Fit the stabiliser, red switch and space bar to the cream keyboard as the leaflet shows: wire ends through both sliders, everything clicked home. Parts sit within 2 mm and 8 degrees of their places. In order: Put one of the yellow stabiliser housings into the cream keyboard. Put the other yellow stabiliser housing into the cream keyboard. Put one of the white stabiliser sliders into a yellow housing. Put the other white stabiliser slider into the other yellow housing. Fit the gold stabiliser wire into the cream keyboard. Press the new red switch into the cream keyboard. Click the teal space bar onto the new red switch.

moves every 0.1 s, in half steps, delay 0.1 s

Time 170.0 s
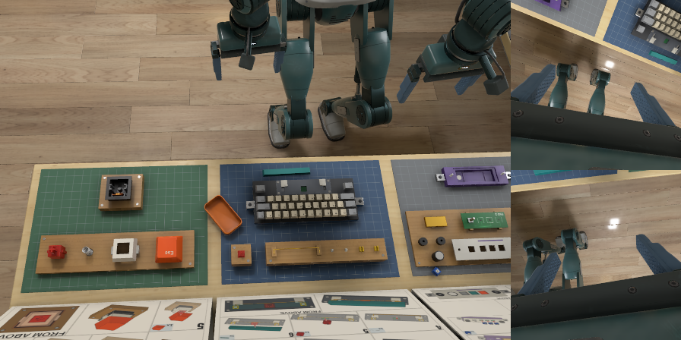C567 R505682383500600501402501481110e454631439 L592673366500600500402500482110e651629411

hold
B501499500
B502496499
B504491498
B507487496
B509482495
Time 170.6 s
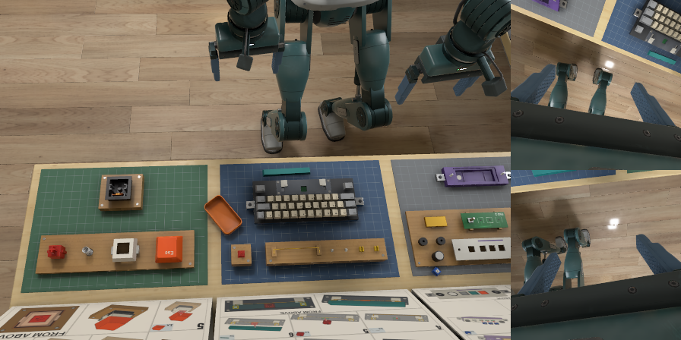C567 R503682382500600500402500481110e452631438 L590673365500600500402500482110e650629409

B511478494
B513475494
B515472493
B516469492
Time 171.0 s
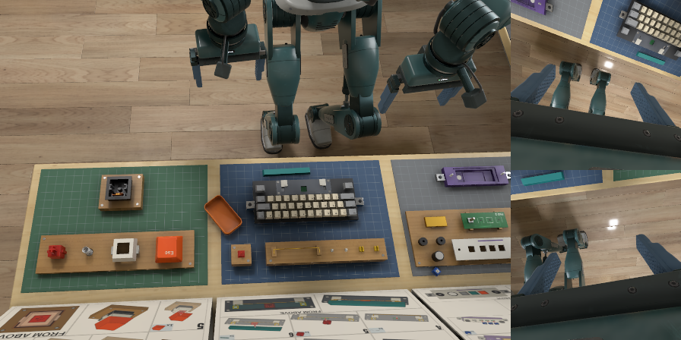C567 R493682378500600500401501483110e444631434 L581673359500600500401500484110e641629402

B517466491
B518464490
B520463490
B520461490
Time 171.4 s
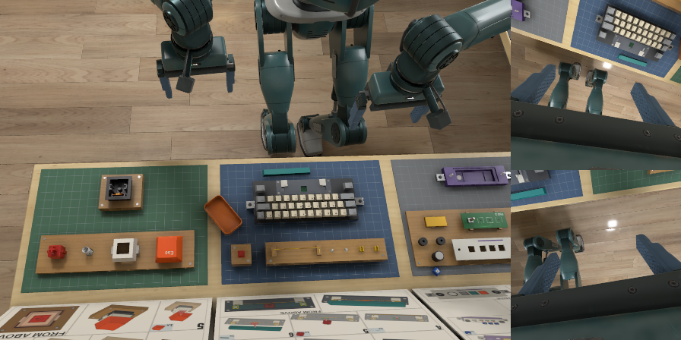C567 R476682369500600500401501486110e426631426 L563673348500600500401500487110e622629388

B520460490
B520460489
B520461489
B520462490
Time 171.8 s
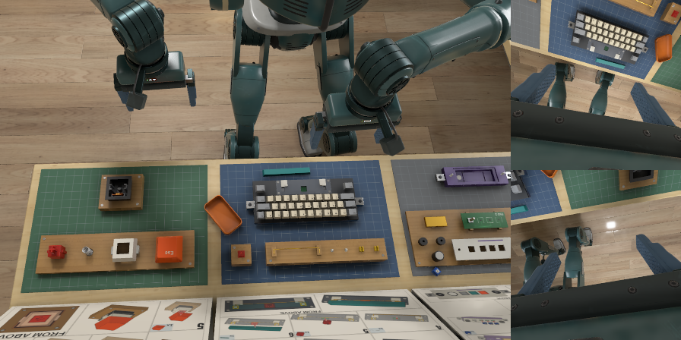C567 R460682362501600500401501489110e414631421 L546673338500600500401500490110e609629378

B519464491
B518466491
B517467491
B515470492
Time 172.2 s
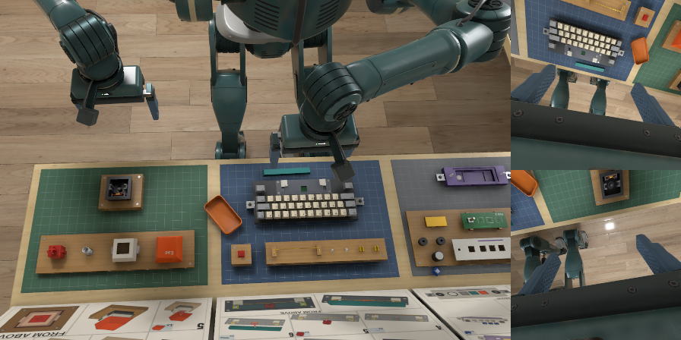C567 R443682354501600501400501491110e399631415 L528673328500600500400500493110e592629367

B513473493
B512477494
B510481495
B508485496
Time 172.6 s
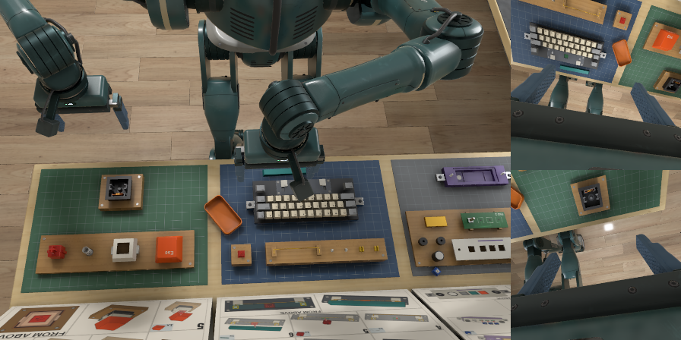C567 R430682349501600500400501493110e387631411 L515673321501600500400500495110e579629358

B506489497
B503494498
hold
hold
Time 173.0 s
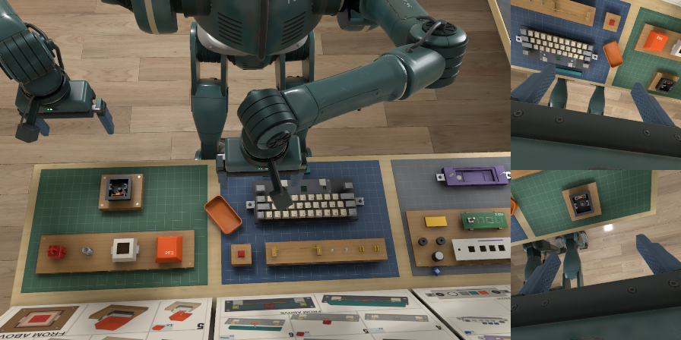C567 R424682347501600501400501494110e382631409 L509673318501600500400501496110e574629355

hold
hold
L514510497500500500460
L533520492500500500460
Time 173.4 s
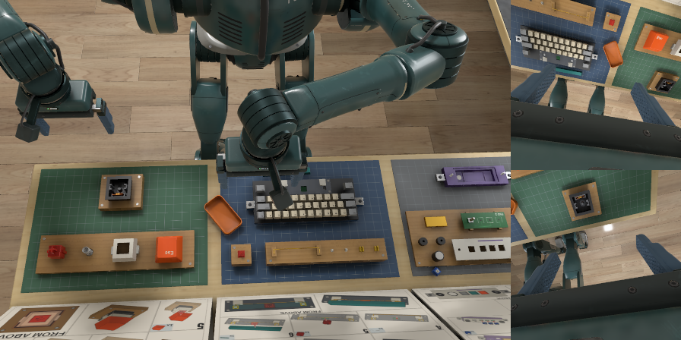C567 R425682347501600500400501494110e382631409 L509673318500600500400500496110e574629355

L551534486500500500460
L565544483500500500460
L576550481500500500460
L584554478500500500460
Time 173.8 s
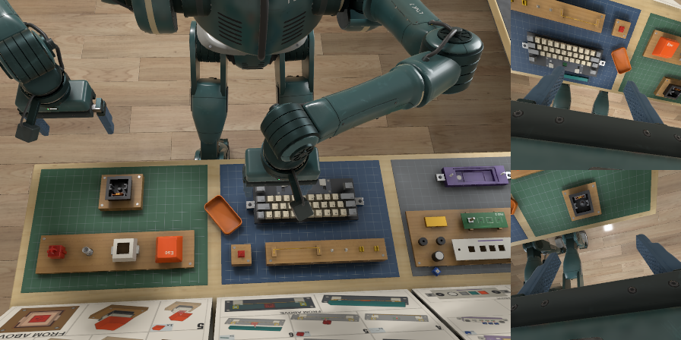C567 R424682347501600500400501494110e382631409 L518679316500600500400500496082e583633355

L586556478500500500460
L588558478500500500460
L588556478500500500462e561526518
L586556478
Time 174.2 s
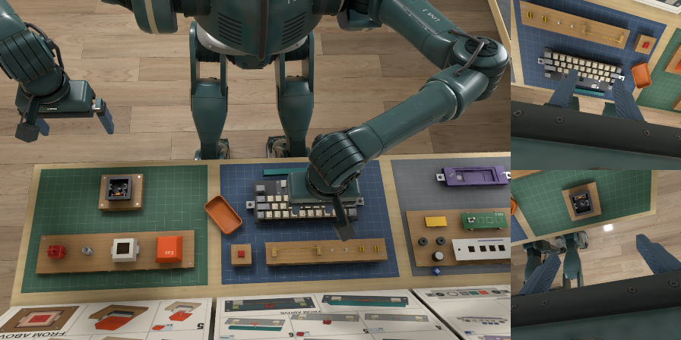C567 R424682347501600500400501494110e382631409 L536691312500600499400500496046e597640357

L586554478
L586556478
L586556478
L586558478
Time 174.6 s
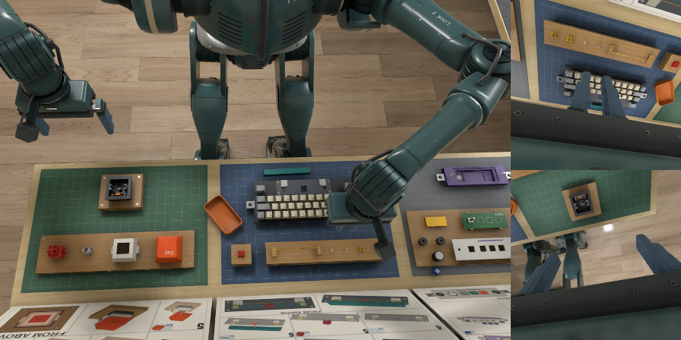C567 R424682347501600500400501494110e382631409 L554703307500600500400500496017e608646361

L584560480
L578564481
L557566484
L535566490
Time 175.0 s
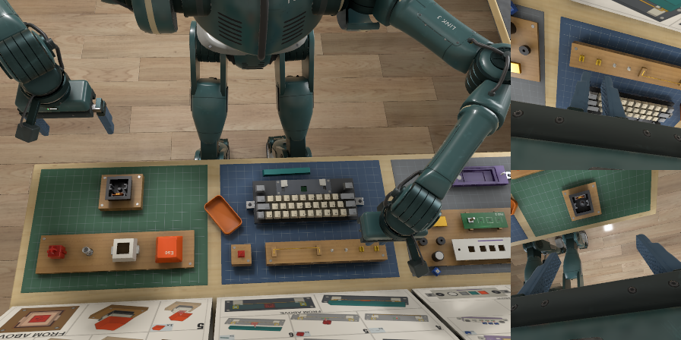C567 R424682347501600500400501494110e382631409 L572716303500600500400500496017e615653365

L516552495
L508536499
L502516498
L498506500500500502500
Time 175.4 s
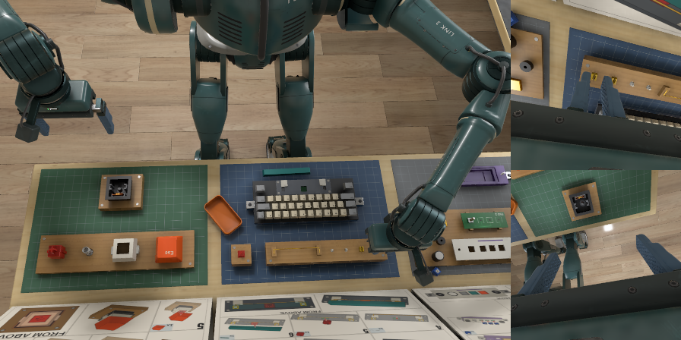C567 R424682347501600500400501494110e382631409 L577727301500600500400500496017e616658365

L498500500
hold
L500502500e500490502
L500512504e500496500
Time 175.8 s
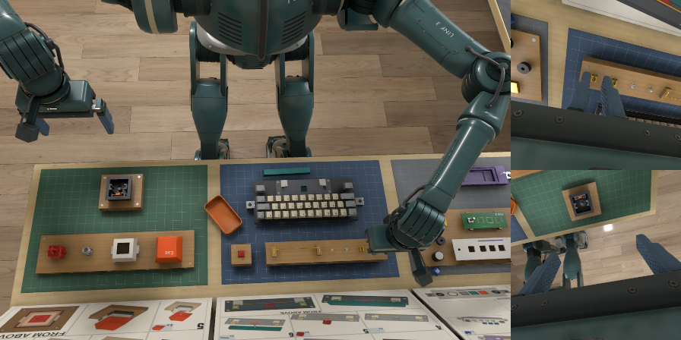C567 R424682347501600500400501494110e382631409 L577728301499600500400499496017e616659365

L500524506498500498500
L500524504
L500520502500500500500
L500510500
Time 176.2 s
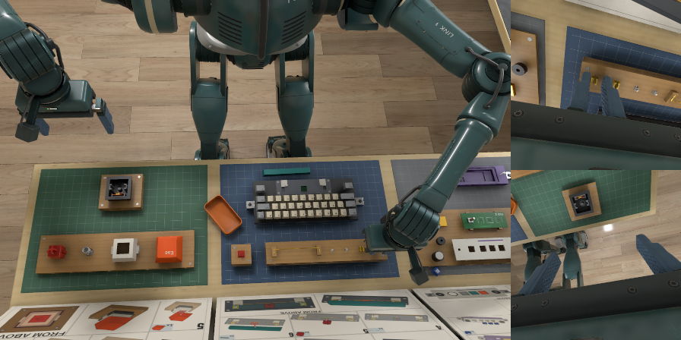C567 R424682347501600500400501494110e382631409 L577731302500600499400500496017e616659365

L500506500
L500504500
hold
hold
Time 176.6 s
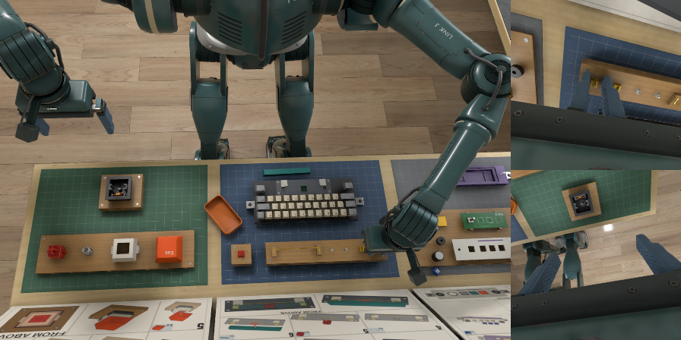C567 R424682347501600500400501494110e382631409 L577733302499600499400499496017e616660365

L500500500500500500483
hold
hold
L500500500
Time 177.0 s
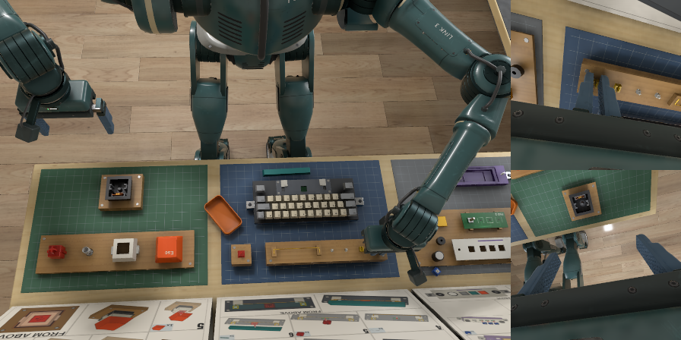C567 R424682347501600500400501494110e382631409 L577733302500600499400500496009e616660365

hold
hold
L500488500
L498476504
L489468515
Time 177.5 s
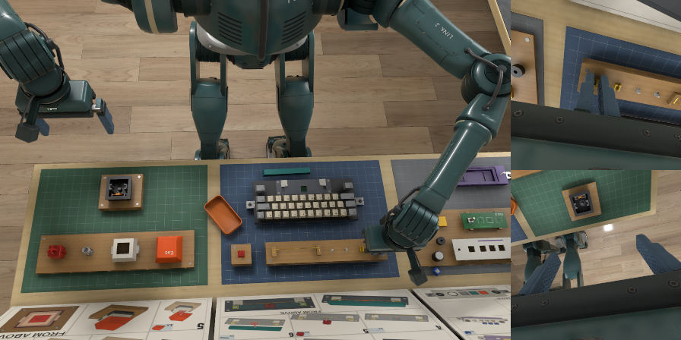C567 R424682347501600501400501494110e382631409 L577732302500600499400500496008e616660365

L478470532
L462480555
L451492575
L444498582
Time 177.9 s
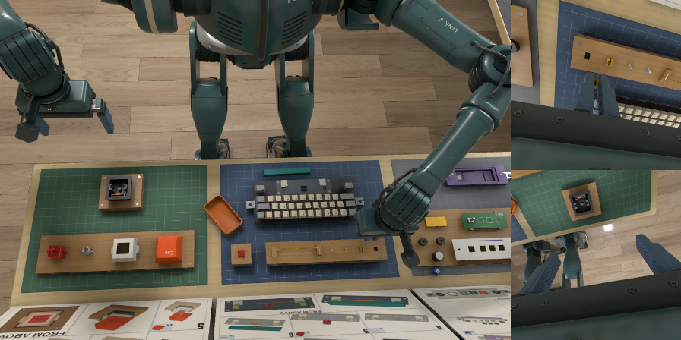C567 R424682347501600501400501494110e382631409 L571726311500600499400500496008e619657368

L444500582
L444502582
L444504580e496492498
L451508571
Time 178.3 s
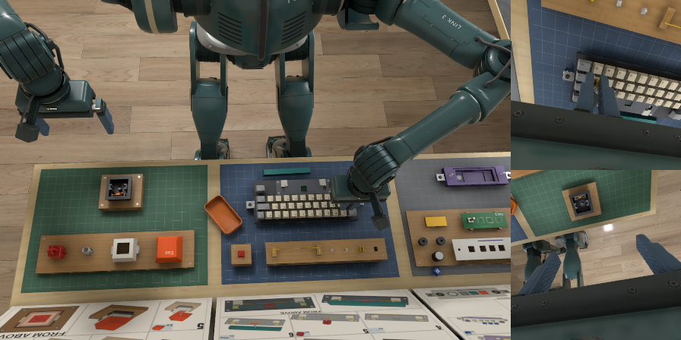C567 R424682347501600501400501494110e382631409 L559726329499600499400499496008e621656370

L460514559
L475522538502500500500
L487522519
L493514508
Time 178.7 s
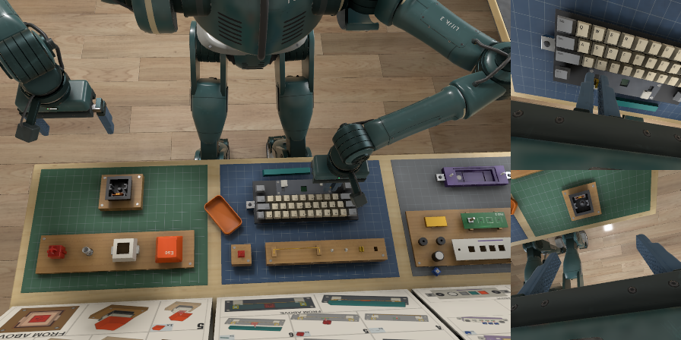C567 R424682347501600501400501494110e382631409 L552730339499600499400499496008e620656368

L498506502
hold
hold
L500510500500500498500
L500518500
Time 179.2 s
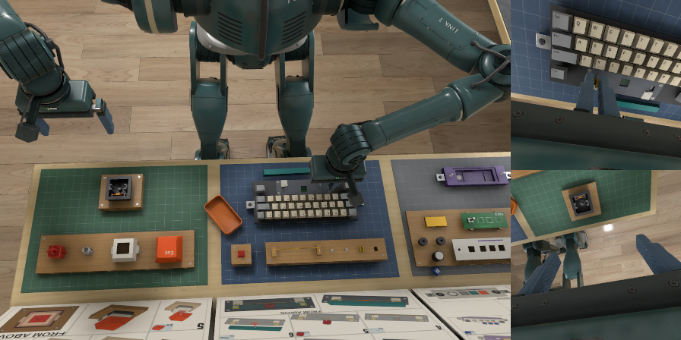C567 R424682347501600500400501494110e382631409 L551731340499600499400499496008e619657368

L500518500
L500514498
L500510498
L500508500
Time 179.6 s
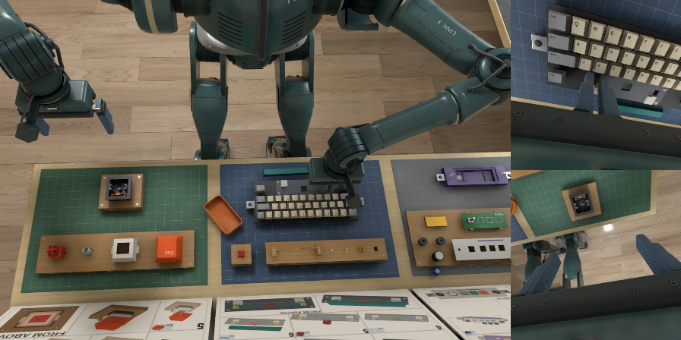C567 R424682347501600500400501494110e382631409 L551734340500600499400500496008e618659367

L500508500
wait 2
L500502500
L500498502
hold
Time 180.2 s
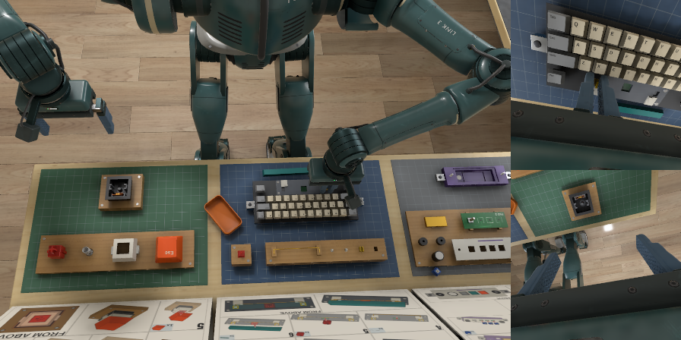C567 R424682347501600500400501494110e382631409 L551734340500600499400500496008e618659367

L498500500
L500504500
L500508500
hold
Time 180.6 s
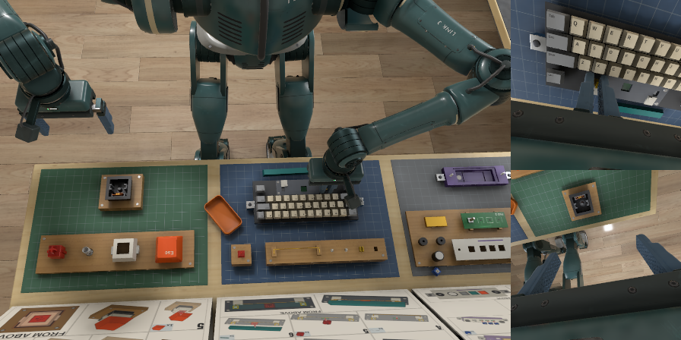C567 R424682347501600501400501494110e382631409 L551735340500600499400500496008e618659367

L500504500
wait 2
L500508500
L500512500
L500516500
L500520500
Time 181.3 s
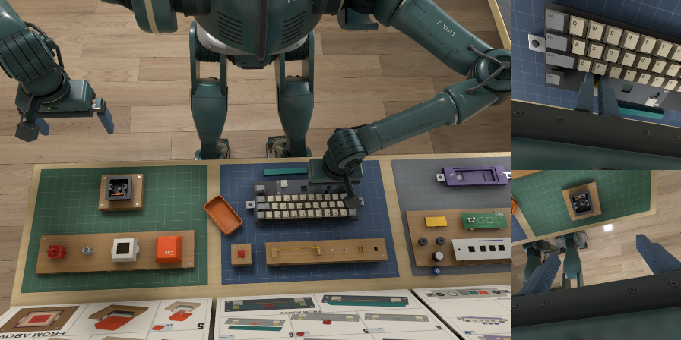C567 R424682348501600500400501494110e382631409 L551735340500600499400500496008e618659367

hold
hold
L500508500
L500498500
L500496500
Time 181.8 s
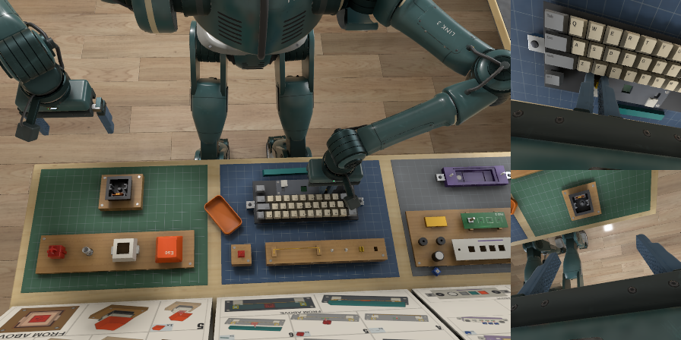C567 R424682347501600500400501494110e382631409 L551736340500600499400500496008e618660367

hold
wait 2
L500500500
hold
hold
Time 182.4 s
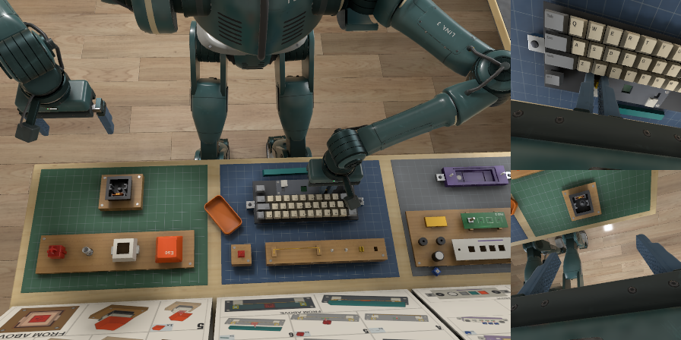C567 R424682347501600500400501494110e382631409 L551736340500600499400500496008e618660367

hold
L500500500500500500510
hold
hold
hold
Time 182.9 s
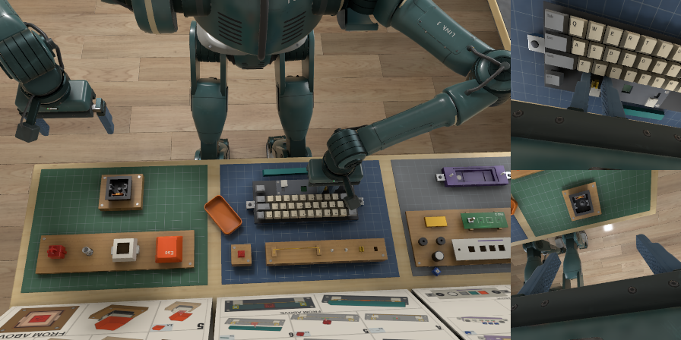C567 R424682347501600500400501494110e382631409 L551736340500600499400500496018e618660367

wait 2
L500478502
L502456500
L509452485
L516464467
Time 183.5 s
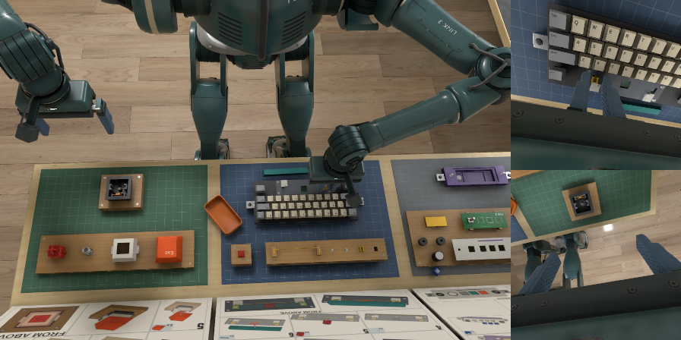C567 R424682347501600500400501494110e382631409 L551731340500600499400500496018e619658368

L526480444500500500500
L533492426
L538498418
L538500417
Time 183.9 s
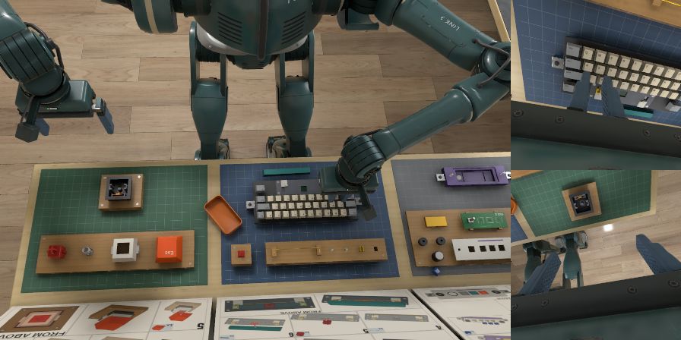C567 R424682347501600500400501494110e382631409 L556726329500600499400500496018e619656368

L538500417
L538502418e481502485
L533506426e477500482
L528512440
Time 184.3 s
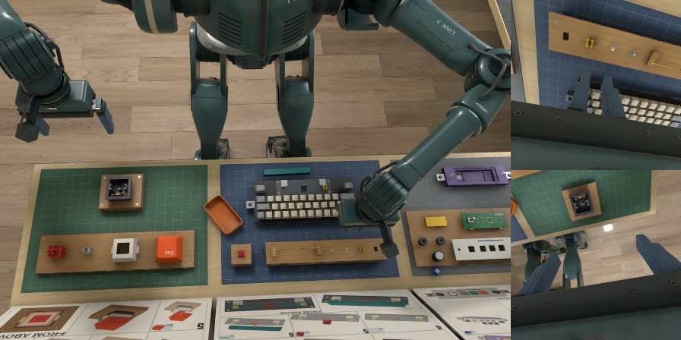C567 R424682347501600500400501494110e382631409 L565726309500600500400500496018e614657364

L519518461
L509520481
L503514492
hold
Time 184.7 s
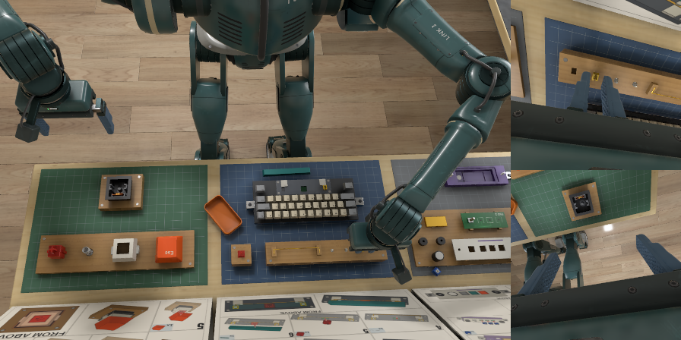C567 R424682347501600500400501494110e382631409 L569729302500600500400500496018e612659362

hold
L500500500
L500502500
L500508500
L500516500500500502500
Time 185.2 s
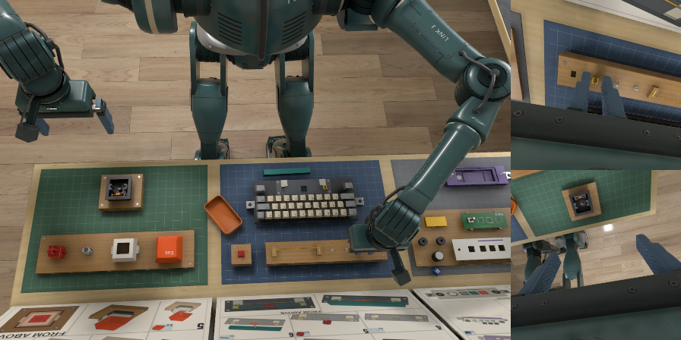C567 R424682347501600500400501494110e382631409 L569731302500600499400500496018e612660362

L500514500
L500510500
hold
hold
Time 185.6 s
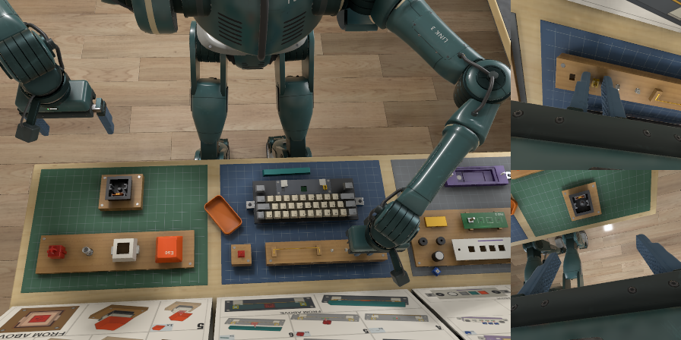C567 R424682347501600500400501494110e382631409 L569733302500600499400500496018e612661362

hold
L500500500500500500482
hold
hold
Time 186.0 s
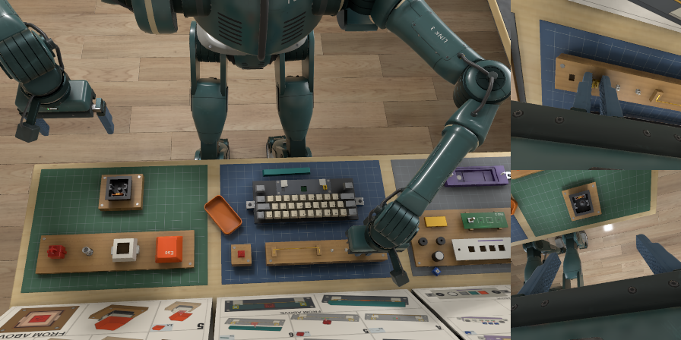C567 R424682347501600500400501494110e382631409 L568733302500600499400500496009e612661362

hold
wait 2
L500486500
L498474502
L485468513
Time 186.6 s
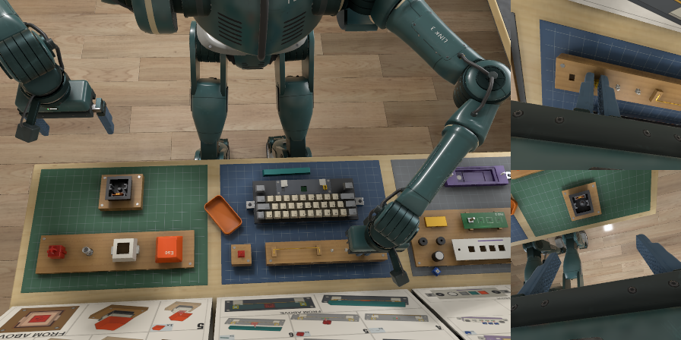C567 R424682347501600501400501494110e382631409 L568732302500600499400500496008e612660362

L470470528
L449478544
L434490557
L425498565
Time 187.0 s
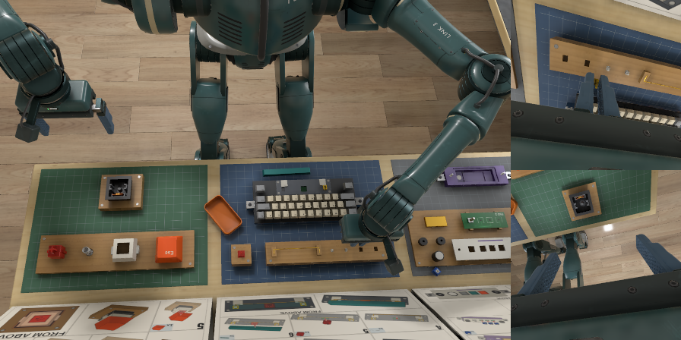C567 R424682347501600500400501494110e382631409 L560726309500600499400500496008e613657363

L423500567
L421500567
L423500567
L425500565e463488479
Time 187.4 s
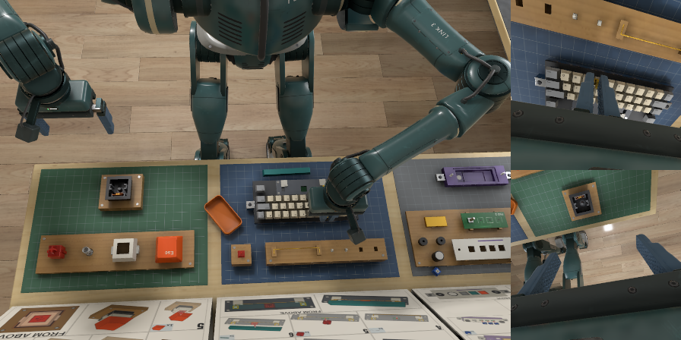C567 R424682347501600501400501494110e382631409 L544726323500600499400500496008e608656360

L425502565e458490477
L434506557
L447514546500500498500
L466520530
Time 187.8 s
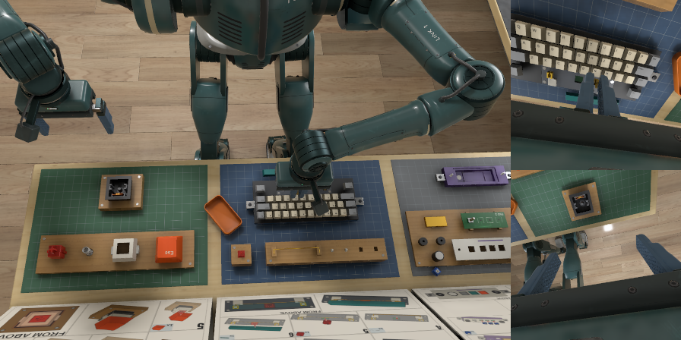C567 R424682347501600500400501494110e382631409 L531726335499600499400499496008e602655356

L483522515
L494514506502500502500
hold
L500500500
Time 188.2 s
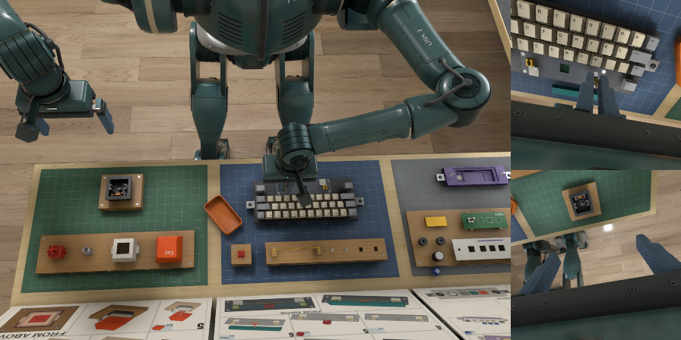C567 R424682347501600501400501494110e382631409 L526730339500600499400500496008e598657354

hold
L500502498
L500512498
L500520498
L502522498
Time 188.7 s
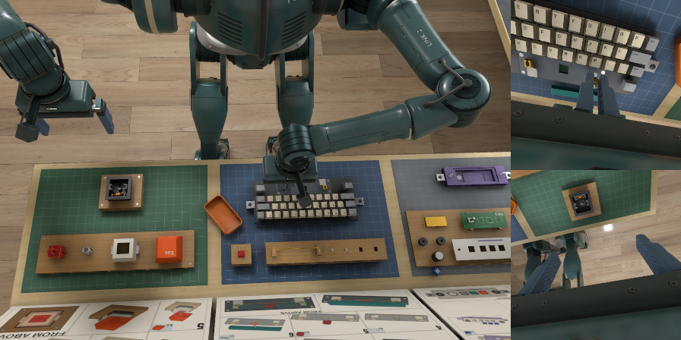C567 R424682347501600500400501494110e382631409 L526732339500600499400500496008e598658354

L500516498
L500512500
L500508500
L500508500
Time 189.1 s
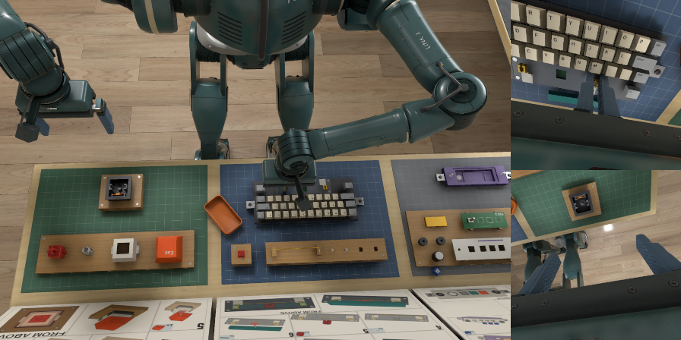C567 R424682347501600500400501494110e382631409 L526734338500600499400499496008e598659354

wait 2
L500502502
L500496502
hold
L500498500
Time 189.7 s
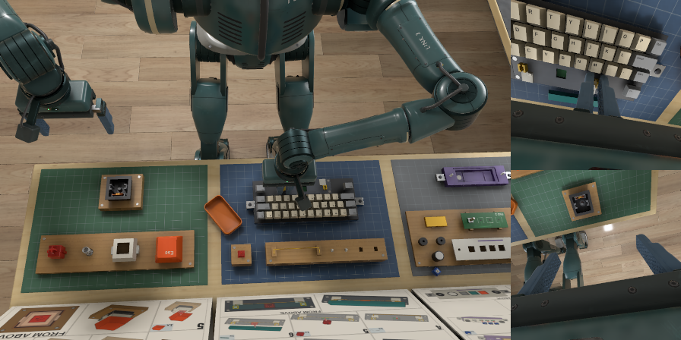C567 R424682347501600501400501494110e382631409 L526734339500600499400499496008e598659354

L500506500
L500510500
hold
hold
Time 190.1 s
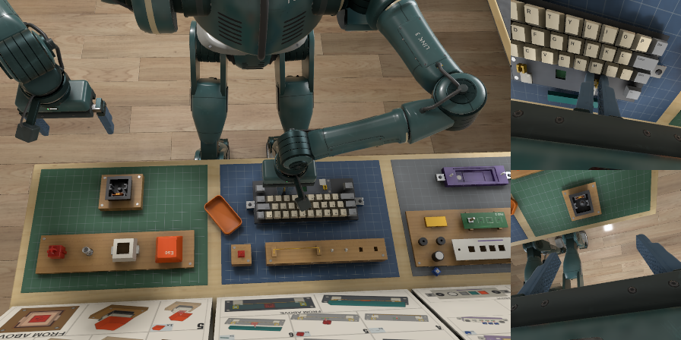C567 R424682347501600500400501494110e382631409 L526735339500600499400500496008e598660354

hold
L502506500
L502512500
L502516500
L502518500
L502518500
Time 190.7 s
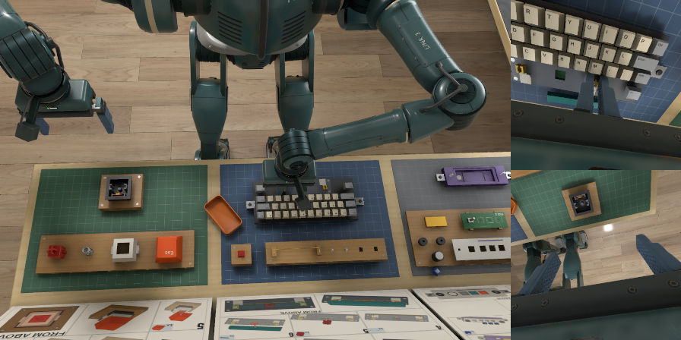C567 R424682348501600500400501494110e382631409 L526735339499600499400499496008e598660354

L502516500
L502508500
L502498500
L502496500
hold
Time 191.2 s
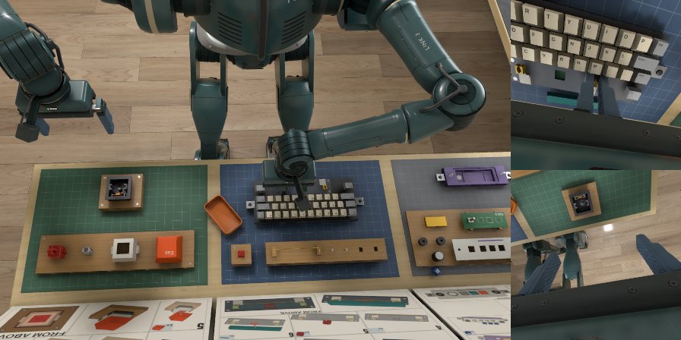C567 R424682347501600501400501494110e382631409 L526736339499600499400499496008e598660354

hold
hold
L500500500
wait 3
L500500500500500500510
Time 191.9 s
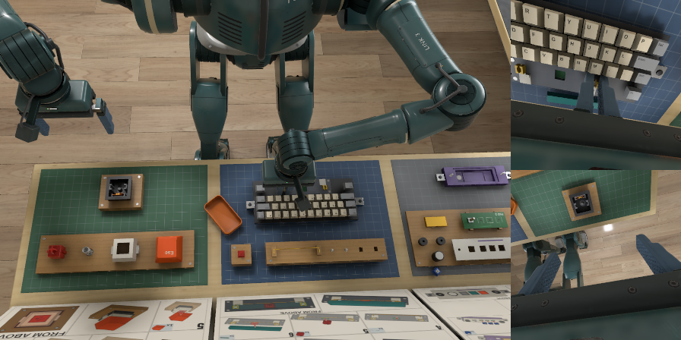C567 R424682347501600500400501494110e382631409 L526736339499600499400499496008e598660354

hold
hold
hold
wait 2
L502478500
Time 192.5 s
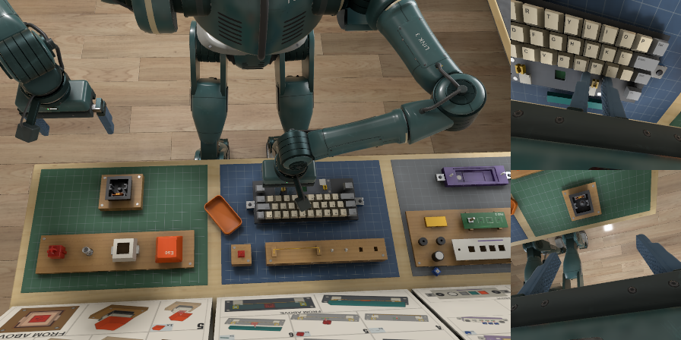C567 R424682347501600500400501494110e382631409 L526736339499600499400499496018e598660354

L504456498
L515452485
L530464468
L550480443
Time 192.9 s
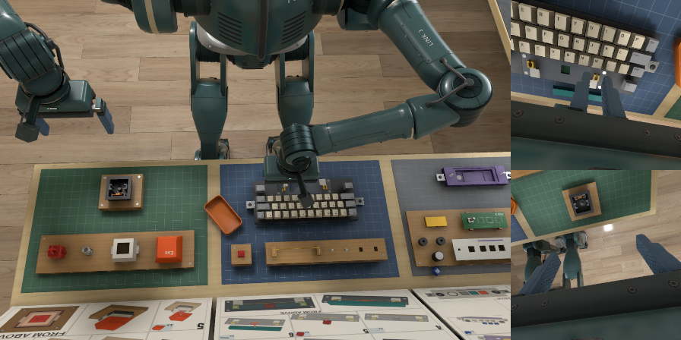C567 R424682347501600500400501494110e382631409 L528728337499600499400499496018e601656355

L565490426
L574498419
L576500419
L574500419
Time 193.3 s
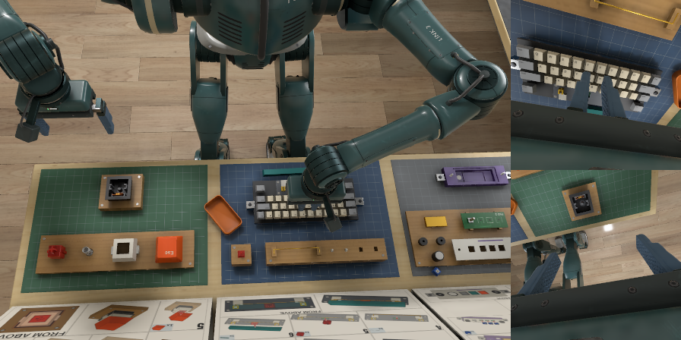C567 R424682347501600500400501494110e382631409 L540726324499600499400499496018e606656358

L572500421
L565506428
L554510442
L535516460
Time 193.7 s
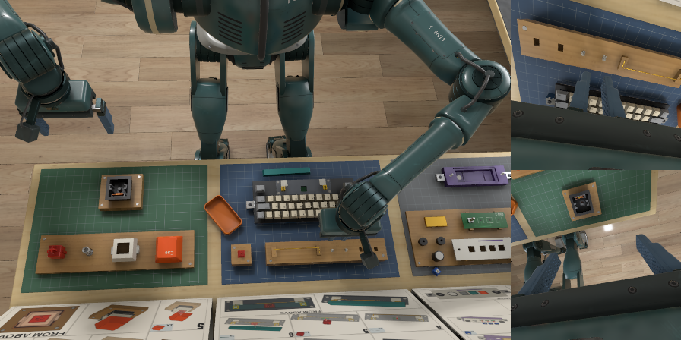C567 R424682347501600500400501494110e382631409 L555726307500600500400500496018e608658360

L518518477498500500500
L507514490
hold
hold
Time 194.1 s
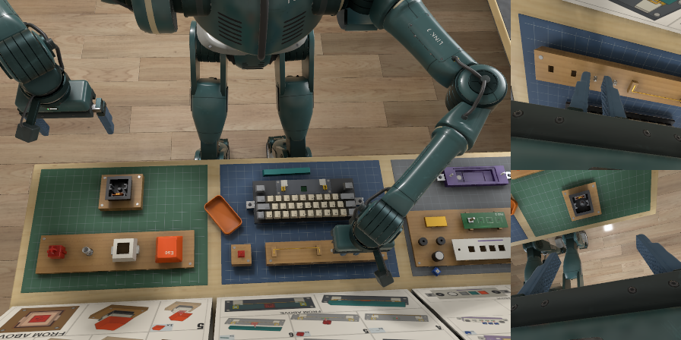C567 R424682347501600500400501494110e382631409 L560730301500600499400500496018e608660359

hold
L498508500
L498516500
L500516500
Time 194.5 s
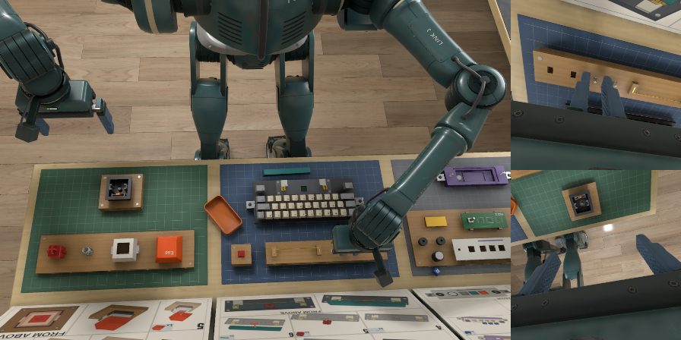C567 R424682347501600500400501494110e382631409 L560731301500600499400500496018e607661359

L500508500
L500504500
hold
hold
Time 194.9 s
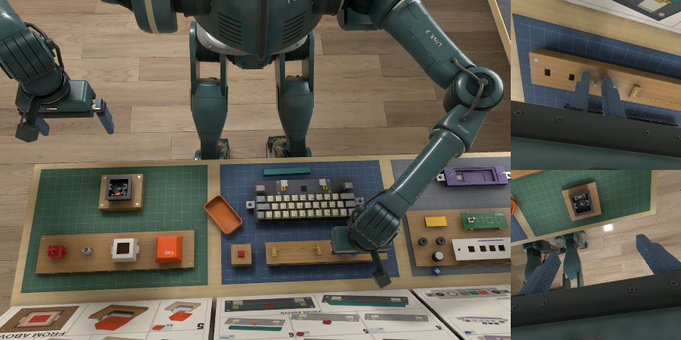C567 R424682347501600500400501494110e382631409 L560733301500600499400500496018e607662359

L500500500500500500482
hold
hold
hold
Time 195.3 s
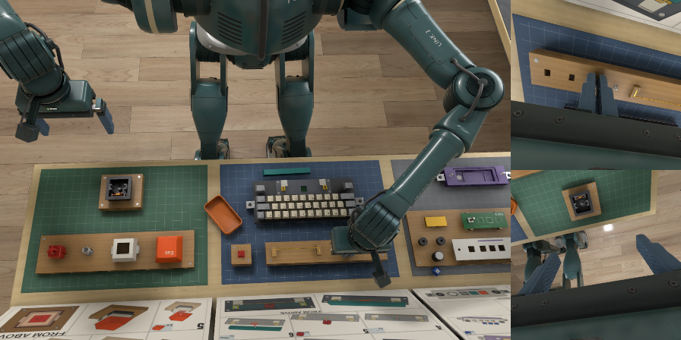C567 R424682347501600500400501494110e382631409 L560733301500600499400500496004e607662359

hold
hold
L500490502e500486502
L500478504
L494470522
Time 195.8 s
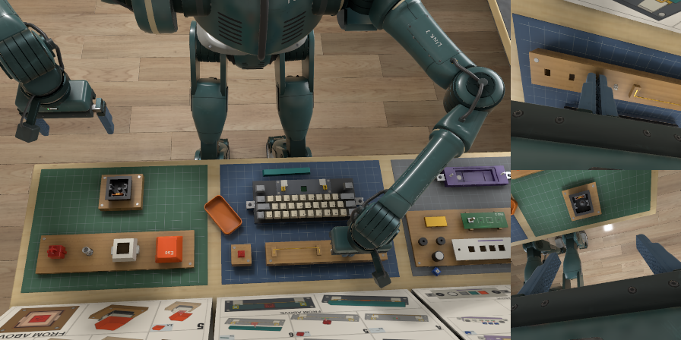C567 R424682347501600501400501494110e382631409 L560732301500600499400500496004e607661359

L491470545
L483480575
L477492597
L474498606
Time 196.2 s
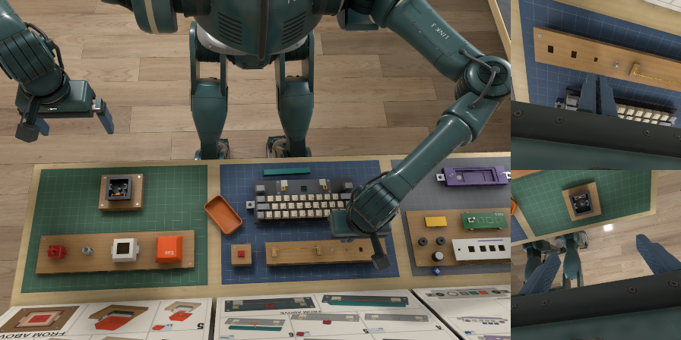C567 R424682347501600501400501494110e382631409 L557726313500600498400500496004e614657364

L476500607
L479508595
L482514579
L486522551
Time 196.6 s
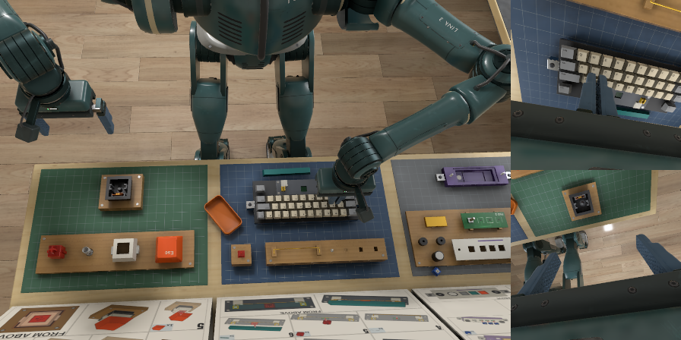C567 R424682347501600500400501494110e382631409 L553726332500600498400499496004e619656368

L492524528
L497516510
Le496494498
hold
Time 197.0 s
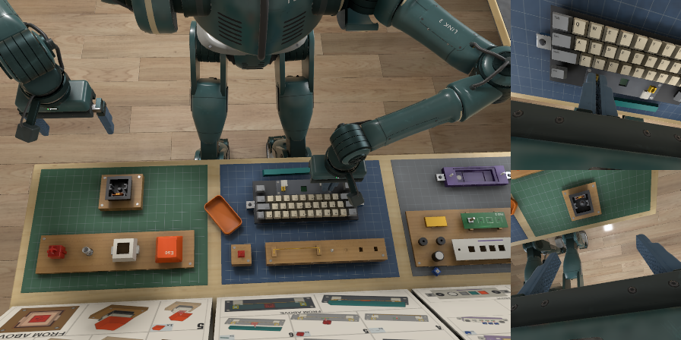C567 R424682347501600501400501494110e382631409 L551730339499600499400499496004e619658368

hold
L500506500
L500510500
L500510500500500498500
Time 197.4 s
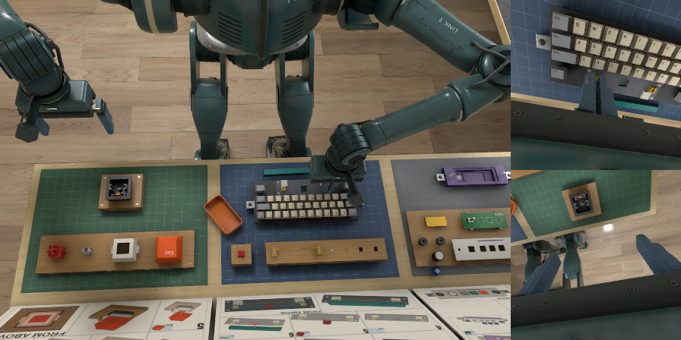C567 R424682347501600500400501494110e382631409 L551731339499600499400499496004e619658368

L500508500
L500510500
L500512500
hold
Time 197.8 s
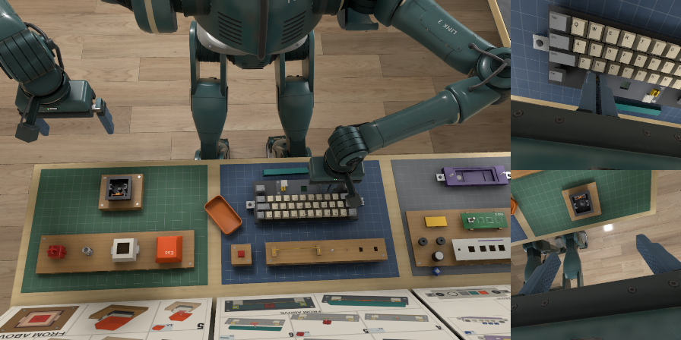C567 R424682347501600500400501494110e382631409 L551733339500600499400500496004e618659367

L500504500
hold
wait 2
L500500500500500500514
hold
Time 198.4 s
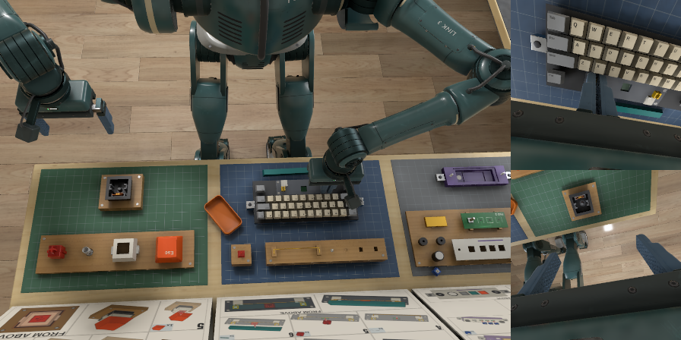C567 R424682347501600500400501494110e382631409 L551734339500600499400500496004e618659367

hold
hold
hold
hold
L500482500
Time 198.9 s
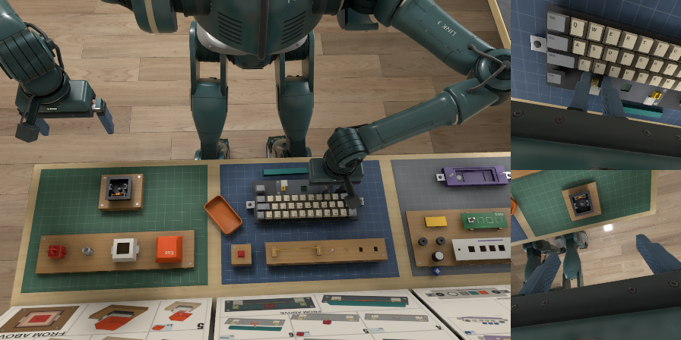C567 R424682347501600500400501494110e382631409 L551734339500600499400500496018e618659367

L500466496
L500460478
L501468456
L501480428
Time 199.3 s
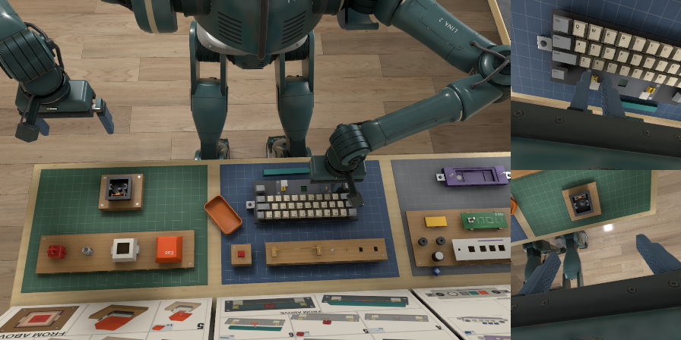C567 R424682347501600500400501494110e382631409 L551729338500600499400500496018e618657367

L501492404
L502500394
L504502394500500502500
L503504406
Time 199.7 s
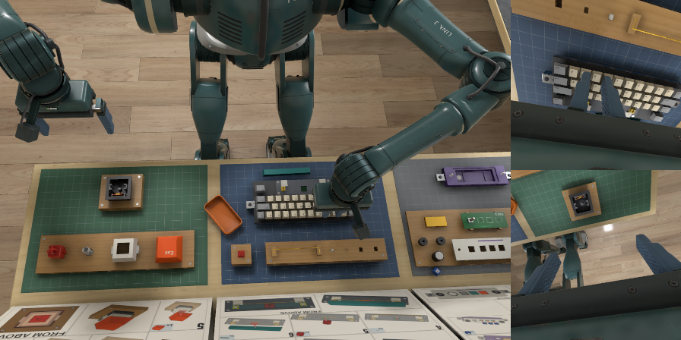C567 R424682347501600500400501494110e382631409 L551726316500600500400500496018e610657360

L502510422
L500516446
L500520468
L501514488
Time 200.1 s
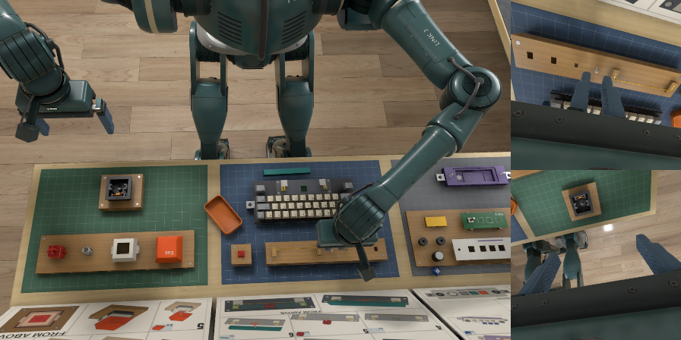C567 R424682347501600500400501494110e382631409 L552728303500600500400500496018e603660357

hold
hold
L502508498e496496498
L502516498
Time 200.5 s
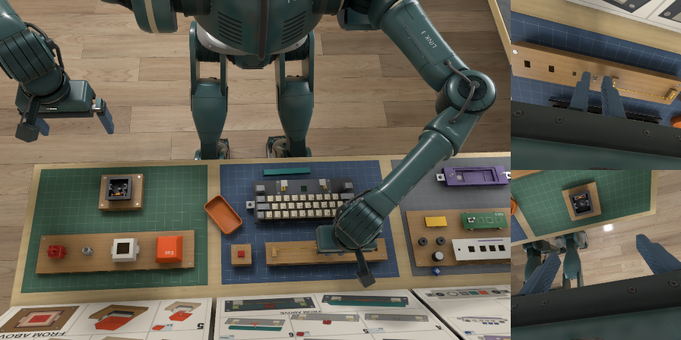C567 R424682347501600500400501494110e382631409 L552730301500600499400500496018e602660356

L500516498
L500510500
L500504500
hold
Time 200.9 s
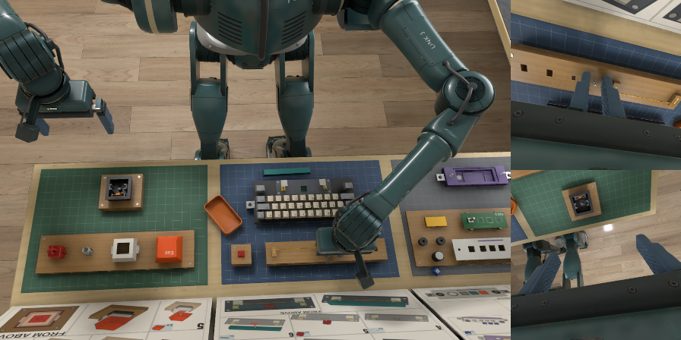C567 R424682347501600500400501494110e382631409 L552733301500600499400500496018e602661356

L500500500500500500482
hold
hold
hold
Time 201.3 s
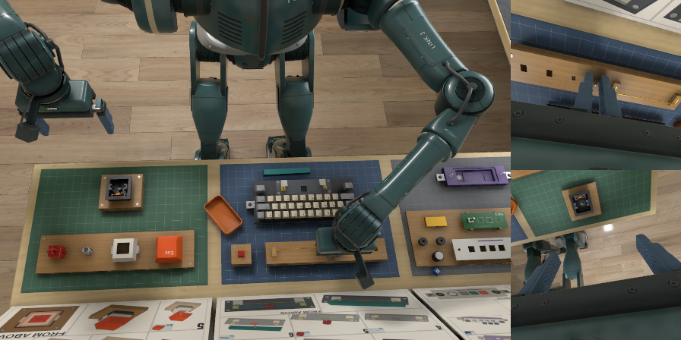C567 R424682347501600500400501494110e382631409 L552733301500600499400500496006e602661356

hold
hold
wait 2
L500490500
L498480504
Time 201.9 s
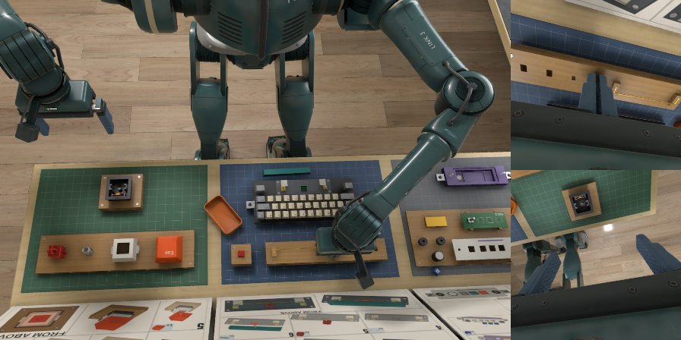C567 R424682347501600501400501494110e382631409 L552732301500600499400500496004e602661356

L489470515
L478470532
L462480555
L449492573
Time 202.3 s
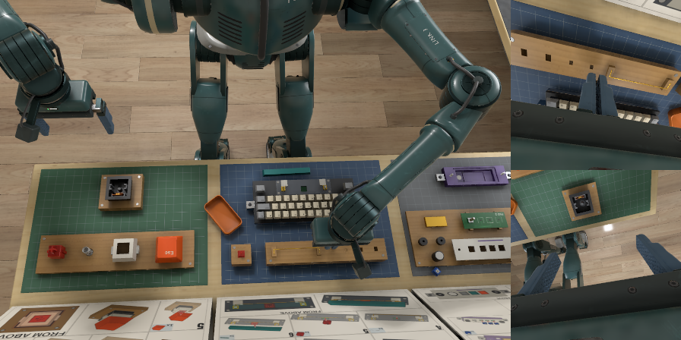C567 R424682347501600500400501494110e382631409 L549727306500600499400500496004e603658357

L442498582
L442500584
L442500584500500500500
L444502580
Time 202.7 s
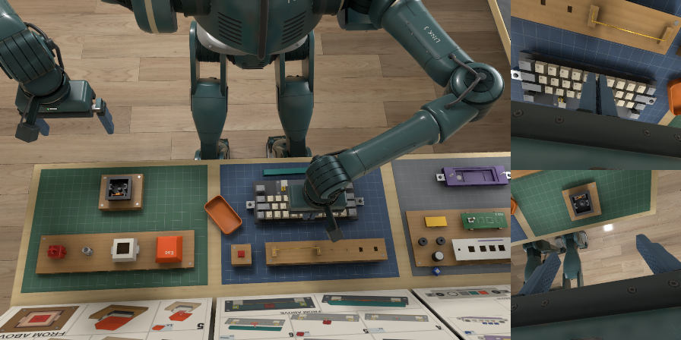C567 R424682347501600501400501494110e382631409 L537726323500600499400500496004e604657357

L451506571
L460514557e473500488
L473520538
L487522519
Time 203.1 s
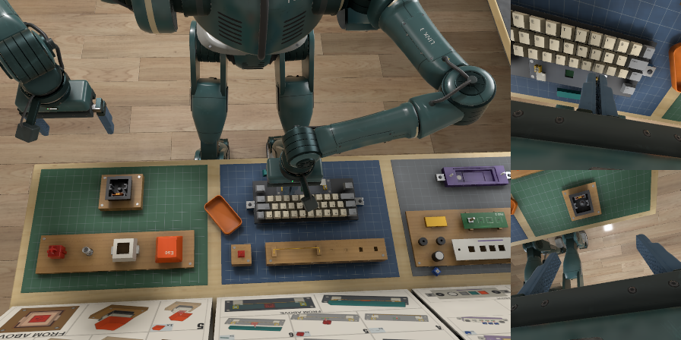C567 R424682347501600500400501494110e382631409 L527728337500600499400500496004e600656355

L495516508
hold
hold
hold
L500506500500500498500
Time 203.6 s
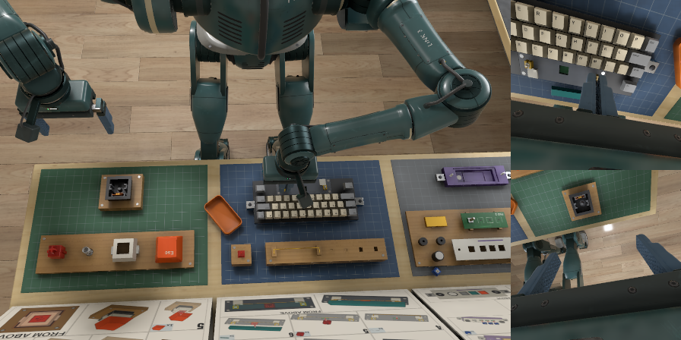C567 R424682347501600500400501494110e382631409 L526731338499600499400499496004e598657354

L500512500
L500512500
L500508500
L498510500
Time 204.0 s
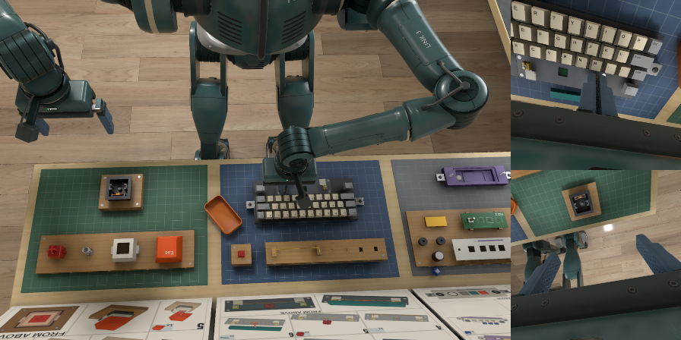C567 R424682347501600500400501494110e382631409 L526733338500600499400500496004e598658354

L498512500
L500508500
hold
hold
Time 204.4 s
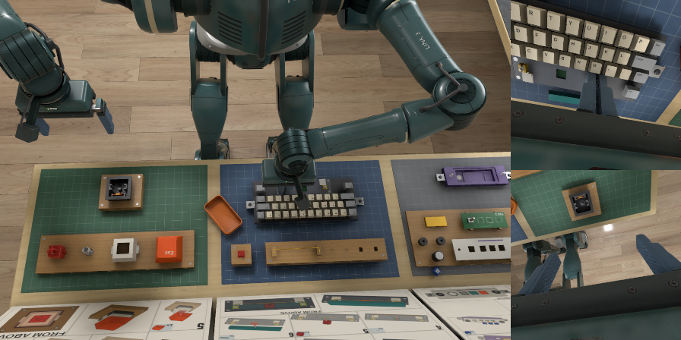C567 R424682347501600500400501494110e382631409 L526734338500600499400500496004e597659354

L500500500500500500514
hold
hold
hold
hold
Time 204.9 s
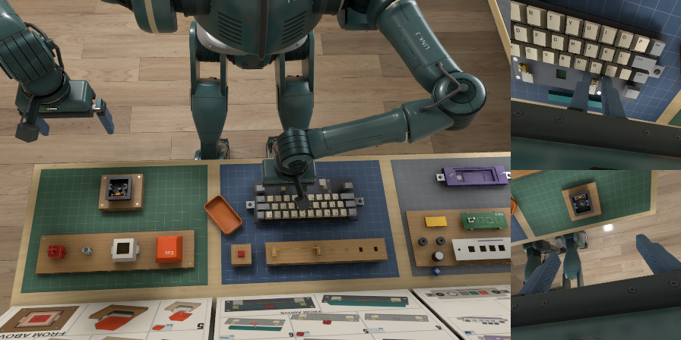C567 R424682347501600500400501494110e382631409 L526734338500600499400500496018e597659354

hold
L500484500
L500468498500498500500
L501462490500484500500
L504470478500466502500
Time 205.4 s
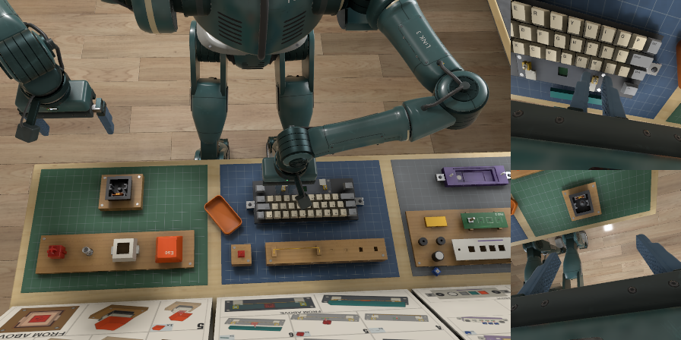C567 R424682347501600500400501494110e382631409 L526730338500600499400500495018e598657354

L507480458500448502500
L510488443500436500500
L511496437500432500500
L511498437500430500500
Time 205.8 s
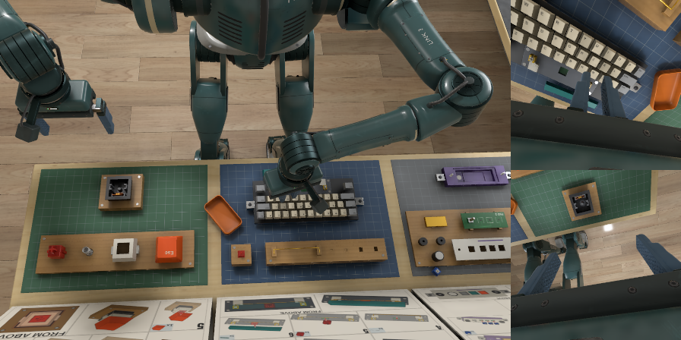C567 R424682347501600500400501494110e382631409 L527726330500600499407500463018e598656354

L511500437500430502500e486496495
L511500435500432502500e480496493
L511500435500432500500e480506493
L509502436498432500500e478506492
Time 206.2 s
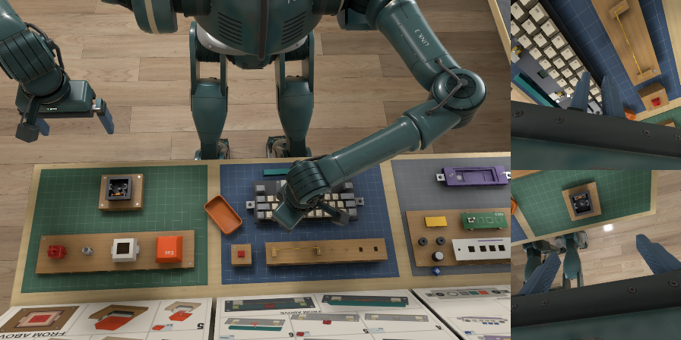C567 R424682347501600500400501494110e382631409 L530726317500600500438500422018e595656353

L510508445498432500500
L507512456498434500500
L506516472500442500500
L503514486500456500500
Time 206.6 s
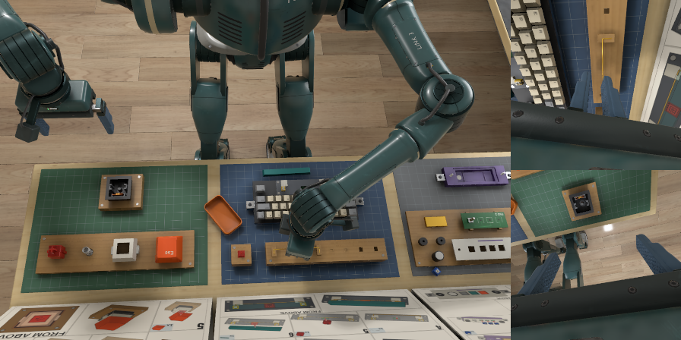C567 R424682347501600500400501494110e382631409 L532728304500600499488499401018e589658351

L500508494498476500500
L500504498498490500500
hold
L500500500
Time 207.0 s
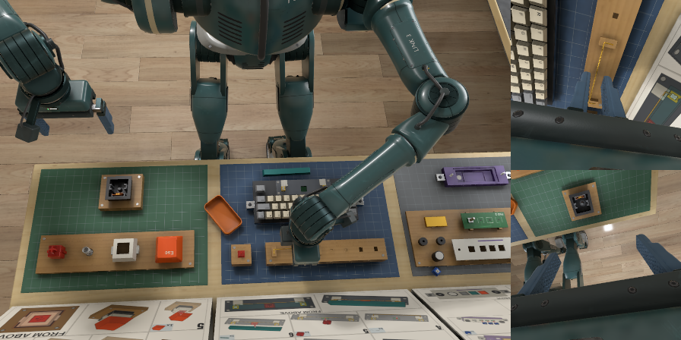C567 R424682347501600500400501494110e382631409 L532730303501600499504499400018e589659351

hold
L500506500
L500512500
L502512502
L502508502
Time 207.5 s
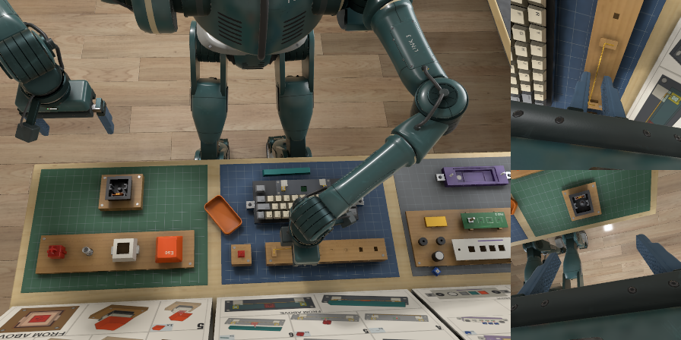C567 R424682347501600500400501494110e382631409 L532731303500600499504499400018e589660351

L500504500
hold
L500500500
L500500500500500500482
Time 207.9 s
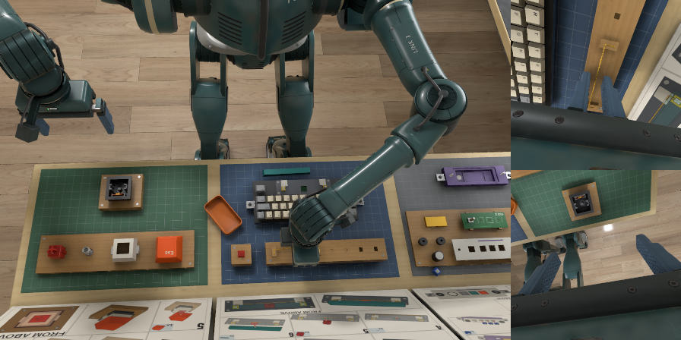C567 R424682347501600500400501494110e382631409 L532732303500600499504499400018e589660351

hold
L500500500
hold
hold
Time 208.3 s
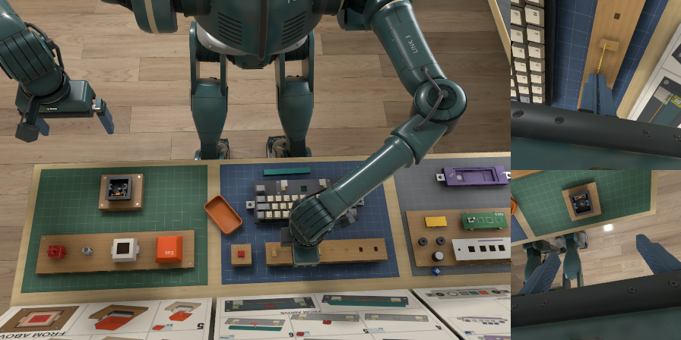C567 R424682347501600500400501494110e382631409 L532732303500600499504499400001e589660351

hold
L500492500
L502482504
L503472518
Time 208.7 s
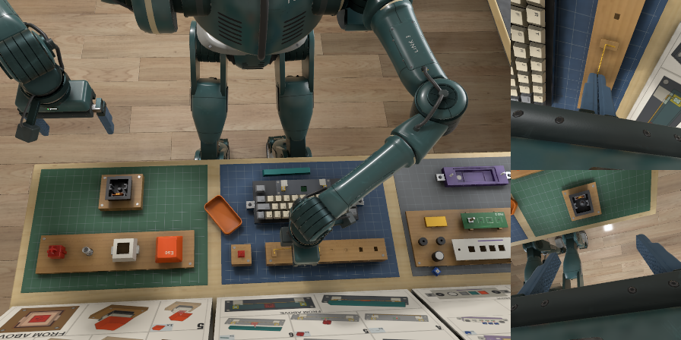C567 R424682347501600501400501494110e382631409 L532731303500600499504499400000e589660351

L505472538
L509480565
L514492585
L515500595
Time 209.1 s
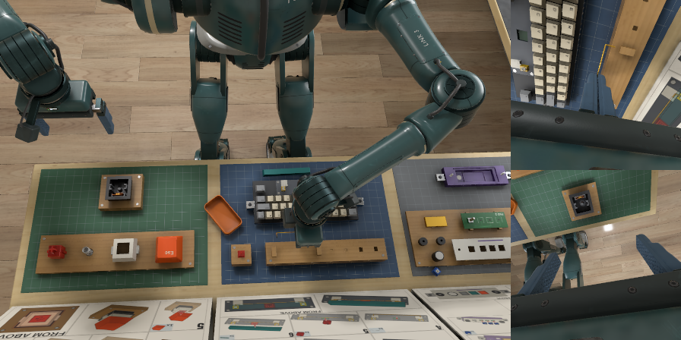C567 R424682347501600501400501494110e382631409 L534726314500600499504499400000e595656353

L515502597
L515504597
L515506595e538488523
L514514581
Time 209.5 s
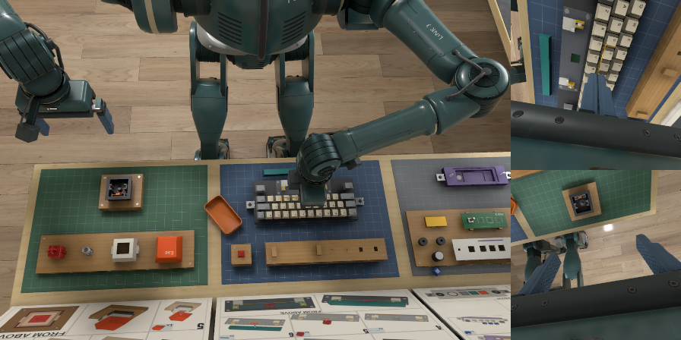C567 R424682347501600501400501494110e382631409 L537727336500600498504498400000e607654359

L509524565
L505528538
L503526518
L502516506
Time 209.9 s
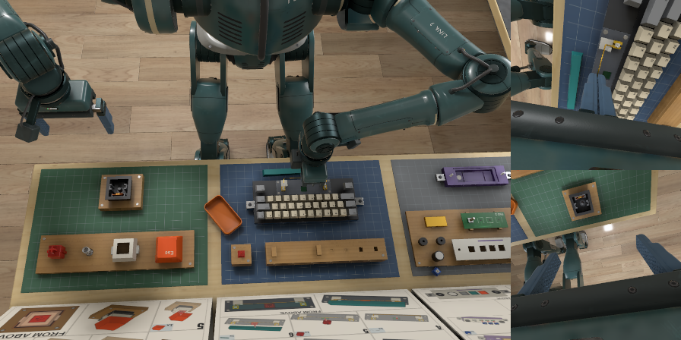C567 R424682347501600500400501494110e382631409 L538731345500600499504499400000e610655361

hold
L500502500
hold
hold
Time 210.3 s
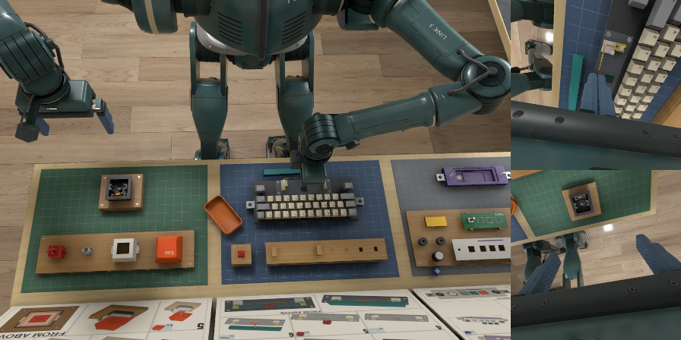C567 R424682347501600500400501494110e382631409 L539732346500600499504499400000e610656361

hold
L498506500500502500500
L498514500
L500518498
L500514498
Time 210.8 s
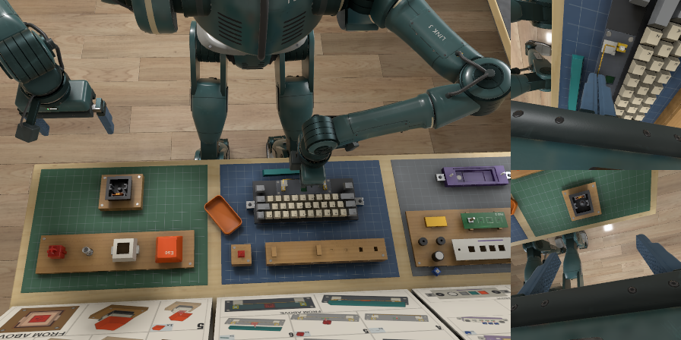C567 R424682347501600500400501494110e382631409 L538734346500600499503499400000e609657360

L500508496
L500504494
L501504490
L501504488
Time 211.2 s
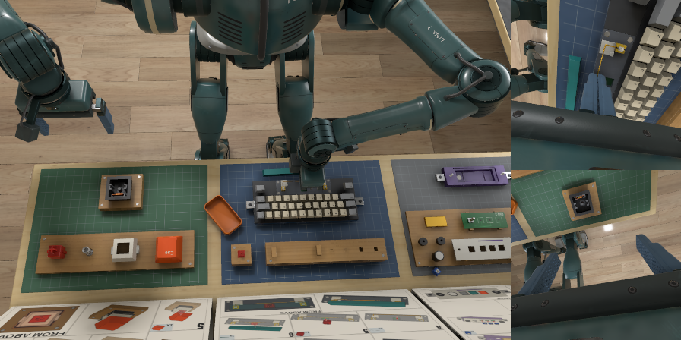C567 R424682347501600500400501494110e382631409 L538736345500600499503499400000e609658360

hold
hold
hold
L500502496500500500510
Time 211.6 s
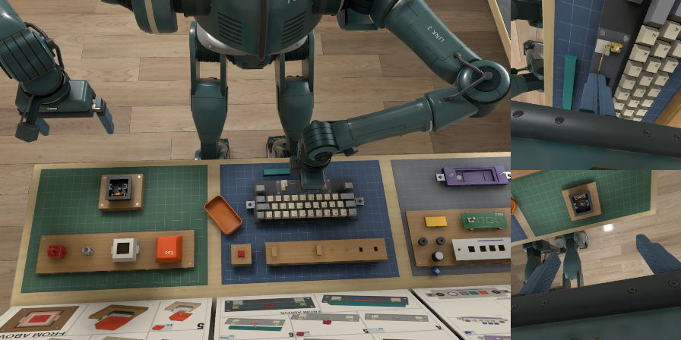C567 R424682347501600500400501494110e382631409 L538736344500600499503499400000e609658360

L500502494500500500509
L500502494
L501500492
L501500486
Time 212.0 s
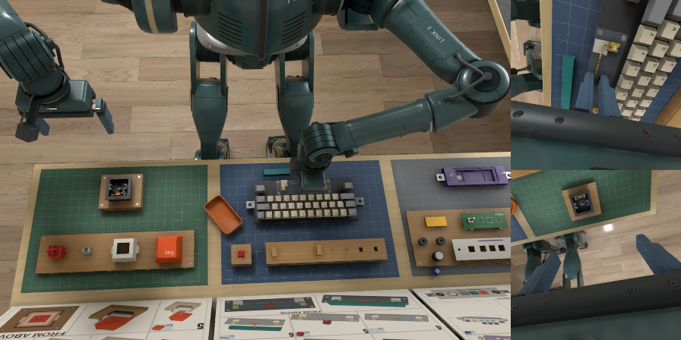C567 R424682347501600500400501494110e382631409 L538736343500600499503499400008e609658360

L499500484
L499500480
L500500476
L500500474
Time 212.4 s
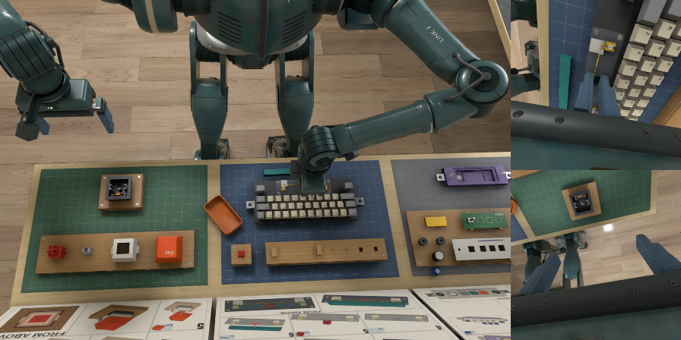C567 R424682348501600500400501494110e382631409 L539736342500600501503501400009e608659360

L500500476
L501500486
L500500498
L499502510
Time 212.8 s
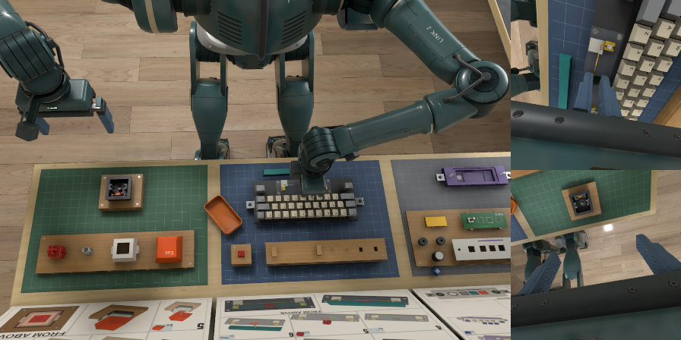C567 R424682348501600500400501494110e382631409 L539736342500600501503501400010e608659360

L499502514
L499500514
hold
hold
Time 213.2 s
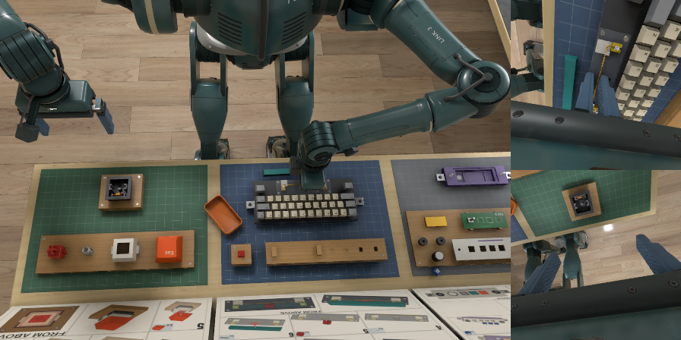C567 R424682347501600500400501494110e382631409 L538736344500600499503499400008e609659360

hold
L500500496
L501500492
L501500490
L501500490
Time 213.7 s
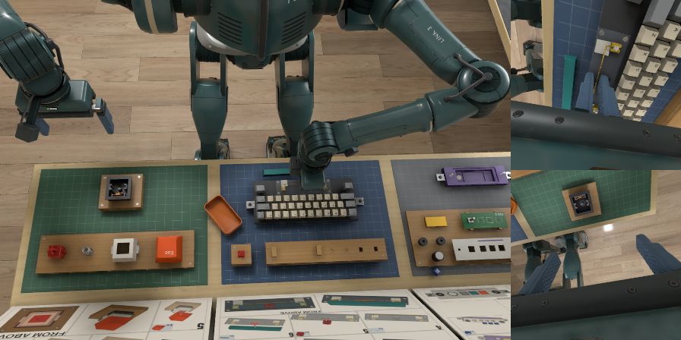C567 R424682347501600500400501494110e382631409 L538736343500600499503499400008e609659360

L501500486
L499500484
L500500478
L500500472
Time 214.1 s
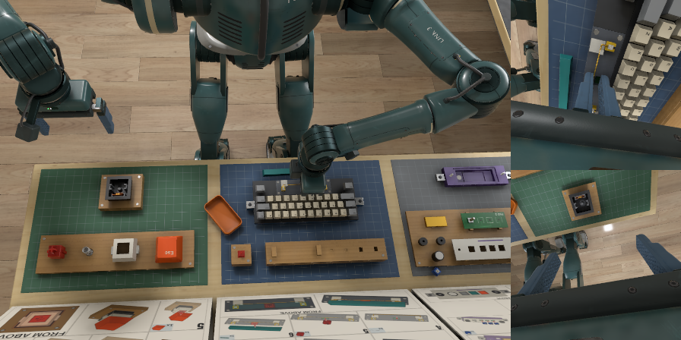C567 R424682348501600500400501494110e382631409 L539736342500600500503500400010e608659360

L500500470
L500500474
L501500486
L500502500
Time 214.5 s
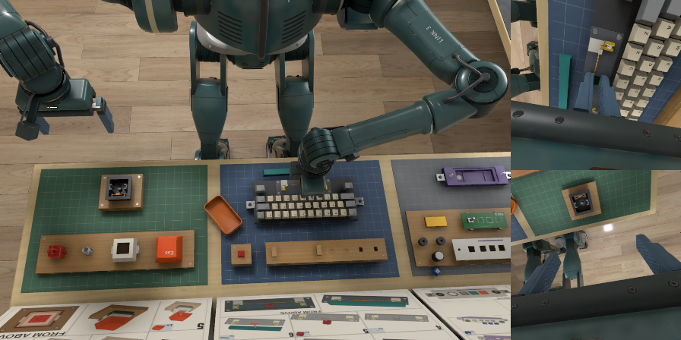C567 R424682348501600500400501494110e382631409 L539736342500600502503502400010e608659360

L499502510
L499502516e504494502
L499500514e498494500
Le500496500
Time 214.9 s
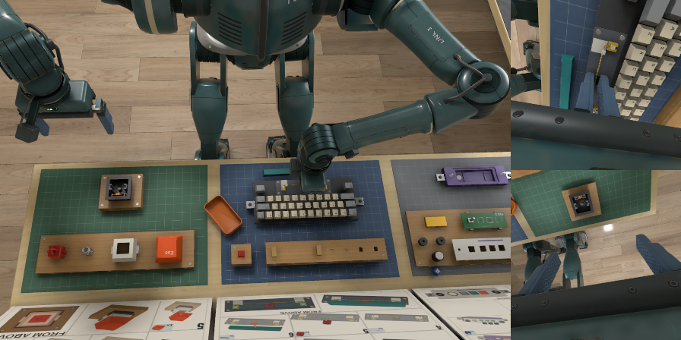C567 R424682347501600501400501494110e382631409 L538736343500600499503499400008e609659360

hold
hold
L500500498
L500494494
L500476494
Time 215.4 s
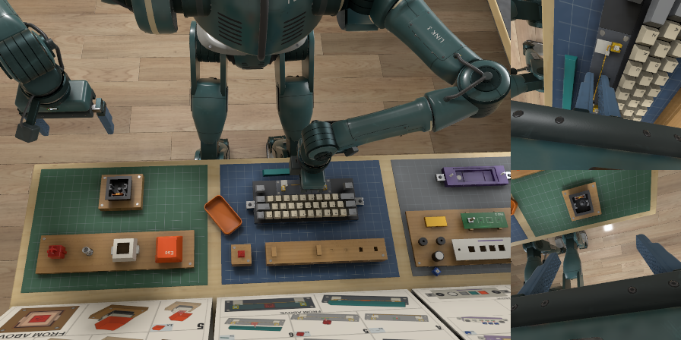C567 R424682347501600500400501494110e382631409 L538736344500600499503499400008e609658360

L498456494500502500509
L487454485500516500500
L472464470500534500500
L454478449500552500500
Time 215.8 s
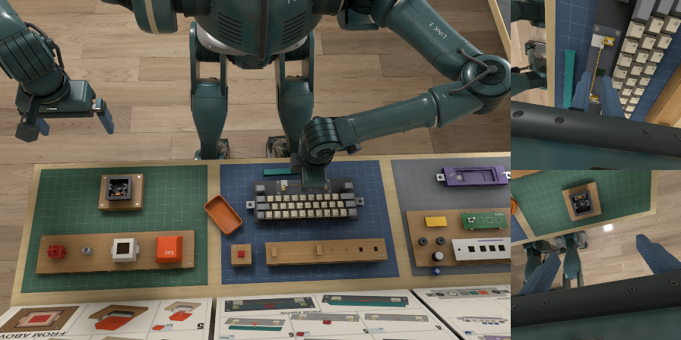C567 R424682347501600500400501494110e382631409 L538729342500600499499499400017e609655360

L441490434500564500500
L435498425500568500500
L433498423500570500500
L433498423498570500500
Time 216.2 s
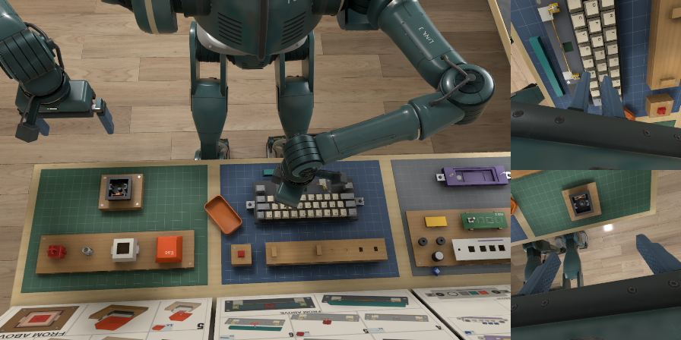C567 R424682347500600500400501494110e382631409 L525726327500600499452500412017e592656352

L433500425498570500500
L433500423498570500500
L435500425500570500500
L443502432498570500500
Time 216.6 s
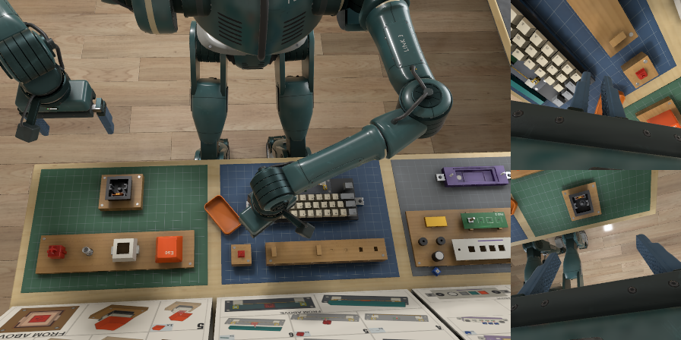C567 R424682347500600500400500494110e382631409 L511726311500600499415500447017e573659348

L452506444498568500500
L467512462498558500500
L482516477498546500500
L493512487498526500500
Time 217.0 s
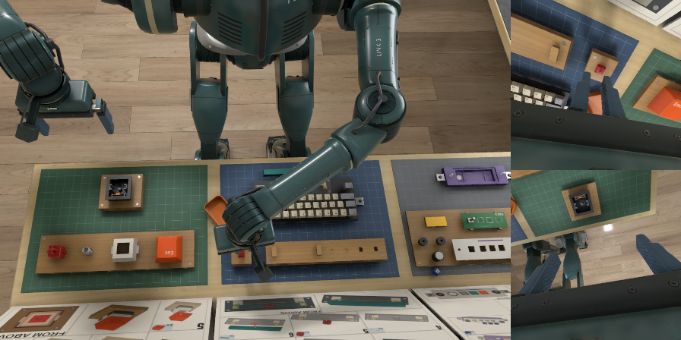C567 R424682347500600500400500494110e382631409 L502727301500600500401500485017e561662348

hold
hold
hold
L502508498
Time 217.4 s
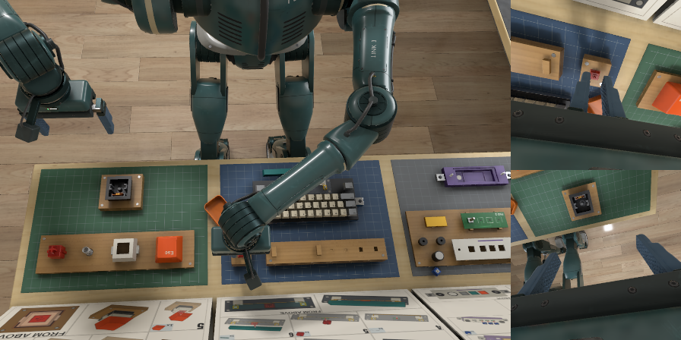C567 R424682347501600500400501494110e382631409 L501728300500600499400500497017e559663348

L502516496
L502516496
L500508498
L500504500
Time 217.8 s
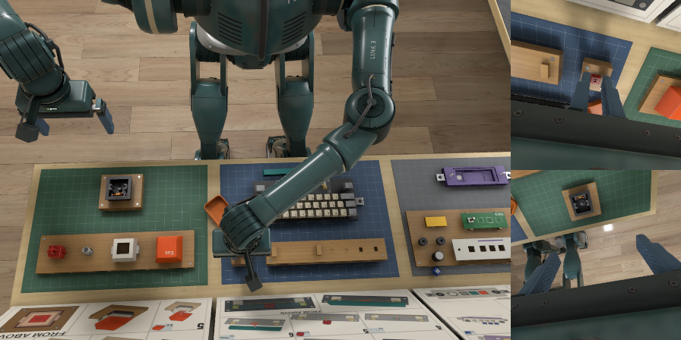C567 R424682347501600500400501494110e382631409 L501731299500600499400500497017e558664348

hold
hold
L500500500500500502483
hold
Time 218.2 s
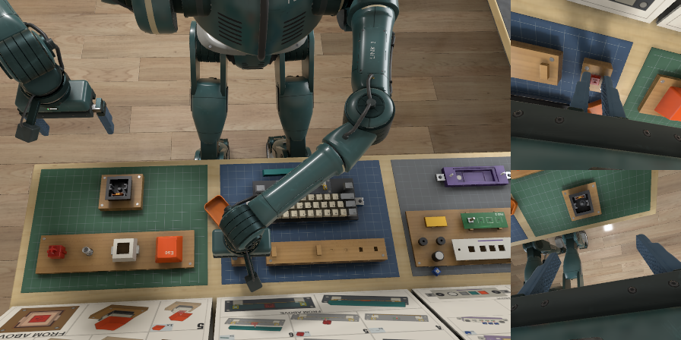C567 R424682347501600500400501494110e382631409 L501731299500600499400500497017e558665348

hold
hold
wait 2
L500496500
L502488502
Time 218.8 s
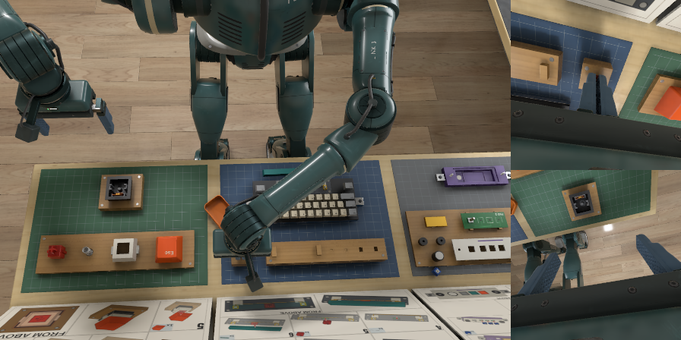C567 R424682347501600500400501494110e382631409 L501731299499600499400499497003e559665348

L511474513
L524468526
L545474545e574470497
L560486562e592472503
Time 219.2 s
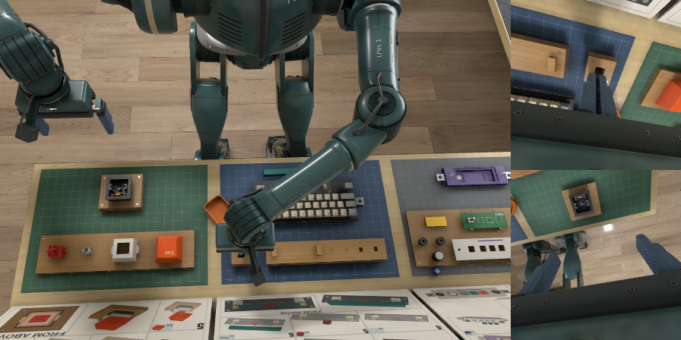C567 R424682347501600501400501494110e382631409 L504727302499600498400499497003e564662348

L569496573
L569500575502500498500
L569502575
L569502575
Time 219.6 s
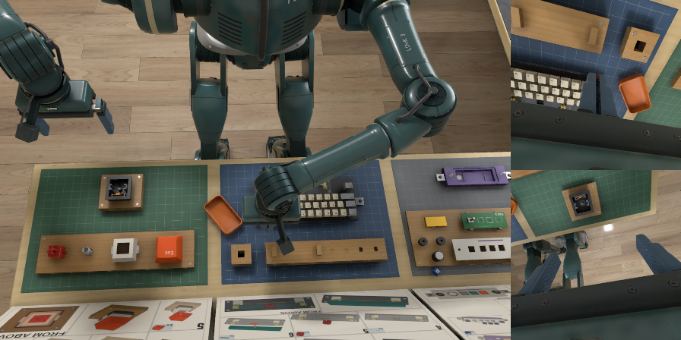C567 R424682347501600501400501494110e382631409 L517725316499600498400499497003e584657350

L571502573
L569502571
L560510562
L548518552
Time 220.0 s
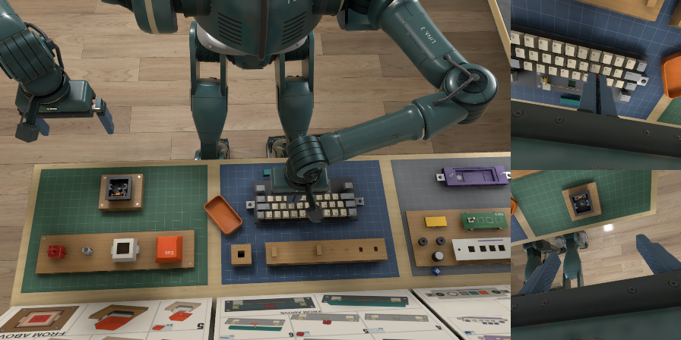C567 R424682347501600501400501494110e382631409 L531725331499600498400499497003e602655356

L530524532
L515524517
L506516506
hold
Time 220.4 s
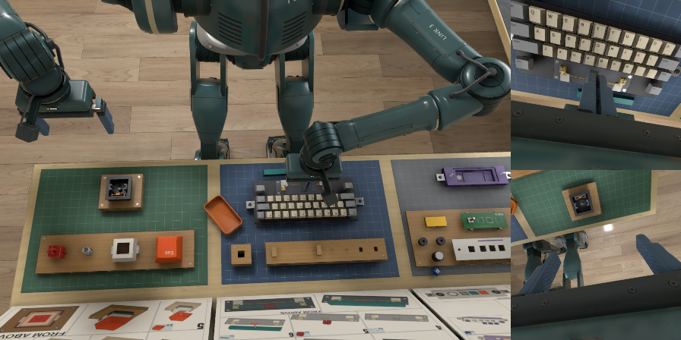C567 R424682347501600500400501494110e382631409 L538730339500600499400500497003e609658360

hold
L500508500
L500514498500498500500
L500514498
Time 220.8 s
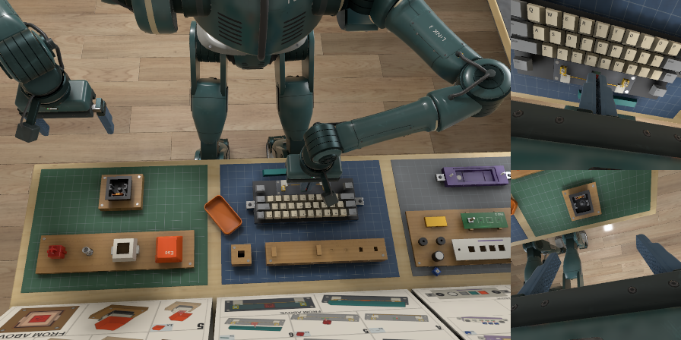C567 R424682347501600500400501494110e382631409 L539731339500600499400500496003e609658360

L500510500
L500510500
L500510500
hold
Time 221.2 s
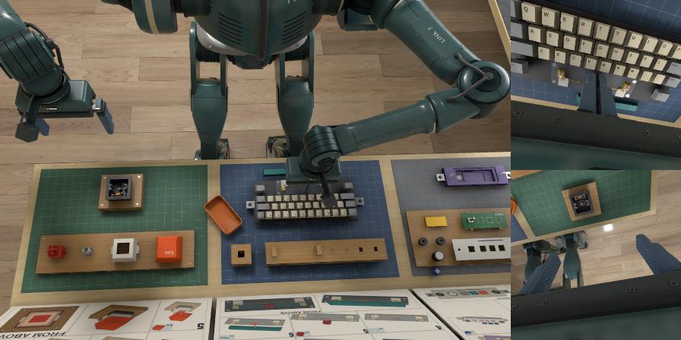C567 R424682347501600500400501494110e382631409 L538733339500600499400499496003e609659360

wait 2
L500508500
L500514500
L500518500
L502520500
hold
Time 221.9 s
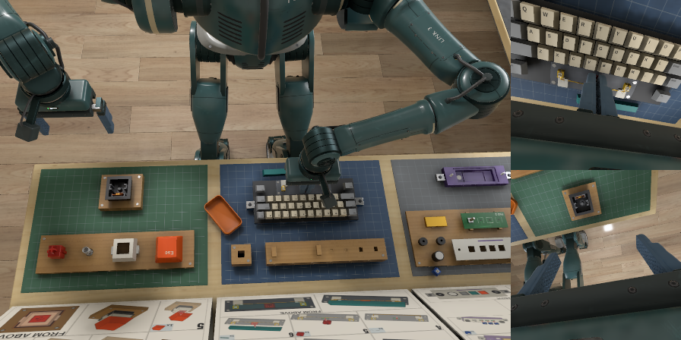C567 R424682348501600500400501494110e382631409 L538734339500600499400500496003e609660360

hold
L502510500
L502502500
L500500500
hold
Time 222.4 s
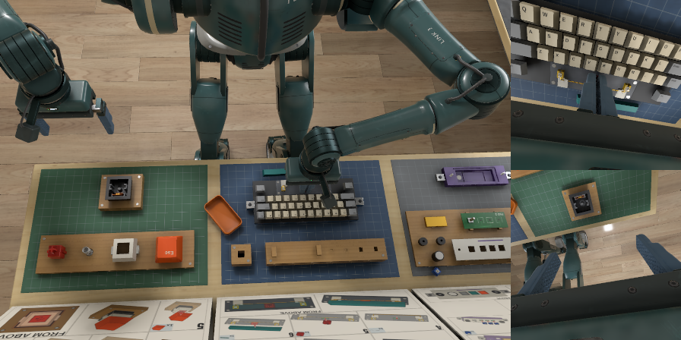C567 R424682347501600501400501494110e382631409 L538734339500600499400500496003e609660360

hold
hold
L500498500500500500515
hold
hold
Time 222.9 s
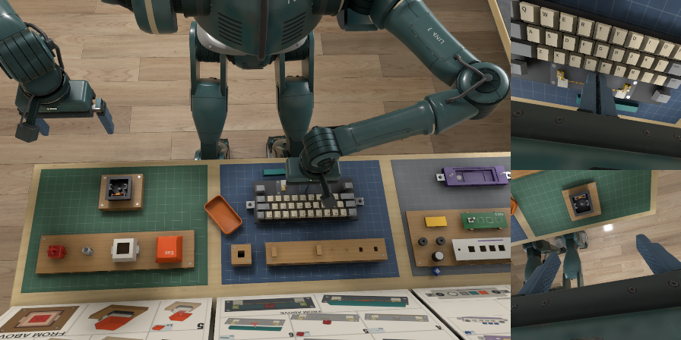C567 R424682347501600500400501494110e382631409 L538734339500600499400500496007e609660360

hold
hold
hold
L500488500
L500474500500498500517e502480502
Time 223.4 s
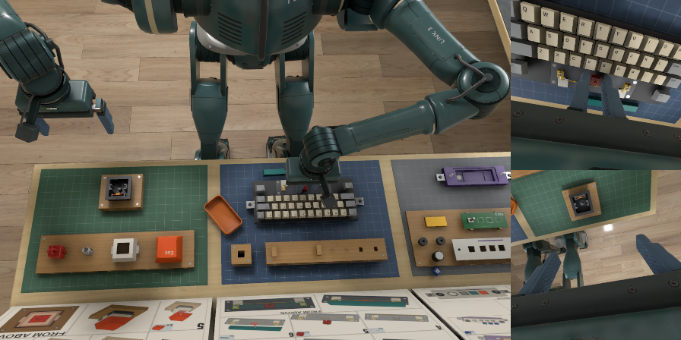C567 R424682347501600500400501494110e382631409 L538733339500600499400500496018e609660360

L498472504500486500500
L495478508500470500500
L491484513500454500500
L487488519500444500500
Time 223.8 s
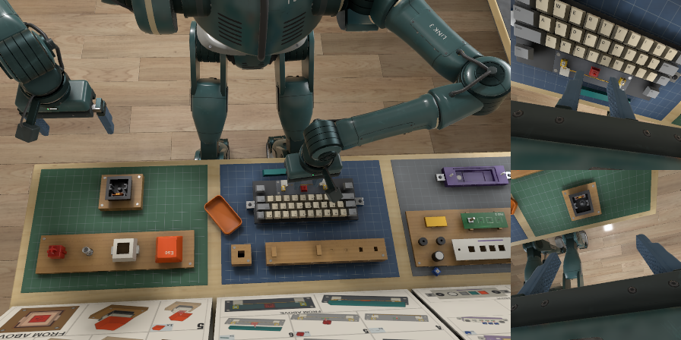C567 R424682347501600501400501494110e382631409 L538727341500600499403499476035e609656360

L482492525500440500500
L480496527500438500500
L480498527500438500500
L480502527500438502500
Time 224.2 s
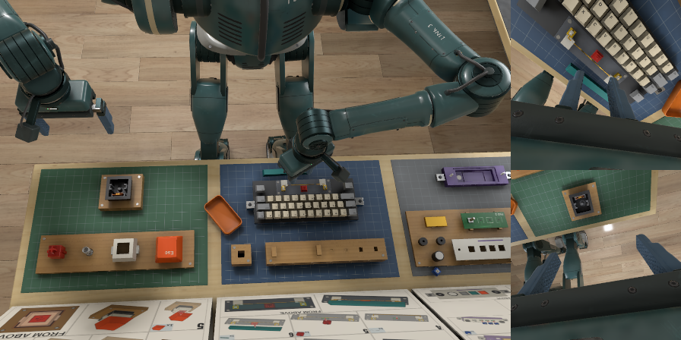C567 R424682347501600500400501494110e382631409 L534726345500600499419499441035e607656359

L480508525500438502500e483500491
L482514525500438500500
L484520521500438500500
L489524517500438500500
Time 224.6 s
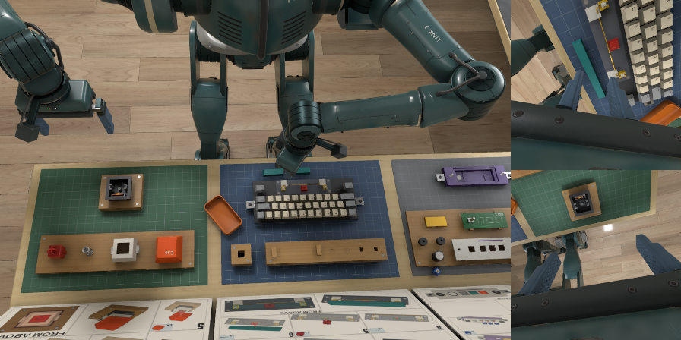C567 R424682347501600500400501494110e382631409 L530728351500600499453499412035e604656357

L493524510500438502500
L496524506500440502500
L498518502500448500500
L500512500500460500500
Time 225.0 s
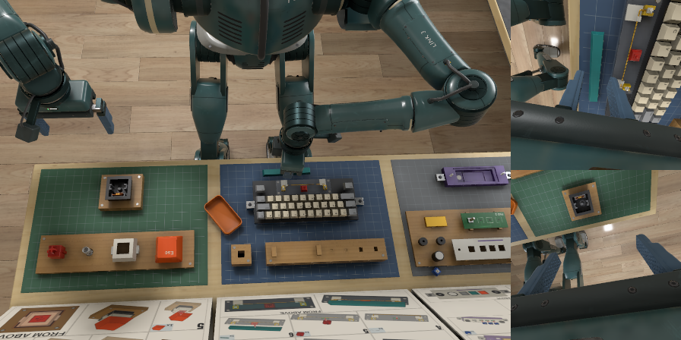C567 R424682347501600501400501494110e382631409 L529733353500600499499499400035e602661356

L500506500500478500500
L500502500500492500500
hold
hold
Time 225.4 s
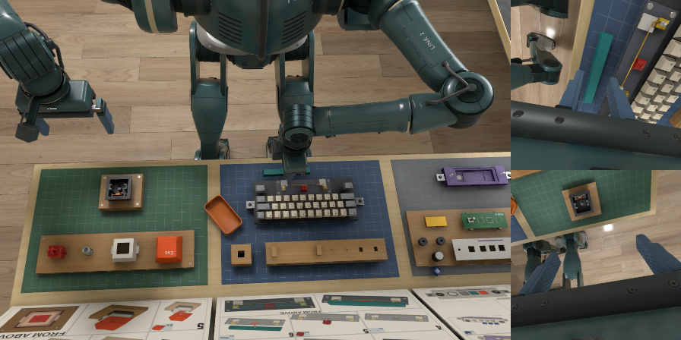C567 R424682347501600500400501494110e382631409 L529734353500600499509499400035e602661356

L500502500500504500487
L502506500500506500500
L502510500
L500512500
L500514500
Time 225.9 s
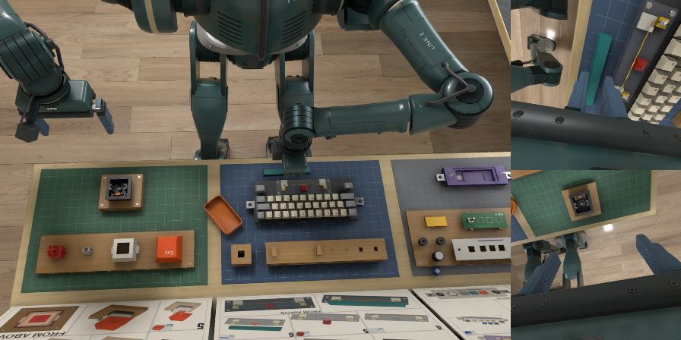C567 R424682347501600500400501494110e382631409 L529735353500600499507499400022e602662356

L500516500
L500514500
L500508500
L500504500
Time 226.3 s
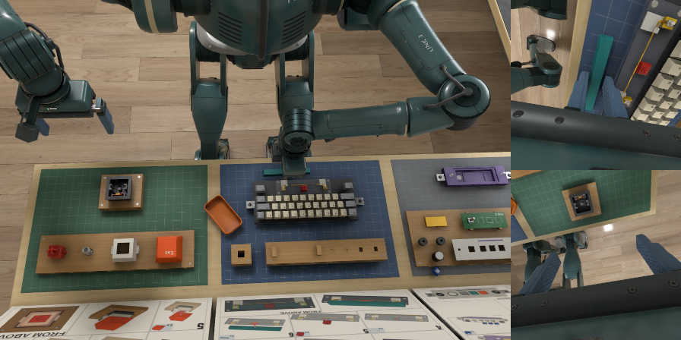C567 R424682347501600500400501494110e382631409 L529738353500600499506499400022e602664356

hold
hold
L500500500500500500478
hold
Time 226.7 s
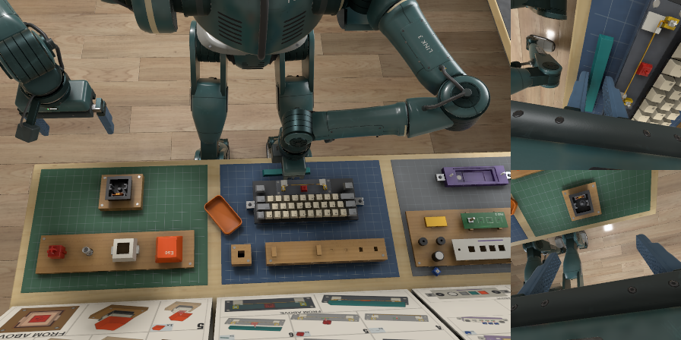C567 R424682347501600500400501494110e382631409 L529739353500600499507499400022e602664356

hold
hold
hold
hold
L500486500
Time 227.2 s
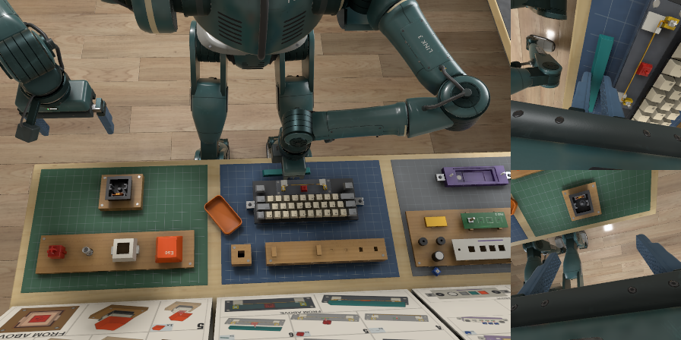C567 R424682347501600500400501494110e382631409 L529739353500600499506499400015e602664356

L500472500e504478500
L500464500
L500464500
L504464494
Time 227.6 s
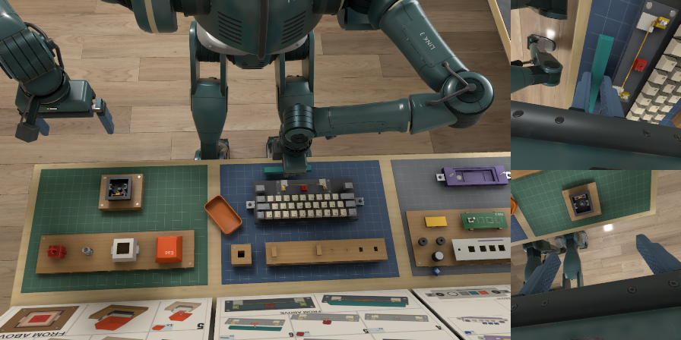C567 R424682347501600500400501494110e382631409 L529733353500600499507499400015e602660356

L513466485500502500500
L526476468
L535488452500502500500
L537502453
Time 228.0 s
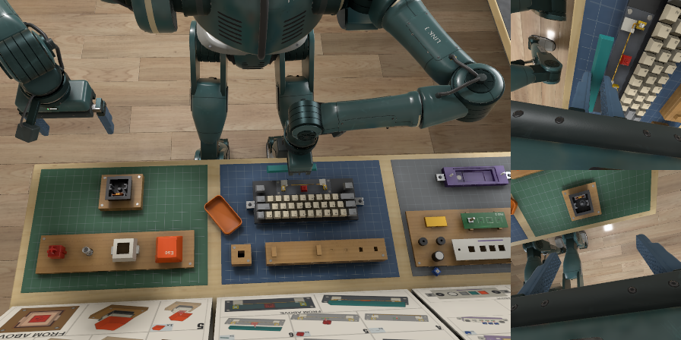C567 R424682347501600500400501494110e382631409 L533727348500600499506499400015e607657359

L533510460500502500500
L520516475
L509518487500502500500
L502512496
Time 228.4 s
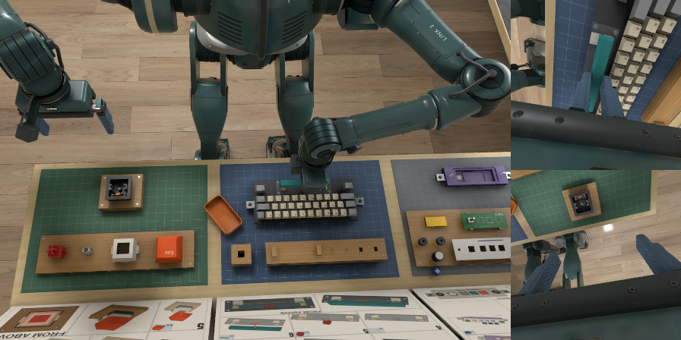C567 R424682347501600500400501494110e382631409 L538729341500600499504499400015e610659360

hold
hold
L500504500
L500510500
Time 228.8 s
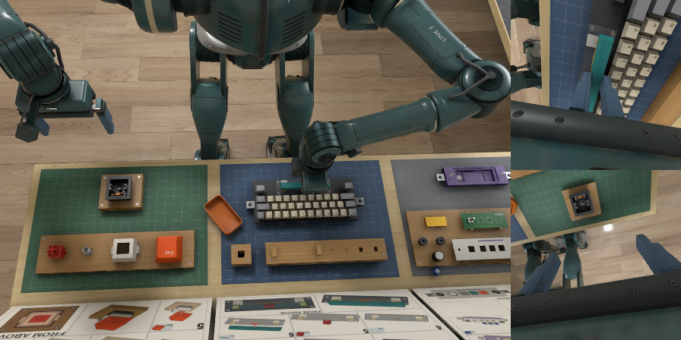C567 R424682347501600500400501494110e382631409 L538731340500600499504499400015e610659360

L500510500
L500508500
L500508500
L500510500
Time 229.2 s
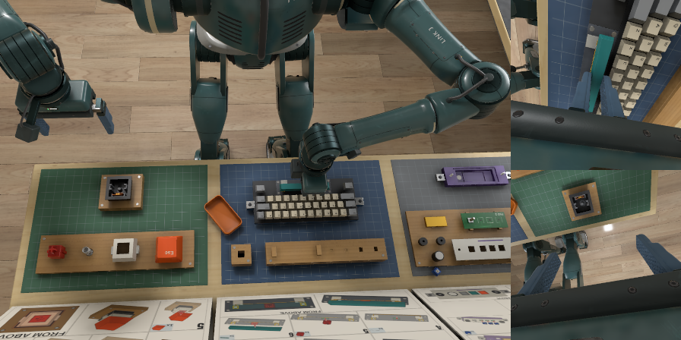C567 R424682347501600500400501494110e382631409 L538732340500600499504499400015e609660360

L500512500
L500516500
L500518500
L500516500
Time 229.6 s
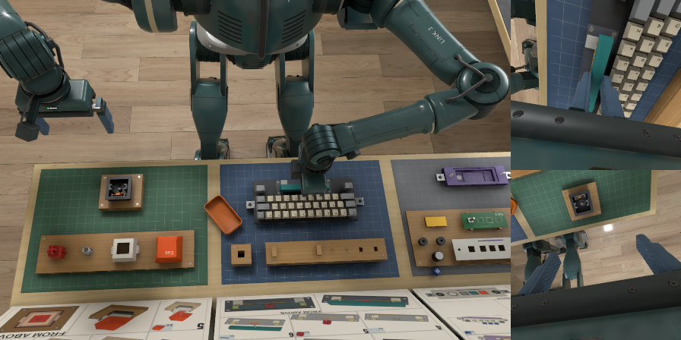C567 R424682348501600500400501494110e382631409 L538733340500600499504499400015e609660360

L500506500
L500498500
L500496500
hold
hold
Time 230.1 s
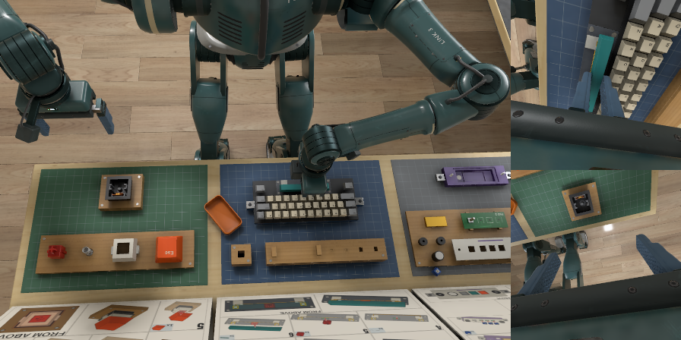C567 R424682347501600501400501494110e382631409 L539733340500600500504500400015e609661360

hold
L500500500
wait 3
L500500500500500500510
L500500500500500500503
L500498500
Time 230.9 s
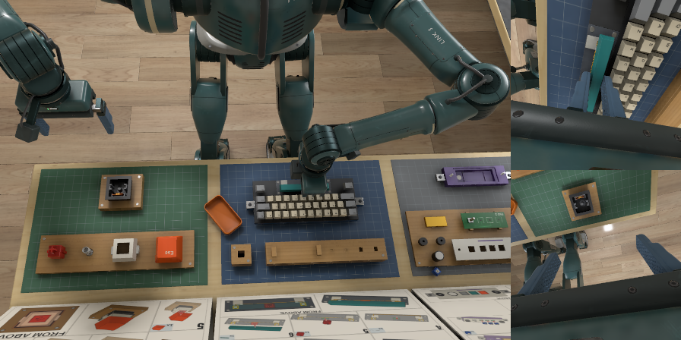C567 R424682347501600500400501494110e382631409 L538733341500600500504500400022e609661360

L500486498
L500466500498500502532
L498444500
L498432500
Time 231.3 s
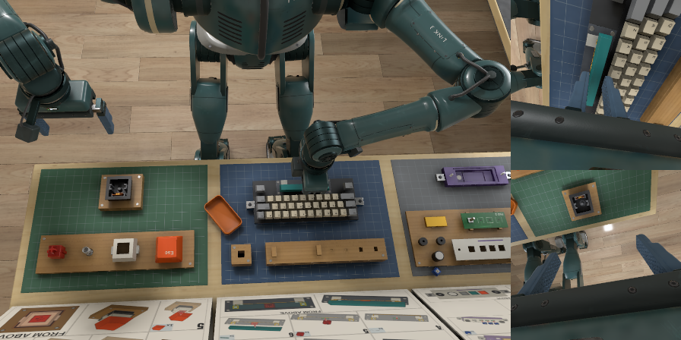C567 R424682347501600500400501494110e382631409 L538727340499600499504499400030e610658361

L500426500
L500428502
L500440502
L500456500
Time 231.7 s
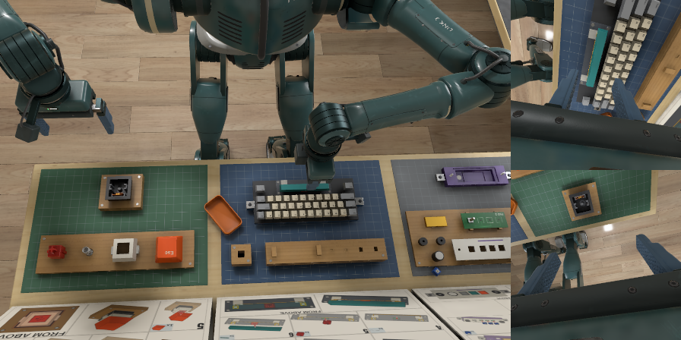C567 R424682347501600500400501494110e382631409 L538713341499600498504498400050e611652362

L500476500
hold
hold
hold
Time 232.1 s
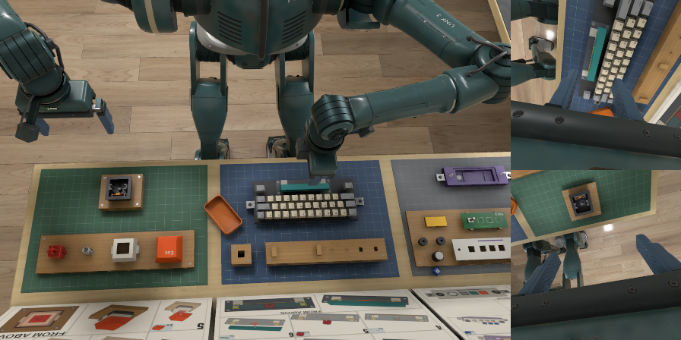C567 R424682347501600501400501494110e382631409 L538709341499600499504499400050e611650362

hold
L500500500
hold
hold
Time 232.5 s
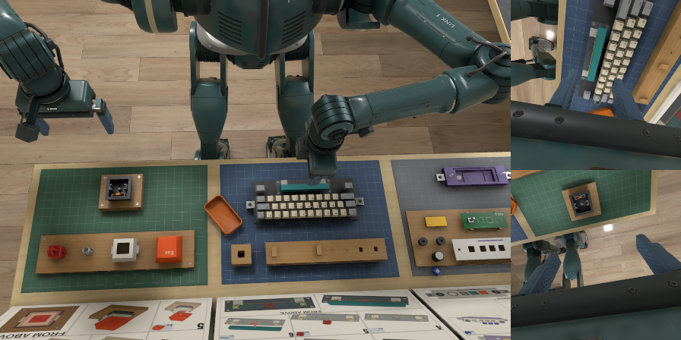C567 R424682347501600500400501494110e382631409 L538709341500600499504499400050e611650362

hold
hold
hold
hold
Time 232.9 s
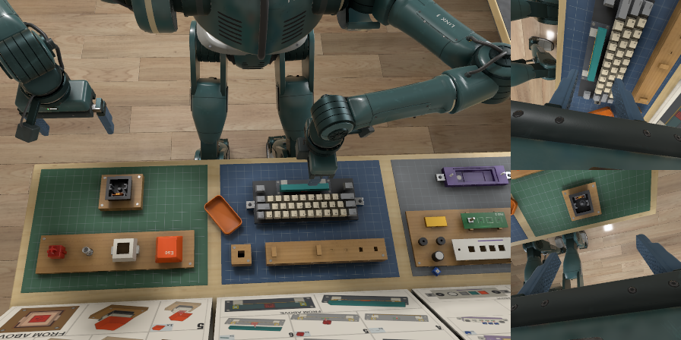C567 R424682347501600500400501494110e382631409 L538709341500600499504499400050e611650362

done
